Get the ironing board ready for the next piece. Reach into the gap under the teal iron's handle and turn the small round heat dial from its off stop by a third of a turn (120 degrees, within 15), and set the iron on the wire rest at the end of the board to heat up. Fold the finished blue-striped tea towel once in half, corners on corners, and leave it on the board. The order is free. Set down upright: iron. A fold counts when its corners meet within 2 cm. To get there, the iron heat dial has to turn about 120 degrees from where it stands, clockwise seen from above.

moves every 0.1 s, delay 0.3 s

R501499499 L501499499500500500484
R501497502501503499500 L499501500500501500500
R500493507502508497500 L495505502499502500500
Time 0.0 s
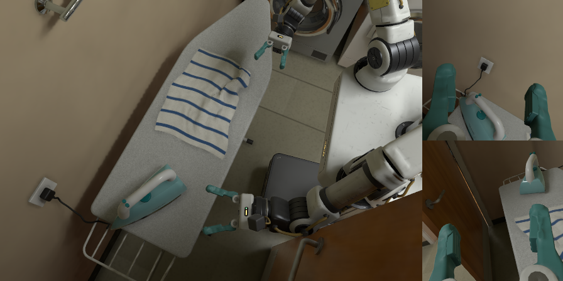C569 R547727401455507411411508546072e605653437 L498680278401507508508489599072e602625302

R499489512504513495500 L490509505499504499500
R499486515505516494500 L487513506498506498500
R499485516505517493500 L484515506498507498500
R499486516505517493500 L482516507497508498500
R498486516505517493500 L481517509497508498500
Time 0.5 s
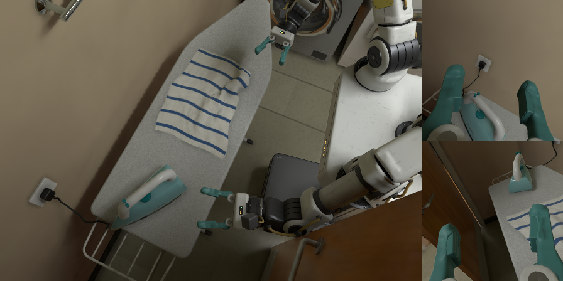C569 R546723406440516422422511562072e609646432 L493684280402509515514491599056e597625298

R499486516505518493500 L482517509497508498500
R499486516505518493500 L482517509498508498500
R500486516505518493500 L482517508498507497500
R500486517505517494500 L482517509497508497500
R500486517505517494500 L482517509497508498500
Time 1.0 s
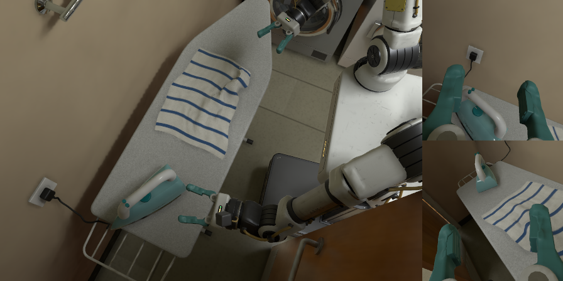C569 R545716414423530443444513582072e616633417 L484692284405513527526495596056e583628291

R500486517505518493500 L482517509497508498500
R500486516505518493500 L482517508497507498500
R500486516505517493500 L482516508498507498500
R500486517505517493500 L482516509498508498500
R501486518505518493500 L484515508497507498500
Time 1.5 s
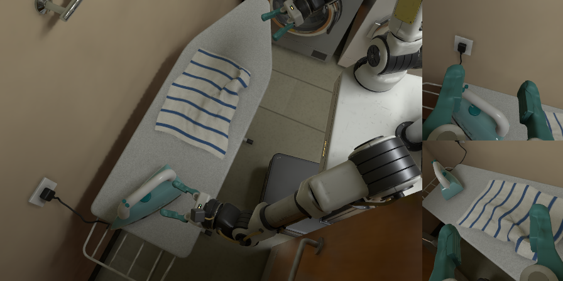C569 R545710423414544472474510596072e620626397 L473701289410519539539498592056e571634286

R501485518506518493500 L486513507497506498500
R502486516505515494500 L490509505498504498500
R502488513504512496500 L493507504499503499500
R502493509503508497500 L497504503499502500500
hold
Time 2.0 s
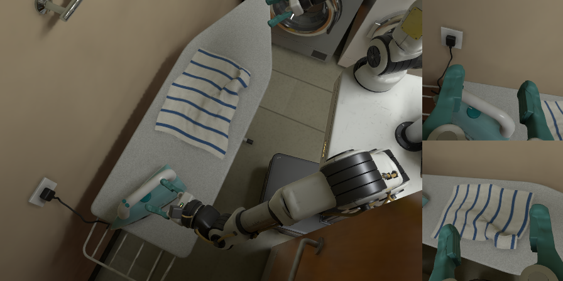C569 R544703431417555503505502600072e623625380 L465709293416524548550500587056e561640284

R501499501500501500500
hold
hold
hold
hold
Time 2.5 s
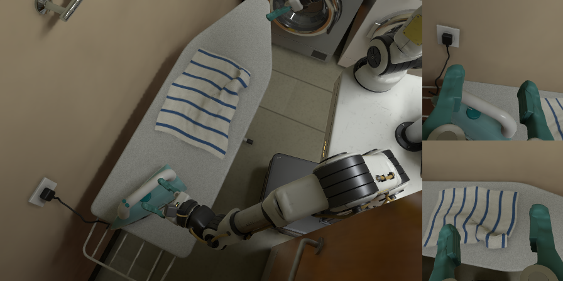C569 R544701433419557510512500599072e624626376 L464710293416524549551501586056e560641283

R502499500 L502498500
hold
L502498500
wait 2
R502500501
R502503501e498504499 L501502500e501504497
R502508500e498509498 L501508500e501509497
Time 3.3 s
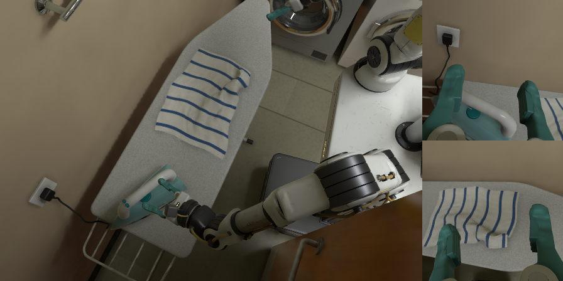C569 R545701433419557510512500599072e624626376 L464710293416524549551501586056e560641283

R501514499e499516499 L501514500e500515499
R501519500e500519501 L501519500e500520500
R501524501e499521504 L501524501e498523500
R501526501e499521504 L502525501e498524499
R502526500e499522503 L502524500e498524499
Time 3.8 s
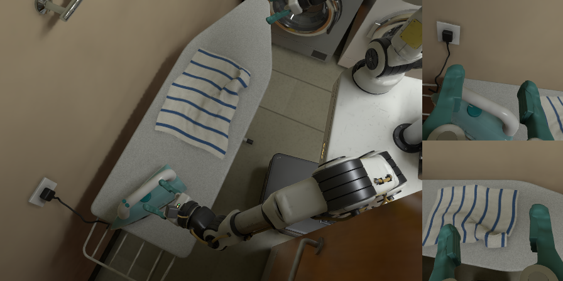C569 R545707433419557510512500599072e623631376 L464716293417524549551501586056e560647282

R502523500e500522501 L502522500e500523500
R502520500e500522500 L501520500e500522500
R501519500e500522499 L501519500e500521500
R501521500e500522500 L501520500e500522500
R501521500e500522501 L501521500e500522500
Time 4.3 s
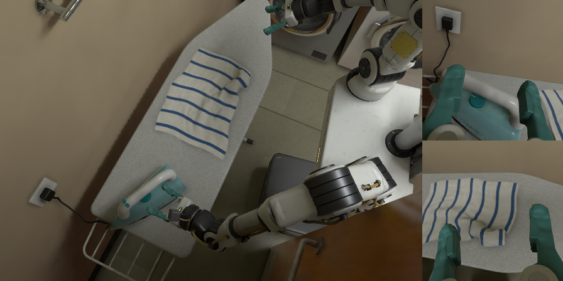C569 R545719433419557510512500599072e623642377 L464728293416524549551501586056e559659282

R501521500e500522500 L502520501e500522500
R501520501e500522499 L502519501e501521501
R501522501e500522501 L501521500e500522500
R502522500e500522500 L501522500e499523500
R501521500e500522499 L501520500e500522500
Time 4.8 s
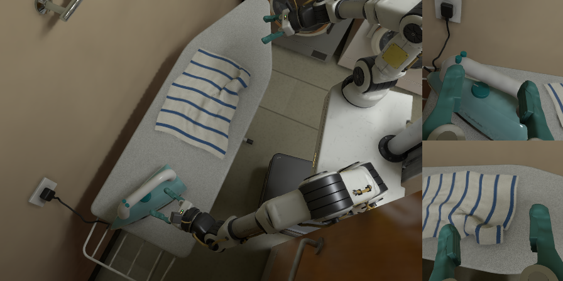C569 R545731434419557510512500599072e623653377 L464740293416524549551501586056e560670282

R501520500e500522499 L501520500e500522500
R501521500e500522500 L501520500e500522500
R502521500e501522500 L501521500e500522500
R501518500e501522498 L501518500e501520501
R501514500e501522495 L501513501e503518501
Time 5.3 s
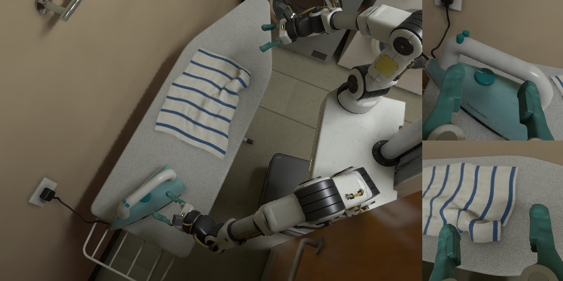C569 R545742433419557510512500599072e623665377 L464751293416524550551501586056e560681282

R501508501e500515496 L502508501e503511501
L502502500
hold
hold
hold
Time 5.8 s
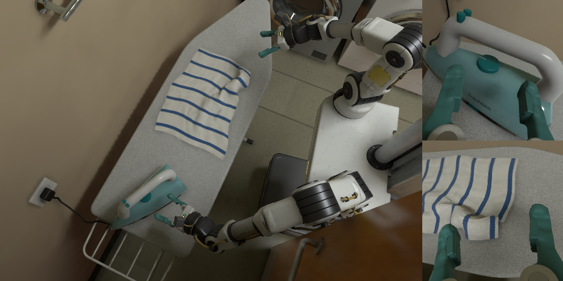C569 R545748434419557510512500599072e623673375 L464757293416524549551501586056e561688283

hold
L491505507502496503500
L480510515504493507500
R501500500 L472514520505491509500
L471513520505490509500
L475510516503492506500
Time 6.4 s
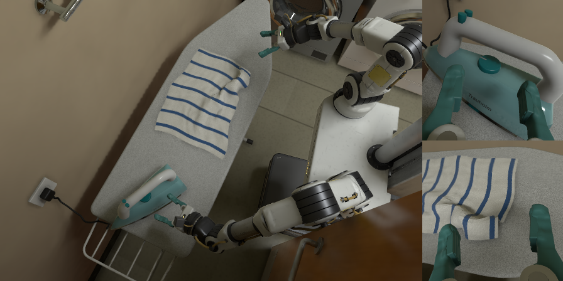C569 R545748434419557510512500599072e623673376 L462758295414521547548500588056e557691283

L480505512502494503500
L483501509
L484500508500497501500e490508513
L490500505e493505512
L496499503
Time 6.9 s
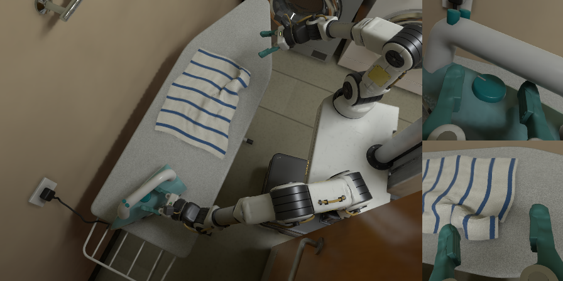C569 R545748433419557510512500599072e623673375 L448764303407509537537499593056e548700286

hold
hold
hold
L502500500
L502502500
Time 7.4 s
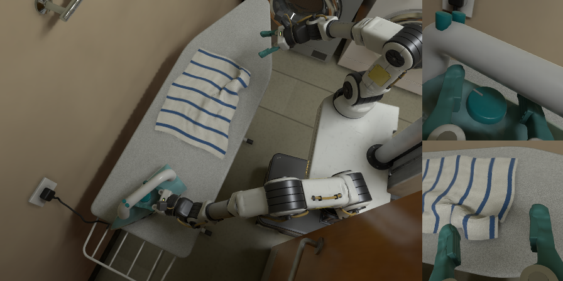C569 R545748434419557510512500599072e623673375 L444764304407509535535500594056e546701289

L502502500
L502502500
L501501500
L501501500e498502504
L501501500e498501507
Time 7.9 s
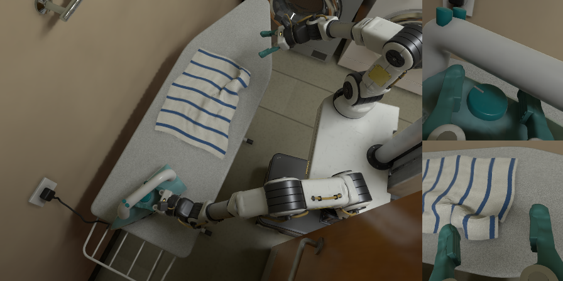C569 R545748434419557510512500599072e623673376 L445765304407509535535500594056e546702289

L501502500e498501507
hold
L501502500
hold
L501499500500500500500
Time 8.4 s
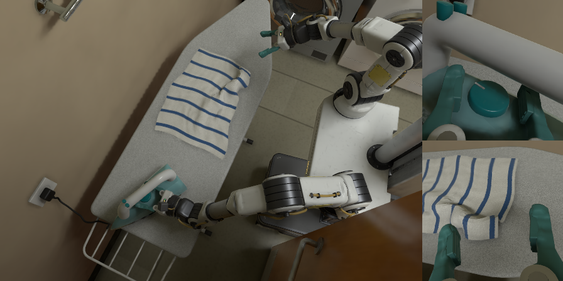C569 R545748434419557510512500599072e623673376 L445766304407509535535500594056e545702291

hold
hold
hold
hold
hold
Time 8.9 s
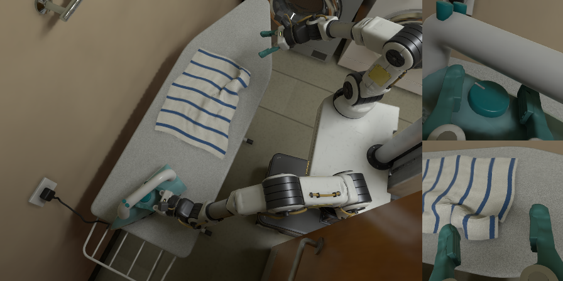C569 R545748434419557510512500599072e623673376 L445766304407508535535500594056e545702291

L501500500500500499500
L501500500501500499460
L501500500501500499460
L501500500500500500460
L501500500500500500460
L501500500500500500463
L501500500
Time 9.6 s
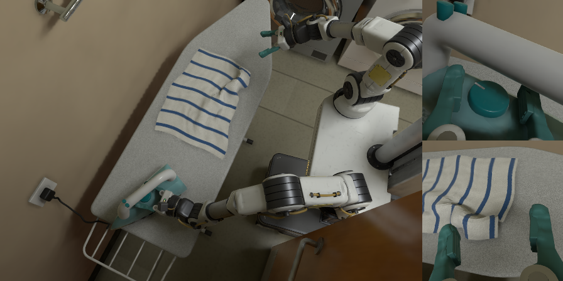C569 R545748434419557510512500599072e623673376 L445766304407509535535499594048e545702291

L501500500500501500500
L501500501500507500500
L502500502501515500500
L502500502501519500500
L502500502500519500500
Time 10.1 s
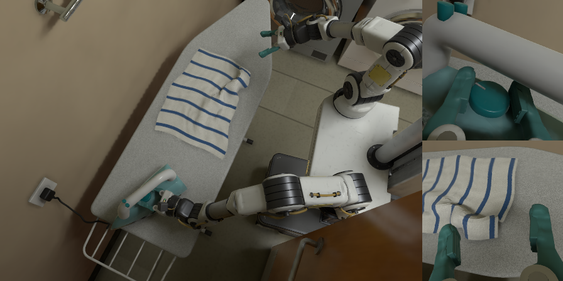C569 R545748434419557510512500599072e623673376 L445766304407509536537500593036e545703290

L502500502500519500500
L502500501500519500500
L502500501500520500500
L502500501500520500500
L502500501500519500500
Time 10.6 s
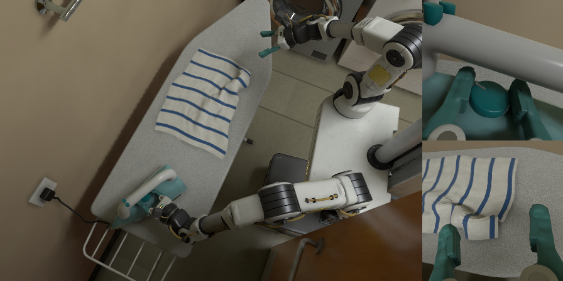C569 R545748434419557510512500599072e623673376 L445766305424509564564499576036e542710286

L502500501501518500500
L502500501500512500500
L502500500500505500500
hold
hold
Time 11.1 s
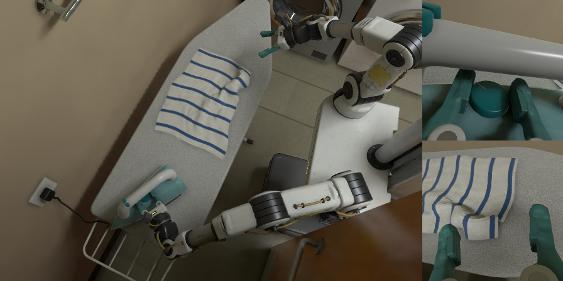C569 R545748434419557510512500599072e623673376 L446766306449509586586499551036e538722283

L501499500500500500518
L501498500
hold
L501498500500499500500
L501497501500492500500
L500497502500485500500
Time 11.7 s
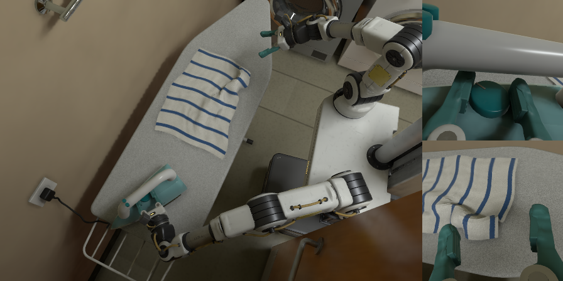C569 R545748433419557510512500599072e623673376 L446766306451509586587499550036e538722283

L500496502500482500500
L500498500500481500500
L500499499500480500500
L500499499499481500500e509481503
L500499498499481500500
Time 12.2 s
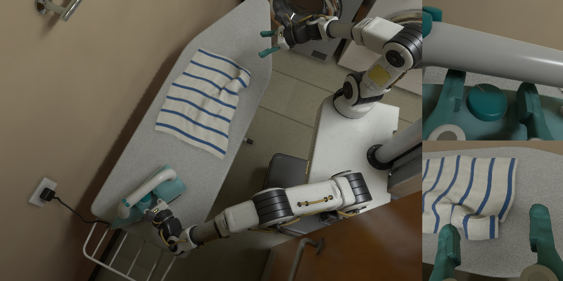C569 R545748434419557510512500599072e623673376 L446765306431509572573499569054e541712285

L500500498500480500500
L500501499500481500500
L500502499500482500500
L500501499500488500500
L501501499
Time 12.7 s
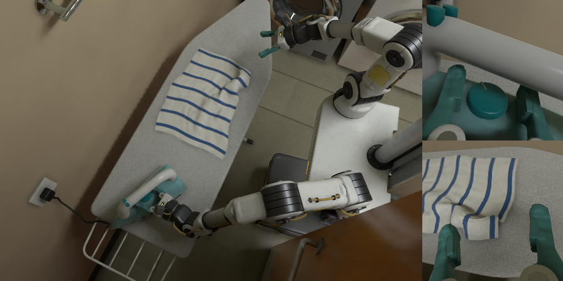C569 R545748433419557510512500599072e623673376 L445765305411509545545499589054e545703288

hold
L501500500500500499460
L501500500500500499460
L501500500500500500460
hold
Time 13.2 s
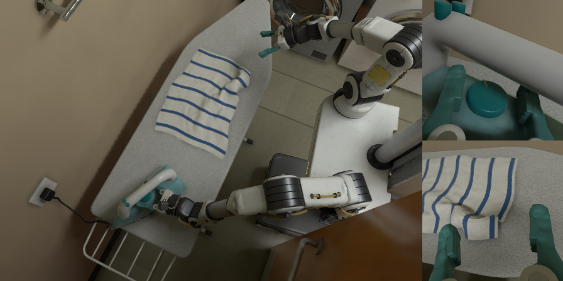C569 R545748434419557510512500599072e623673376 L445766305407509535535500594054e545702290

L501500501501501500460
L502500501501501499490
L501500501501502499490
L502500502501508500490
L502500503501515500500
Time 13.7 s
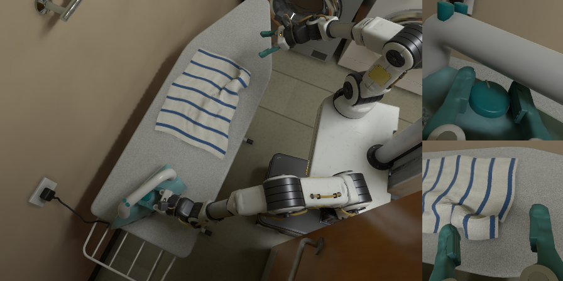C569 R545748433419557510512500599072e623673376 L445766305407509535535500594036e545702290

L502500503501519500500
L502500502501520500500
L502500501501520500500
L502500501500520500500
L502500501500520500500
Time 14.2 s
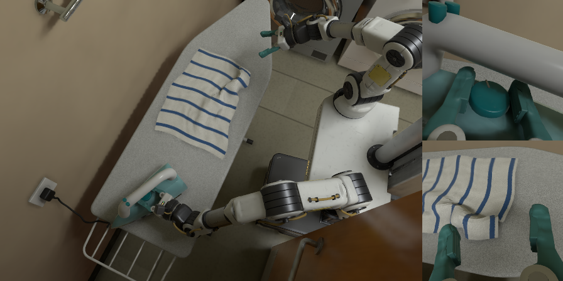C569 R545748433419557510512500599072e623673376 L445766306418509556556500583036e544706286

L502500501500520500500
L502500501500519500500
L503500501500518500500
L503500501500512500500
hold
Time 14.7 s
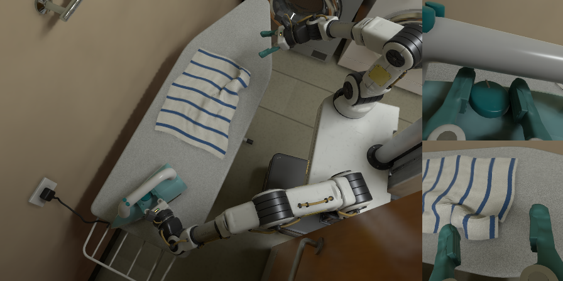C569 R545748433419557510512500599072e623673376 L446766306442509581581500559036e539717283

hold
hold
L502499500500500500518
L502498500
hold
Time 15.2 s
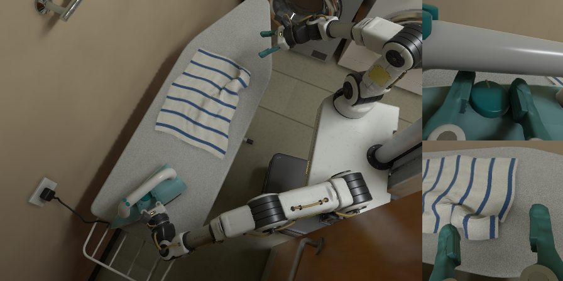C569 R545748433419557510512500599072e623673376 L446766307450509586587500550036e538722282

L501498500500499500500
L501497501500493500500
L500497502500486500500e509475501
L500497502500481500500
L500498500500480500500
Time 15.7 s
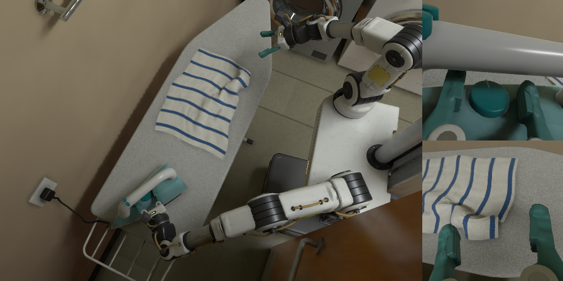C569 R545748433419557510512500599072e623673375 L446765306447508584585500553054e538720283

L500499498500481499500
L500499499500481499500
L500499499499481500500
L500500499499480500500
L500501498500480500500
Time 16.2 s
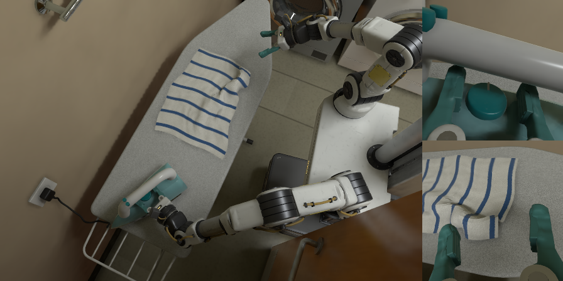C569 R545748433419557510512500599072e623673376 L446765306422509562562499578054e543707285

L500502499500482500500
L500501499500488500500
hold
L501500499
L501500499500500500460
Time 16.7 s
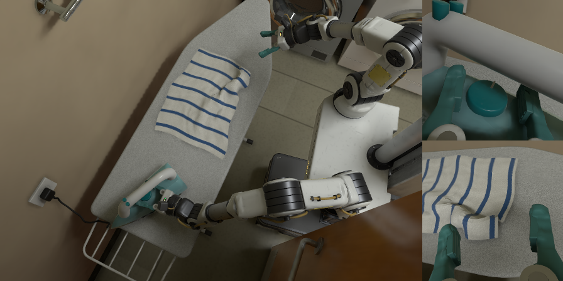C569 R545748434419557510512500599072e623673376 L445766306407509536536500593054e546702289

L501500499500500500460
L501500499500500499460
hold
L501500501501500500460
hold
L501500502501501500500
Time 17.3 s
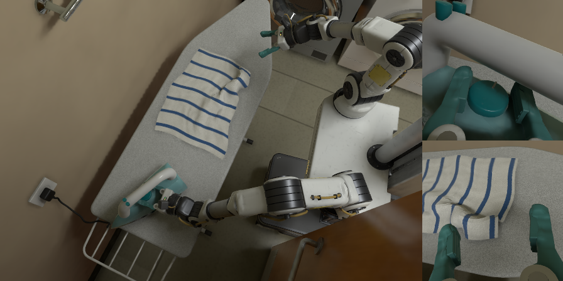C569 R545748433419557510512500599072e623673376 L445766305407510535535500594036e546702289

L502500503500508500500
L502500503501516500500
L502500503501520500500
L502500502501520500500
L502500502500521500500
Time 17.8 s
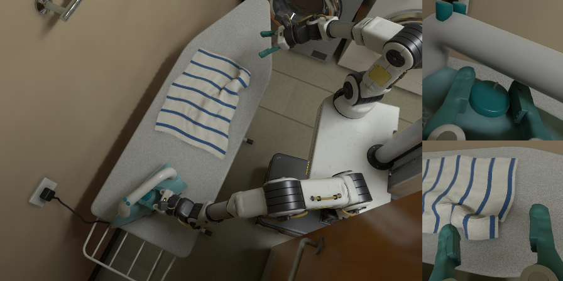C569 R545748434419557510512500599072e623673376 L445766306411509544544500590036e545703287

L502500502500521500500
L502500502500521500500
L502500501500520500500
L502500501500520500500
L503500501501519500500
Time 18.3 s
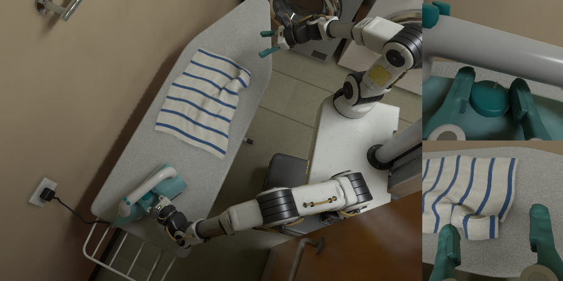C569 R545748433419557510512500599072e623673376 L446766307432509573573499568036e541712283

L503500501500513500500
hold
hold
hold
L502500500500500500518
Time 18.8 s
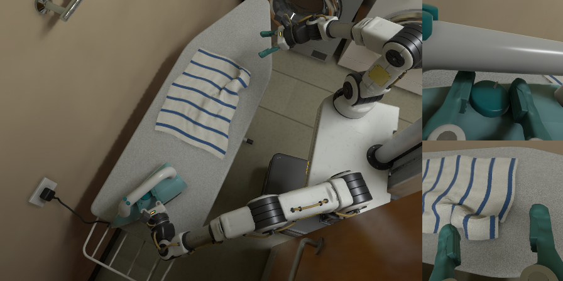C569 R545748433419557510512500599072e623673376 L446766307452509587588500548036e538723282

hold
hold
hold
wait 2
L505499493500499498500
L513497481499496497500
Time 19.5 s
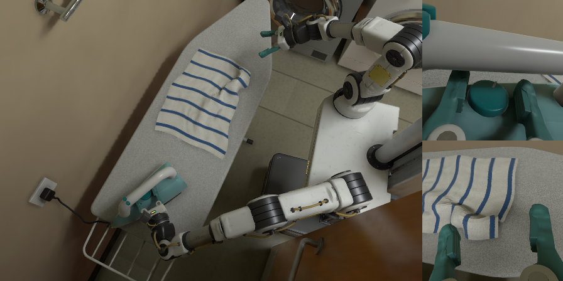C569 R545748434419557510512500599072e623673376 L447766307452508587588500548054e538723282

L518493471499491495500
L519488470499488493500
L514484479499486491500
L506483489498484490500
L501482497498484490500
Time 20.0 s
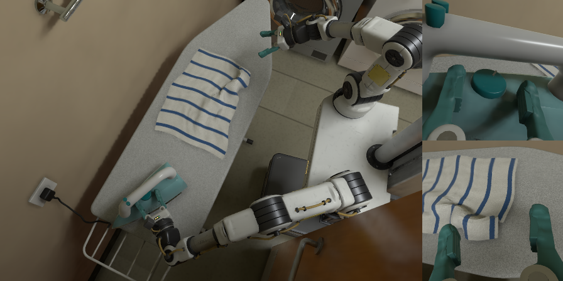C569 R545748433419557510512500599072e623673376 L451764299445512583583496556054e542712280

L499482500498484490500
L500482499498484490500
L500482498498484490500
L500482498498484490500
L500483499498484490500
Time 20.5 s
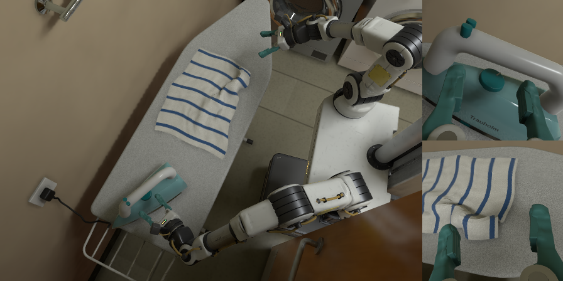C569 R545748434419557510512500599072e623673376 L453756295428525564563485576054e551696285

L500483499498483490500
L501483498498483490500
L501484500498484491500
L500488502498484491500
L499493504498484490500
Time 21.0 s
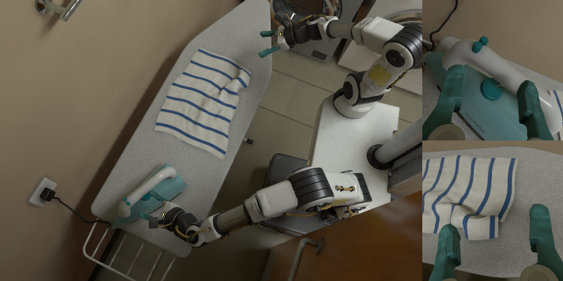C569 R545748434419557510512500599072e623673376 L453747293418542538532478592054e561686293

L498497506498484490500
L498500508499483490500
L498501509499483491500
L498502509499483491500
L498502509498483490500
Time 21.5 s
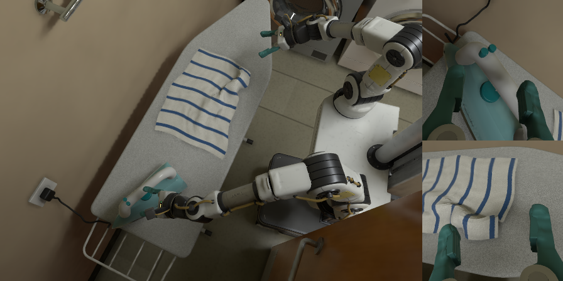C569 R545748434419557510512500599072e623673376 L452744295418555516504478597054e565682301

L499502509498483490500
L499501509498483490500
L499501508498483490500
L499501508498483490500
L500502508498483490500
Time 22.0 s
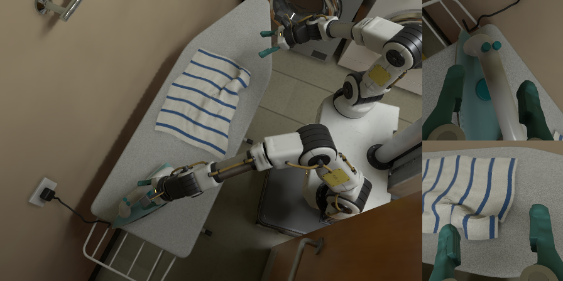C569 R545748434419557510512500599072e623673376 L450745300429570489469483594054e561689322

L500502509498483490500e483533519
L500502508499485491500e483530511
L500502507499488493500e485524505
L500501503499492496500e489516501
hold
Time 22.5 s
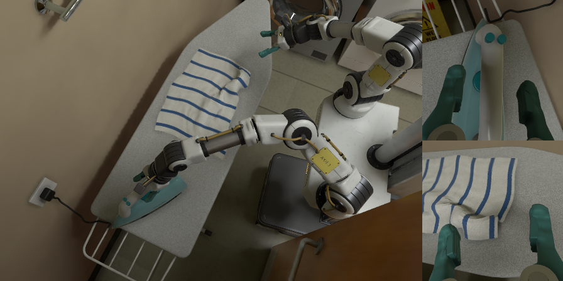C569 R545748434419557510512500599072e623673375 L450746304446579470444493583054e554704334

hold
hold
hold
hold
hold
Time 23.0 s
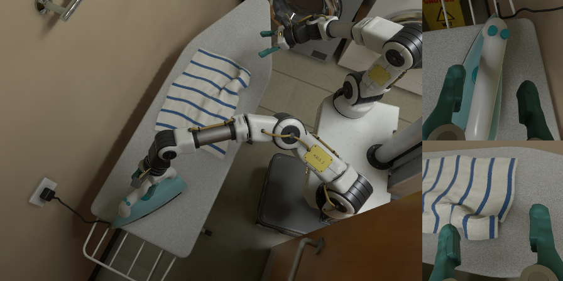C569 R545748434419557510512500599072e623673376 L449747306453581465436497577054e552708335

hold
hold
L500506498496499496496
L498513496492499493500
L497519495489499491500e482530497
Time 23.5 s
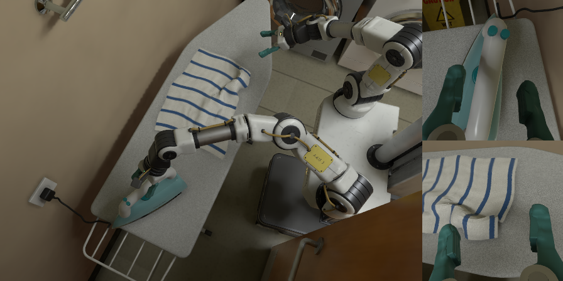C569 R545748434419557510512500599072e623673376 L449747306453581465436497577054e552708335

L497520495489499490500
L498518496490499491500
L499513496492500494500
L500507498495500496500
hold
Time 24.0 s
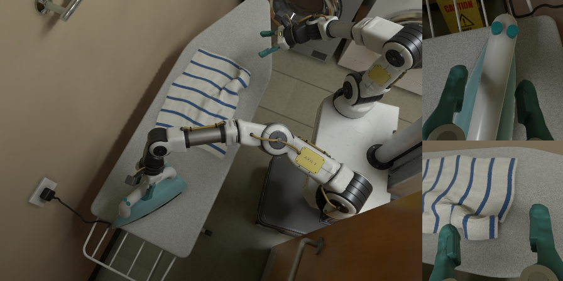C569 R545748434419557510512500599072e623673375 L447755304466580450436519574050e544720332

L501499499500500500500
L501499499500501501460
L501499500500500501460
L501499500500500500460
hold
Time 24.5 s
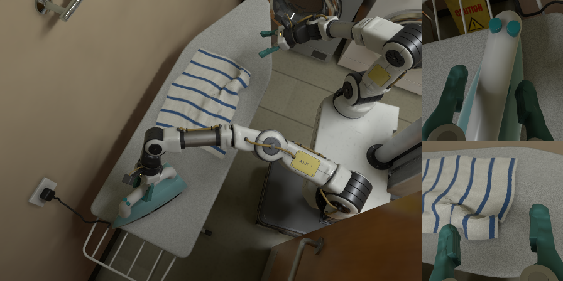C569 R545748434419557510512500599072e623673375 L447757303469579447437525574050e542723330

L501499499500500500460
L502499500500500500471
L501497499
L501487498500501500500
L500477495500503500500
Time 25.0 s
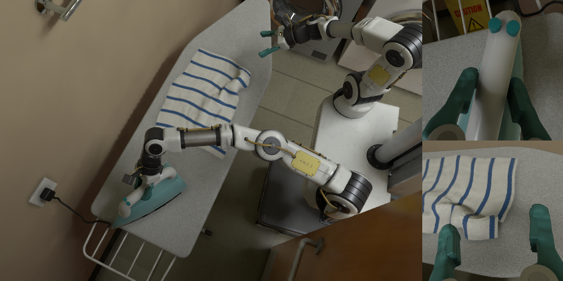C569 R545748434419557510512500599072e623673375 L447757303469579447437525574029e542723330

L498474487500509501500
L498478481500514501500
L497486476500517501500
L496492475499518501500
L495495474499518502500
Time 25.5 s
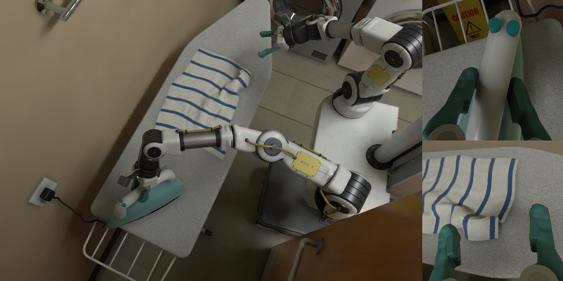C569 R545748434419557510512500599072e623673375 L445751298464580452446524581029e543718329

L495496475500518501500
L495494474500518501500
L495495475500518501500
L495494476500518502500
L495495476500519502500
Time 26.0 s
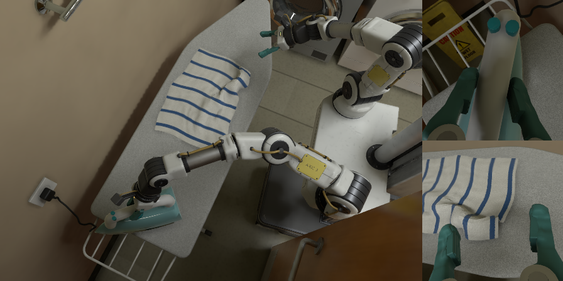C569 R545748433419557510512500599072e623673375 L442751285450580466475524594029e544710323

L496494476500519501500
L496494476500518501500
L496494475500518501500
L495494475500518502500
L496494476501519502500
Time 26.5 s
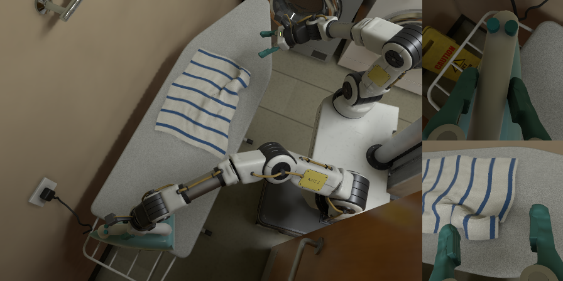C569 R545748433419557510512500599072e623673375 L438751272442580485507524597029e542707309

L496494476501518501500
L496496478500516501500
L498499481500514501500
L500505487501510502500
L502511494
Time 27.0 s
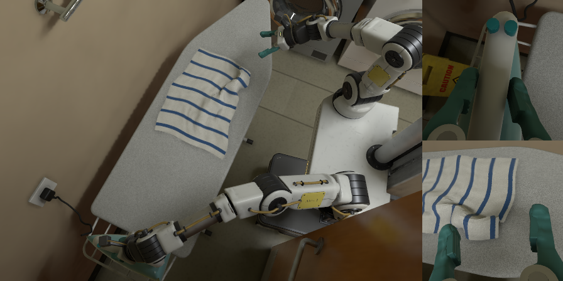C569 R545748433419557510512500599072e623673375 L435751259440580504538523590029e539715288

L502508501500501501500
hold
L503495503
hold
hold
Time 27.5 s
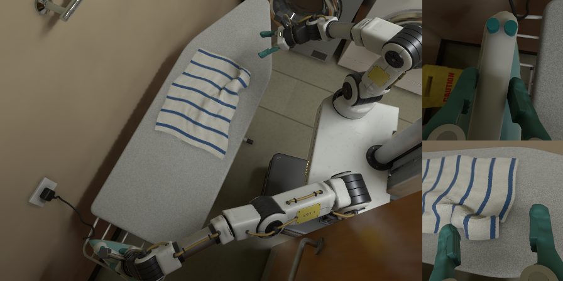C569 R545748433419557510512500599072e623673376 L434756255440579510545523586029e538724281

L503496502
L504501503
L504506503
L504507502
L504506502
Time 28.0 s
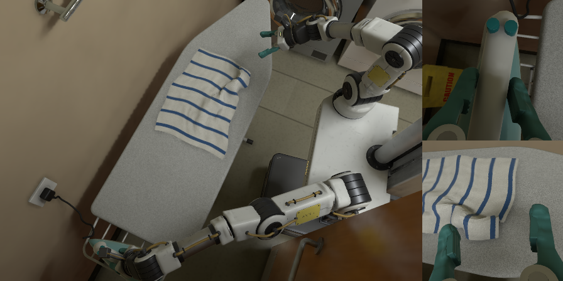C569 R545748433419557510512500599072e623673375 L434757255440579510545524586029e538724281

L503504503
L504503503
L504504502
L505505501
L505506500
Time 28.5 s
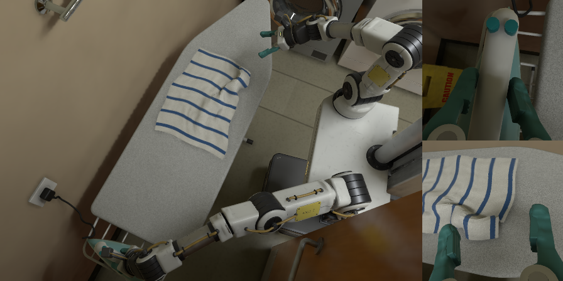C569 R545748433419557510512500599072e623673376 L433761255438578509544525586029e537722283

hold
hold
L503496500500500500500
hold
hold
hold
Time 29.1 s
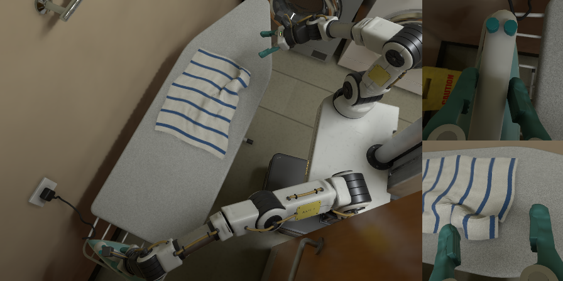C569 R545748433419557510512500599072e623673376 L433761256438578509544525586029e537722283

hold
L503495501500500500500
hold
hold
hold
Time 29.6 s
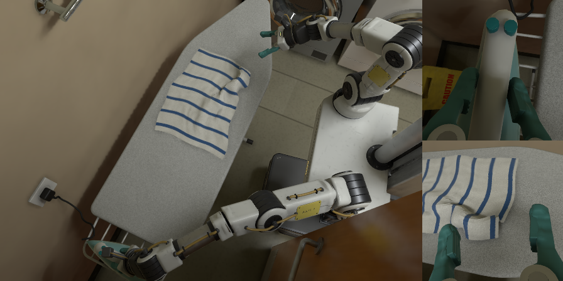C569 R545748433419557510512500599072e623673375 L433761255438578509543525587029e538722284

L503495501500500500500
hold
hold
hold
L503498502500501501521
hold
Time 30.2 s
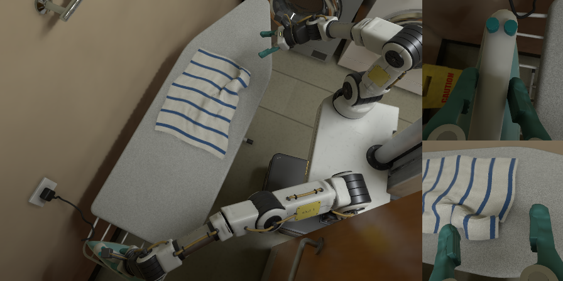C569 R545748433419557510512500599072e623673375 L433761255438578509542524587029e537722283

hold
hold
L502500501500500499500
hold
L502500500
L509494499500502499500
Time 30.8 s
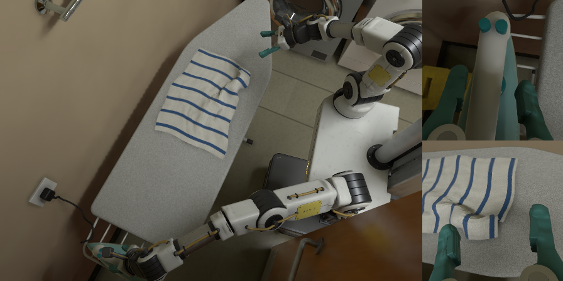C569 R545748434419557510512500599072e623673376 L433760255437577509543525587050e537722284

L517484499500503498512
L524470498
L526458498
L520453504501500501500
L511454514502501502500
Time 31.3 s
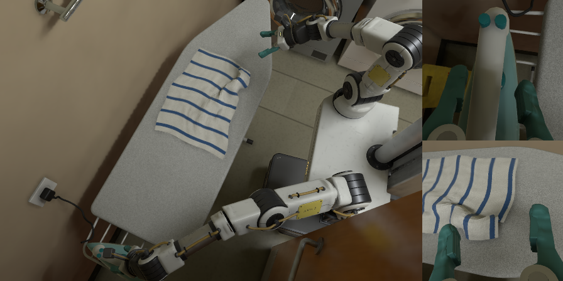C569 R545748433419557510512500599072e623673376 L437757255439579510545524586050e540714286

L499473529504502504500
L489496543505503506500
L483513551506503507500
L482516552506503508500
L484515553507502508500
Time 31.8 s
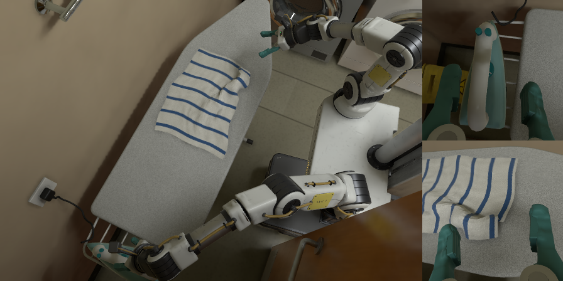C569 R545748433419557510512500599072e623673376 L442739262436575515546522586062e545702293

L487514553506502508500
L489514554506502507500
L492514554505502506500
L494514555505502505500
L497513555504502504500
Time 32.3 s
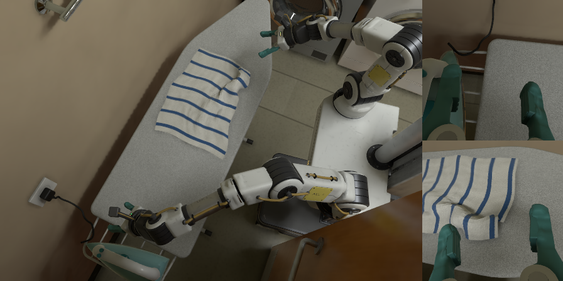C569 R545748433419557510512500599072e623673376 L433747289428564525547519586062e544702302

L500512556504501504500
L502511556504501503500
L504510556504500503500e502501514
L506510555503500502500
L508509556503500502500
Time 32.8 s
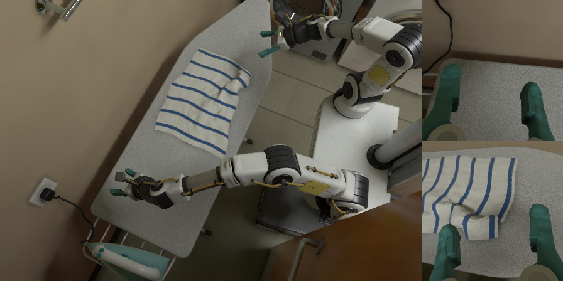C569 R545748434419557510512500599072e623673375 L431755317424556532548516586062e545703311

R501499500500500500460 L510510555503500501500
R498507497500498499460 L513509555503500501500
R494518494500494497460 L515507554503500501500
R491526492500492496500 L517505553502499500500
R490529491500491495500 L518506553502499499500
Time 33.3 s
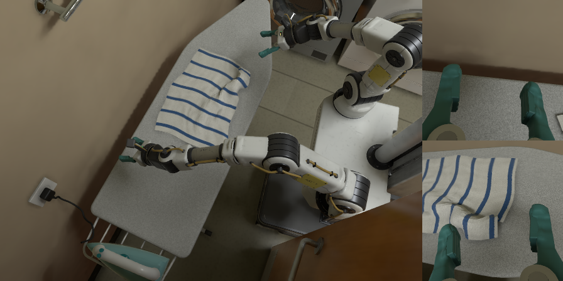C569 R545748434419557510512500599072e623673377 L434761346422552535547513587062e547704320

R490530490500490495460 L521505553502499499500e504504514
R490530490500490495467 L523506551502499499500e499504504
R490530490501491495500 L526505550501498497500e497504501
R490530490501491495500 L528504548501498496500e499505506
R492528491500492496500 L531505546501498494500e503506512
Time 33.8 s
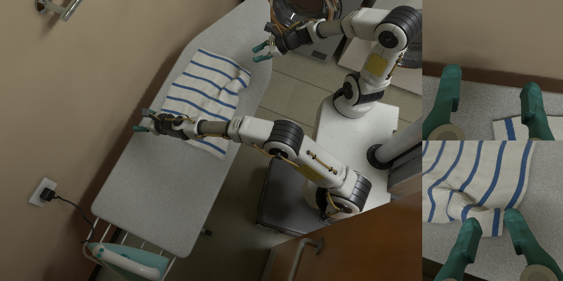C569 R539762429423564497496500600013e618673395 L443764374422551536546509588062e549705327

R494527492500493497500 L534505546501498493500
R496522495500495498500 L536505543500497492500
R499518497 L536504541500497492500
R500516498 L533503536501497493500
R501515498 L525503527500498495500
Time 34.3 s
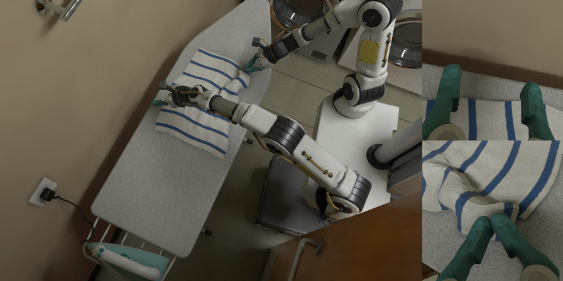C569 R534778425429569487482500598000e612679412 L458767398426558533543504590062e551708333

R501510499 L516501516500499497500
L507500506
R501499499
hold
hold
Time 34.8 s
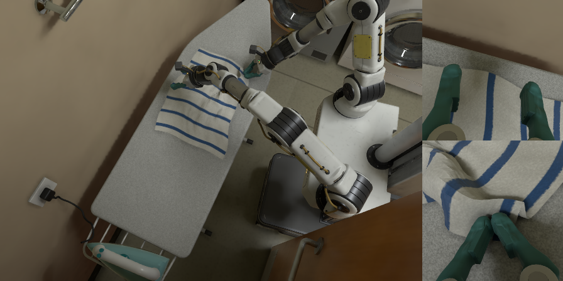C569 R534785425429569486481500598000e610682418 L470769413430565530539500592062e553711339

hold
R500499499
R500498498
R500498498
hold
hold
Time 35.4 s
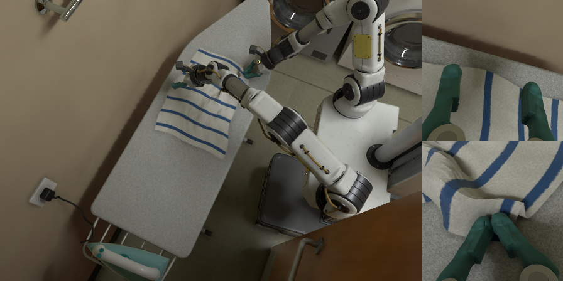C569 R534785425429569486481500598000e610682418 L470769413430565530540500592062e553711338

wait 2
R500500499
R500501499
R502501499
R504500499
R508500500
R512501500
R514501501
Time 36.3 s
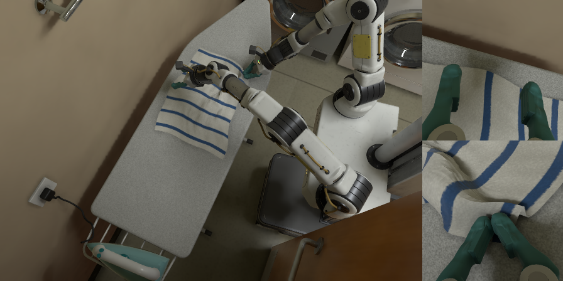C569 R534786425429569486481500598000e610682418 L470769413430565530540500592062e553711338

R516501501
R517501502
R517501502
R515501501
R512501501
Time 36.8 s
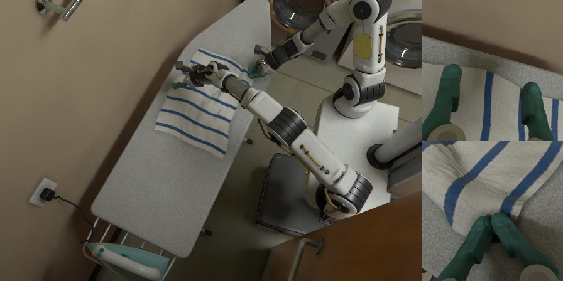C569 R540786426429569486481500598000e612681417 L470769413430565530540500592062e553711338

R509500500
hold
hold
hold
R499487498501501500500
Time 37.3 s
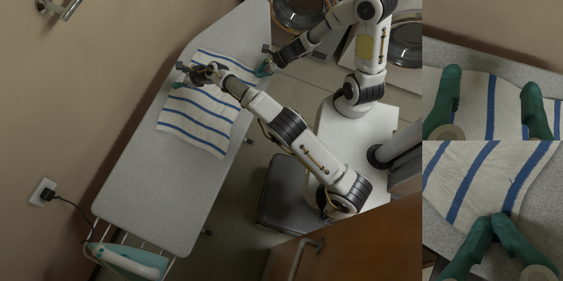C569 R546786427429569486481500598000e614680416 L470769413430565530540500592062e553711338

R496476496501503500540
R487473489500508501540
R477478481500513503540
R471483475500517504540
R472487473500517504540
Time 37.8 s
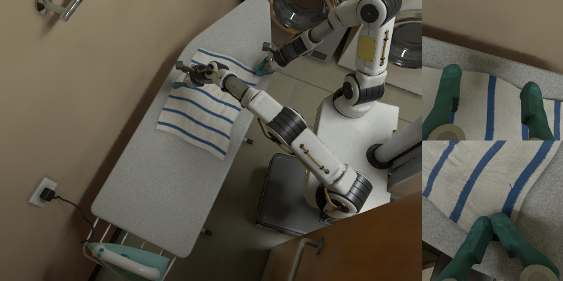C569 R545780426428569489484500599000e615676407 L470769413430565530540500592062e553711338

R481491478500513503528
R491495485501508502500
R496498490501505502500
R496498491500504501500
R495498490500504501500
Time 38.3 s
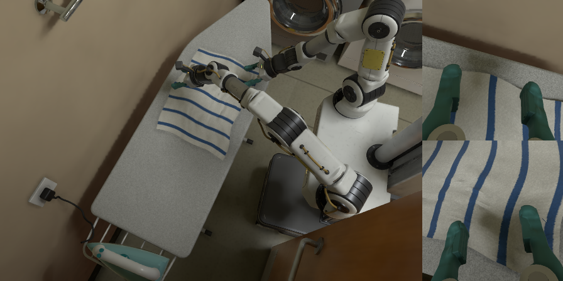C569 R532773414424565508510499600062e613674397 L470769413430565530540500592062e553711338

R495497490500504501500
R495497489501504501500
R496497489501504501500
R496497489501504501500
R496498488501505501500e494502476
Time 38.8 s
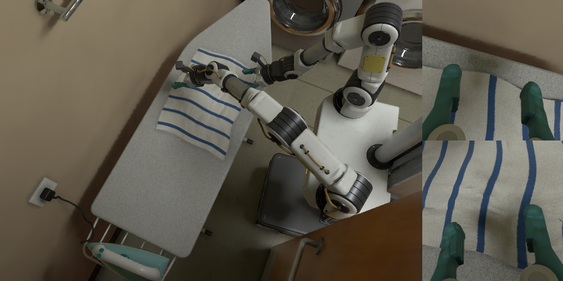C569 R529773410424564513517500599062e610674391 L470769413430565530540500592062e553711338

R495498485501506502500e493503470
R494497481501506502500e495504467
R494496480501506502500e497505467
R495497480501506502500e499506467
R495497480501506502500e500508466
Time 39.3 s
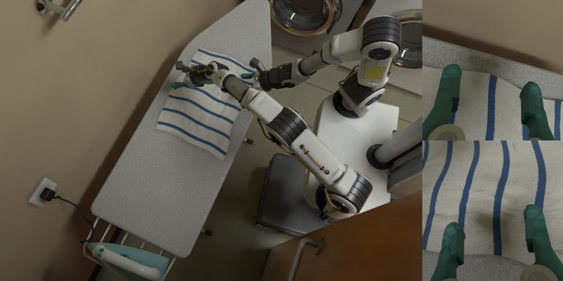C569 R527772405424562520525499597062e608675378 L470769413430565530540500592062e553711338

R494498478501507502500e502512458
R493498474501508502500e506520445
R495497478501507502500
R497497487
R500499496500501501500 L501499500
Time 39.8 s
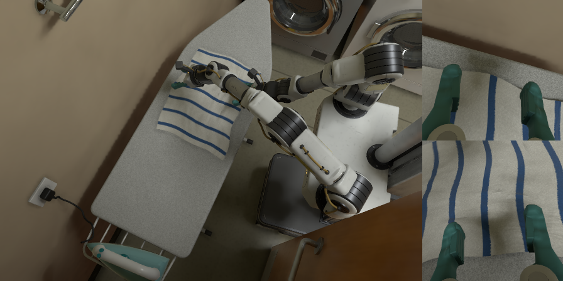C569 R523771393425559531537499593062e609680358 L470769413430565530540500592062e553711338

hold
hold
R500504501499500498500 L500505501
R499513502498500495500e486503502 L499514503
R497521504497500493500e479505503 L497522505500501500500
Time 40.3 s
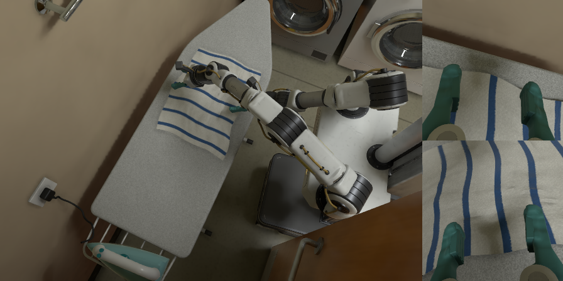C569 R522771390426558533541500591062e611683352 L470769413430565530540500592062e553711339

R497525504496500492500e476506505 L496527506
R498522503497500493500 L498524504
R500517501498500496500 L500518502
R501512500 L501512501
R502510499e491507496 L501511500
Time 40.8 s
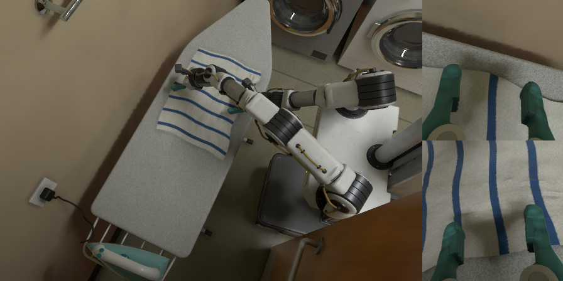C569 R521780392432566531541500591062e601686353 L468779415431565531540500592062e551719342

R501507499e493506495 L501508499
R501503499e496503498
Re498501500
R501500500500500499500
L501499500
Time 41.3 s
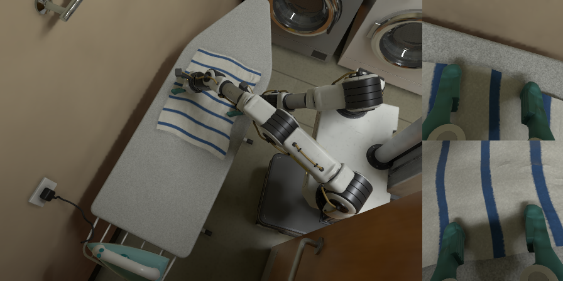C569 R521785392433568530541500591062e597688352 L468785416430565531540500592062e551722343

hold
hold
L501500499
L501501499
hold
L501501500
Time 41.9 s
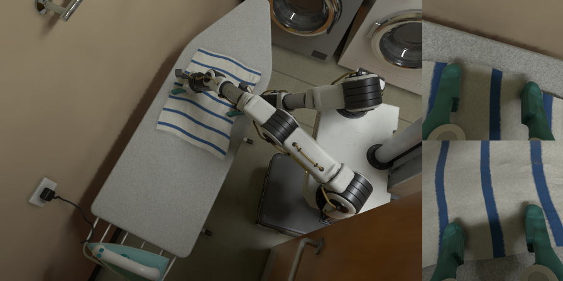C569 R521785392434569530541500591062e597688352 L468785416430565531540500592062e551722343

hold
R501501500 L501501500
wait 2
R501501500500500500490 L501501500500501500490
R501500500500500500490 L501501500500501500490
R501500500500500500490 L501501500500500500490
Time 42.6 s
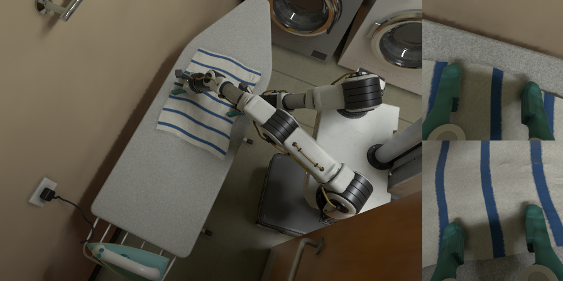C569 R521785392433568530541500591062e597688352 L468785416430565531540500592062e551723343

hold
L501502500500500500490
R501501499500500499490 L501502499500500500490
R500501499500500499490 L501502499
R501501499500500500490
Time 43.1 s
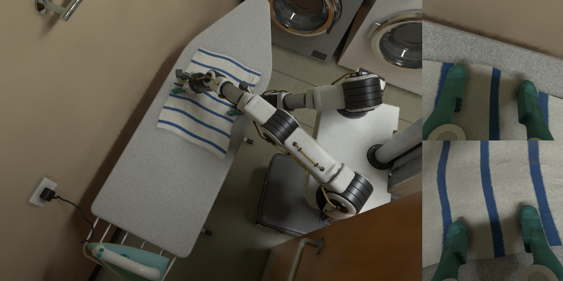C569 R521785392433568530541500591053e597688352 L468785416430564531541500591045e551723343

R501501500
hold
R501501500500500499490 L501502499500500499490
R501501500500500499490 L501502499500500499490
R500501500500500500494 L500502500500500500495
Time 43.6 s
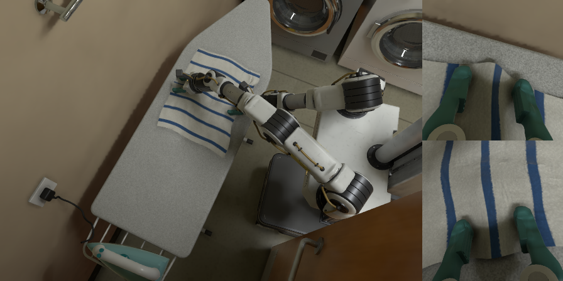C569 R521785392433568530541500591043e597688352 L468785416430564531541500591043e551723343

L500502500500500500500
R501501500
hold
R501501500500500499490 L501502500500500500490
R501501500500500499490 L501502500500500500490
R501501500500500500493 L501501500500500499492
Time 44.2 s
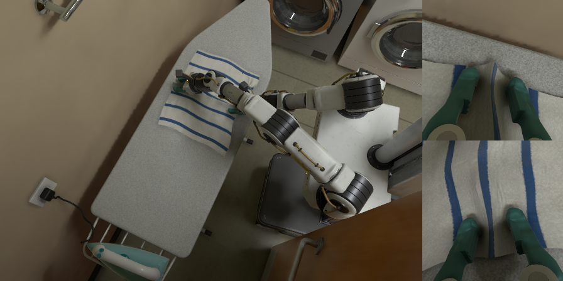C569 R521785392433568530541500591029e597688352 L468785415430564531541500591029e551723343

hold
hold
R501501500500500499504
hold
hold
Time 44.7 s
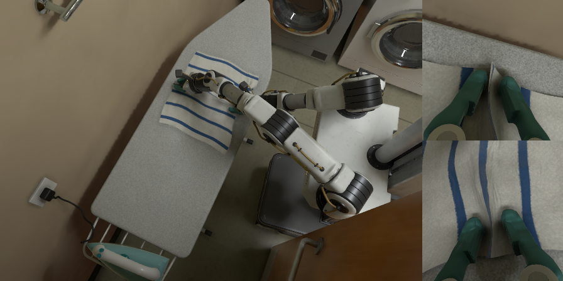C569 R521785392433568530541500591016e597688352 L468785416430565531541500591012e551723343

R500500500501500500493 L501501500500500500494
R500500500501500500493 L501501500500500500494
R501501500500500500493 L501501500500500500494
hold
R501500500
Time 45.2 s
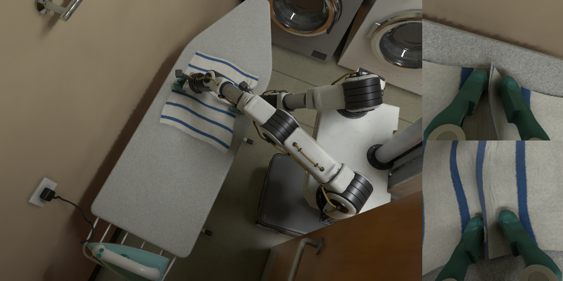C569 R521785392434568530541499591013e597688352 L468785416430565531541500591012e551723343

R501500500500500500495
L501501500500500500495
hold
hold
hold
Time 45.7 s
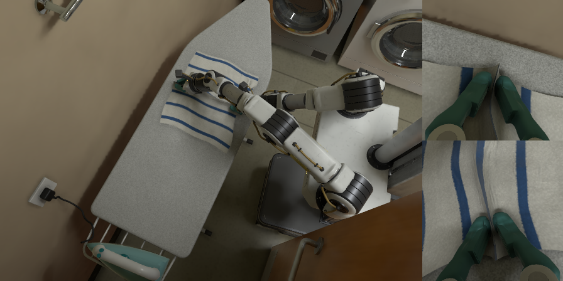C569 R521786392433568530541500591002e597688352 L468785416430565531540500591003e551723343

hold
hold
hold
hold
R500488500 L501488500500501500500
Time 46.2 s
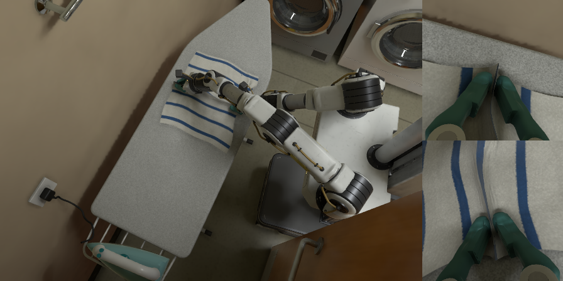C569 R521786392433568530541500591002e597688352 L468785416430564531540500591002e551723343

R500474500 L501475500
R502462502 L502461503
R504456505 L504455505
R505450509 L506448509
R506447512 L507446511
R506445513 L507444513
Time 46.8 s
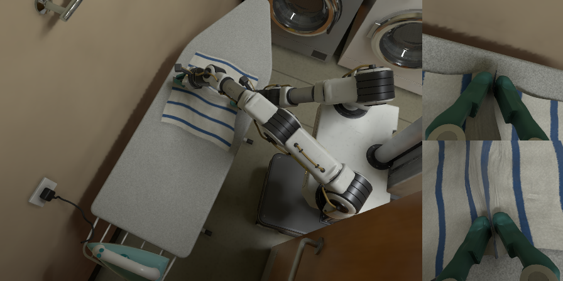C569 R522770394434569530541500591002e608682356 L469770417431565532541500591002e552717341

R506445511 L506445511
R504448506 L502450503502500500500
R500456497e519504491 L498459494504500499500
R493480482e503508480 L491484480505500498500
R486505469e489509479 L486507468506500498500
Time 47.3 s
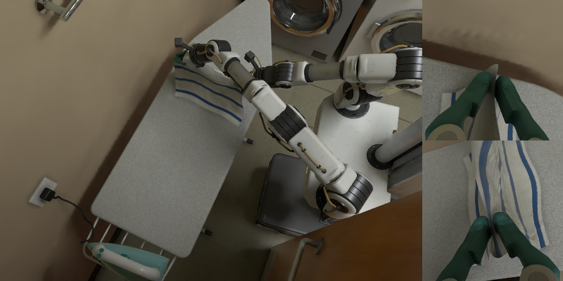C569 R524746399434569529541500591002e626676363 L471745422431565532541499591002e555713342

R484520464e483508483 L484522463506500497500
R484524463e482509483 L485526463506500497500
R485527463 L486529464507500497500
R486529463 L486530464507500497500
R486531463 L485532463507500496500
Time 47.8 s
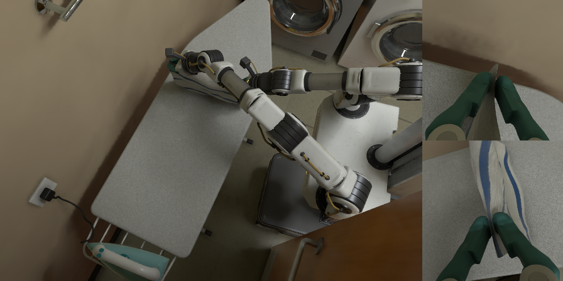C569 R517747385434568531542499591002e622680353 L465748408433564538541489591002e551704330

R486532463 L485531464507500496500
R486532464 L485532465508500497500
R486532464 L485532466508501497500
R486532464 L485531465508501497500
R485531463 L485531464507500496500
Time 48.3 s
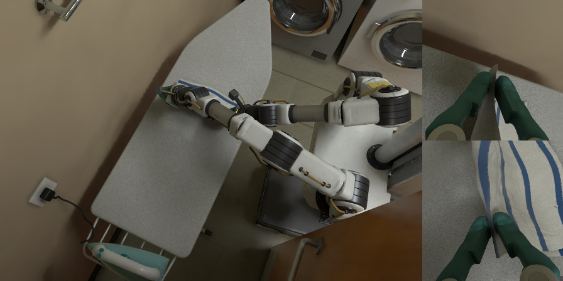C569 R509764367434568531542499591002e612692340 L456764390437562546540474588002e545705317

R486525464 L486525465506500497500
R486518465e491531483 L486519467505500498500
R487513466 L487513468504500499500
R487510467 L487510468504500499500
R488508471 L488507471503500499500
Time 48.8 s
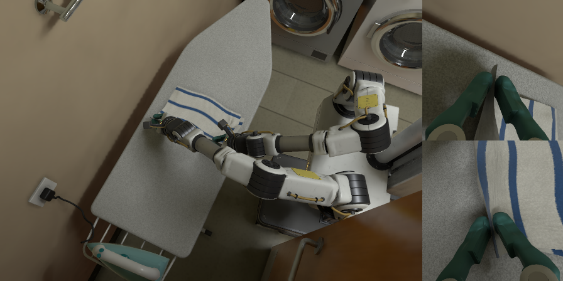C569 R501778349434568531542499591002e606707330 L448779372440560554538462584002e537717300

R490506476 L490506477503500499500
R495503486 L495503487
hold
R501499500
hold
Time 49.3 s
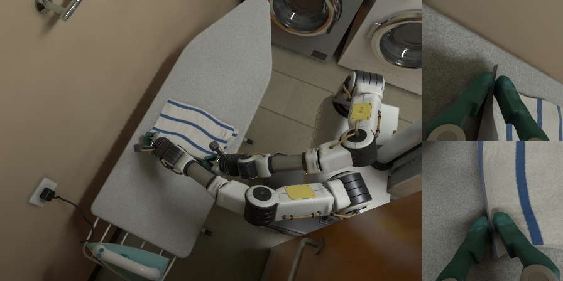C569 R495783335434568531541499591002e603717326 L442783358441558557537457582002e535729287

hold
L501499500
hold
R501498502
hold
hold
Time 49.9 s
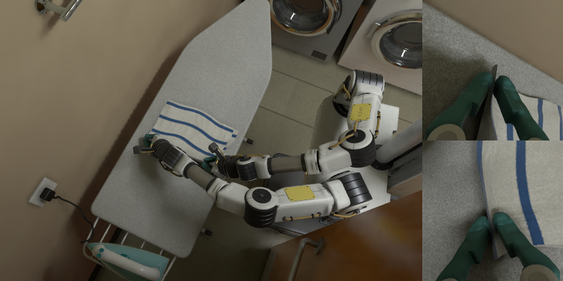C569 R495783335434568530541500591002e603717326 L442783358441558557538457582002e535729287

hold
R501499500500500500528
hold
hold
R502499501
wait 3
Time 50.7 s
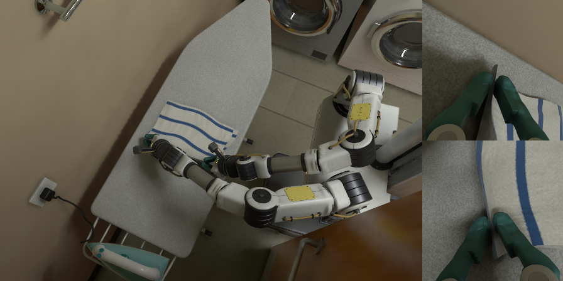C569 R495782336434568530541500591012e602717326 L442783358441558557538457582002e535729287

hold
R501493501
R501481501
R505475508500500500470
R513479519
R520489532
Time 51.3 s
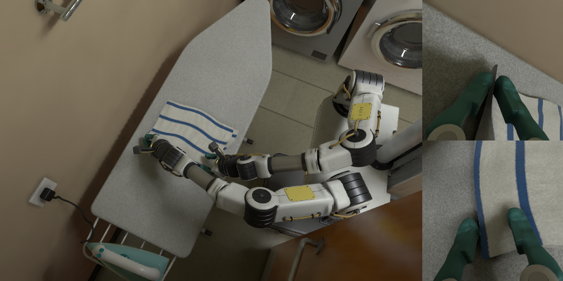C569 R495779336434568530541500591030e603715327 L442783358441558557538457582002e535729287

R526498541
R529504547500501500500
R531506549
R529506545
R525507540
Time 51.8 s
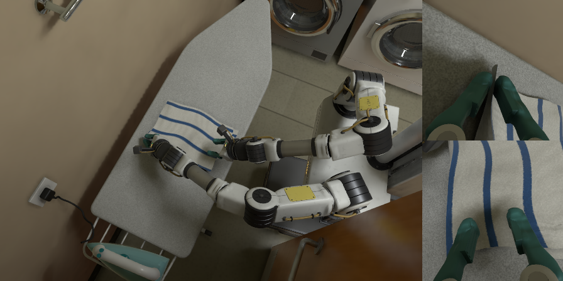C569 R505775352433568530541500591030e609702332 L442783359441558557538457582002e535729287

R518510529500501500500
R510513516
R505516507
R502517502
R502513501
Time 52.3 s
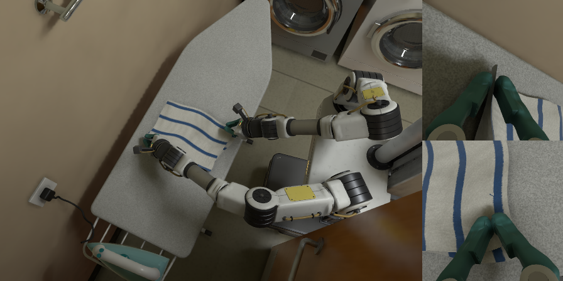C569 R516780369434568530542500591000e610696337 L442783359441558557538457582002e535729287

hold
hold
hold
hold
hold
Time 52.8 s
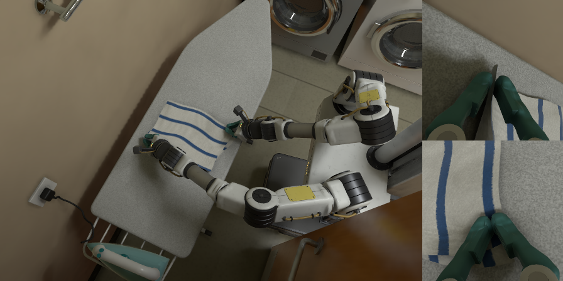C569 R516785369434568531542500591000e607699335 L442783358441558557538457582002e535729287

R501500501
hold
R502500500
R504500499
R506500498
R508500498
R509500497
R508500497
R507500497
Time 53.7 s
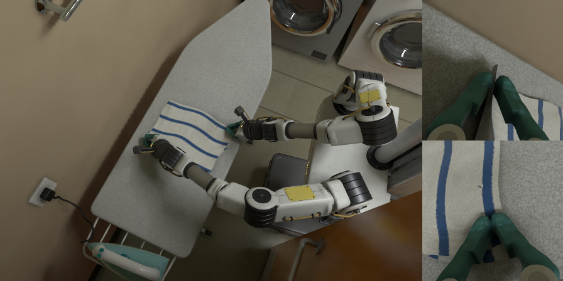C569 R518785368434568531542500591000e609699334 L442783358441558557538457582002e535729287

R506500498
R505500499
hold
hold
hold
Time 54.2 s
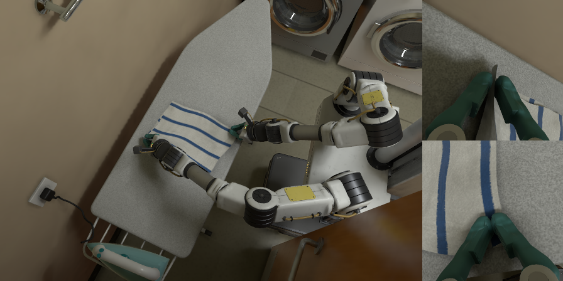C569 R520785367434568530542500591000e612699333 L442783358441558557538457582002e535729287

L501499501500500500528
hold
R502499501
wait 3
R501495500 L501492499
R501487501 L500480496499500500500
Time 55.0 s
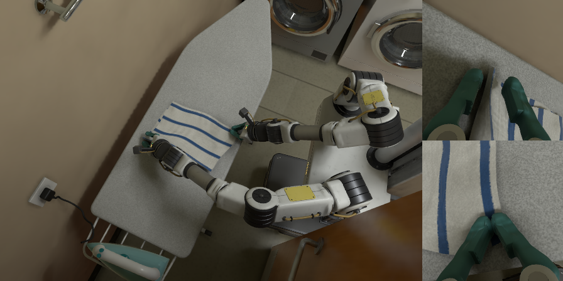C569 R521785367434568531542500591000e612699334 L442783359441558557537457582030e535729287

R501481501 L500469491497501502540
R502478502 L501464487493503505540
R502481502 L502471488493503506540
L501484494496501503540
Re499497503 L501496499499500501540
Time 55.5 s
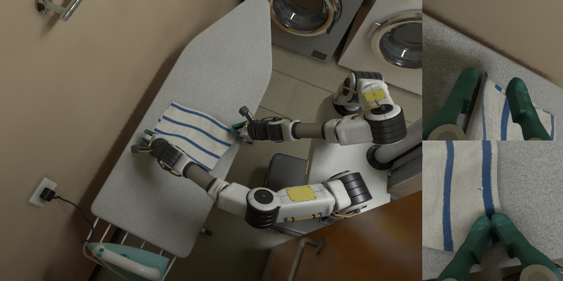C569 R521779367434569530542500591000e615695336 L442773355441559555540462583030e537723285

Re497497504 L501500501500500500523
R501499501e497496505
Re497496505
Re496495505
Re496495506
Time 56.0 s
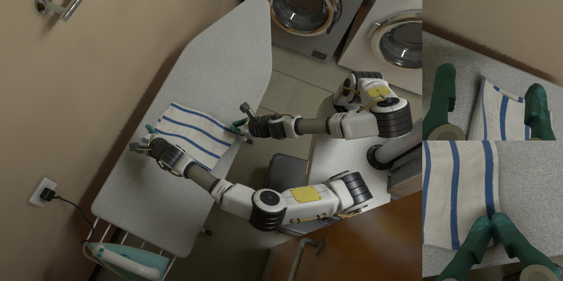C569 R521777367434569531542500591000e616693338 L442769353440559554542466584072e538720284

Re495494507
Re494493509
Re493491512
Re491489517
R502496502500500500540e490485525 L501494498498501502500
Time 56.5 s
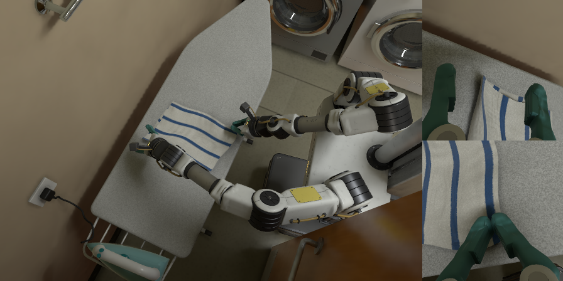C569 R521777367434568531542500591000e614690342 L442769353440559554542466584072e538720284

R503484506500500500540e496478534 L502482490493503506500
R505472510500500501540e504474542 L504470482487505509500
R508464514500500501540e509474552 L506464479485505511500
R508464515500500500540e511478556 L505466480486505511500e512482489
R507471514501500499533e509486548 L504472484488505509500e509490488
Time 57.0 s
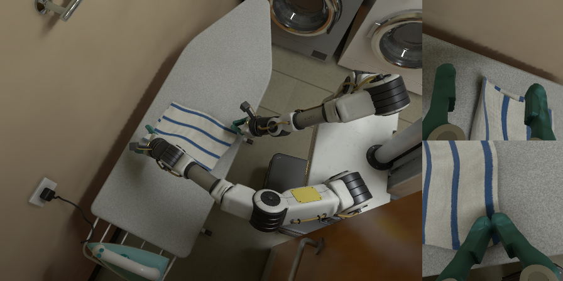C569 R521771369434568531542500591016e612680356 L442763349437559551547477585072e540715282

R504480510 L502479488491504506500e506494492
R502490505 L501489494496502503500e503497497
Le501499499
hold
hold
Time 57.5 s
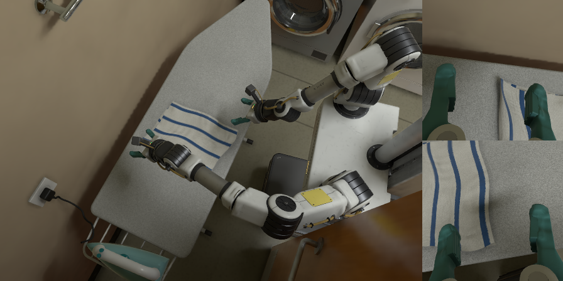C569 R524759375434568531542499591072e616673377 L444751342433559544555499584072e545709278

L502499501
hold
R502499500
hold
hold
R502499501
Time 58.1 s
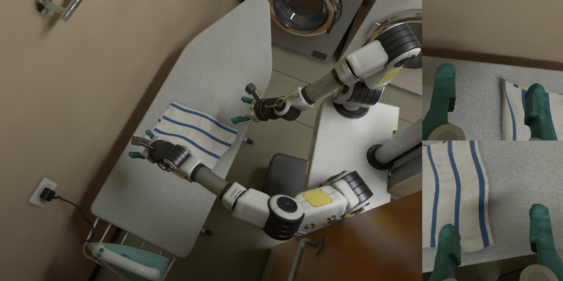C569 R524758375434568531542499591072e616673377 L444751342433559545555499584072e545708278

hold
hold
hold
hold
hold
hold
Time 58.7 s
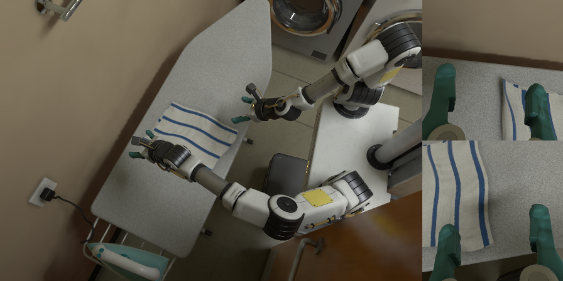C569 R524758375434568531542499591072e617673377 L444751342433559545555499584072e545708278

hold
hold
hold
hold
hold
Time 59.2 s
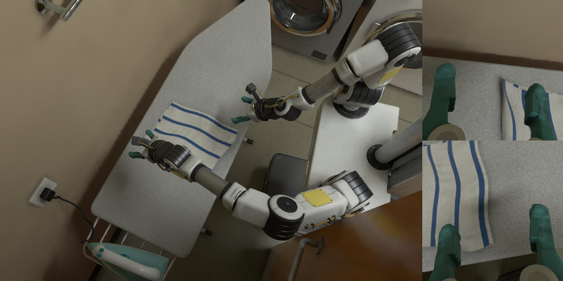C569 R524758375434568531542499591072e616673377 L444751342433559545555499584072e545708278

done
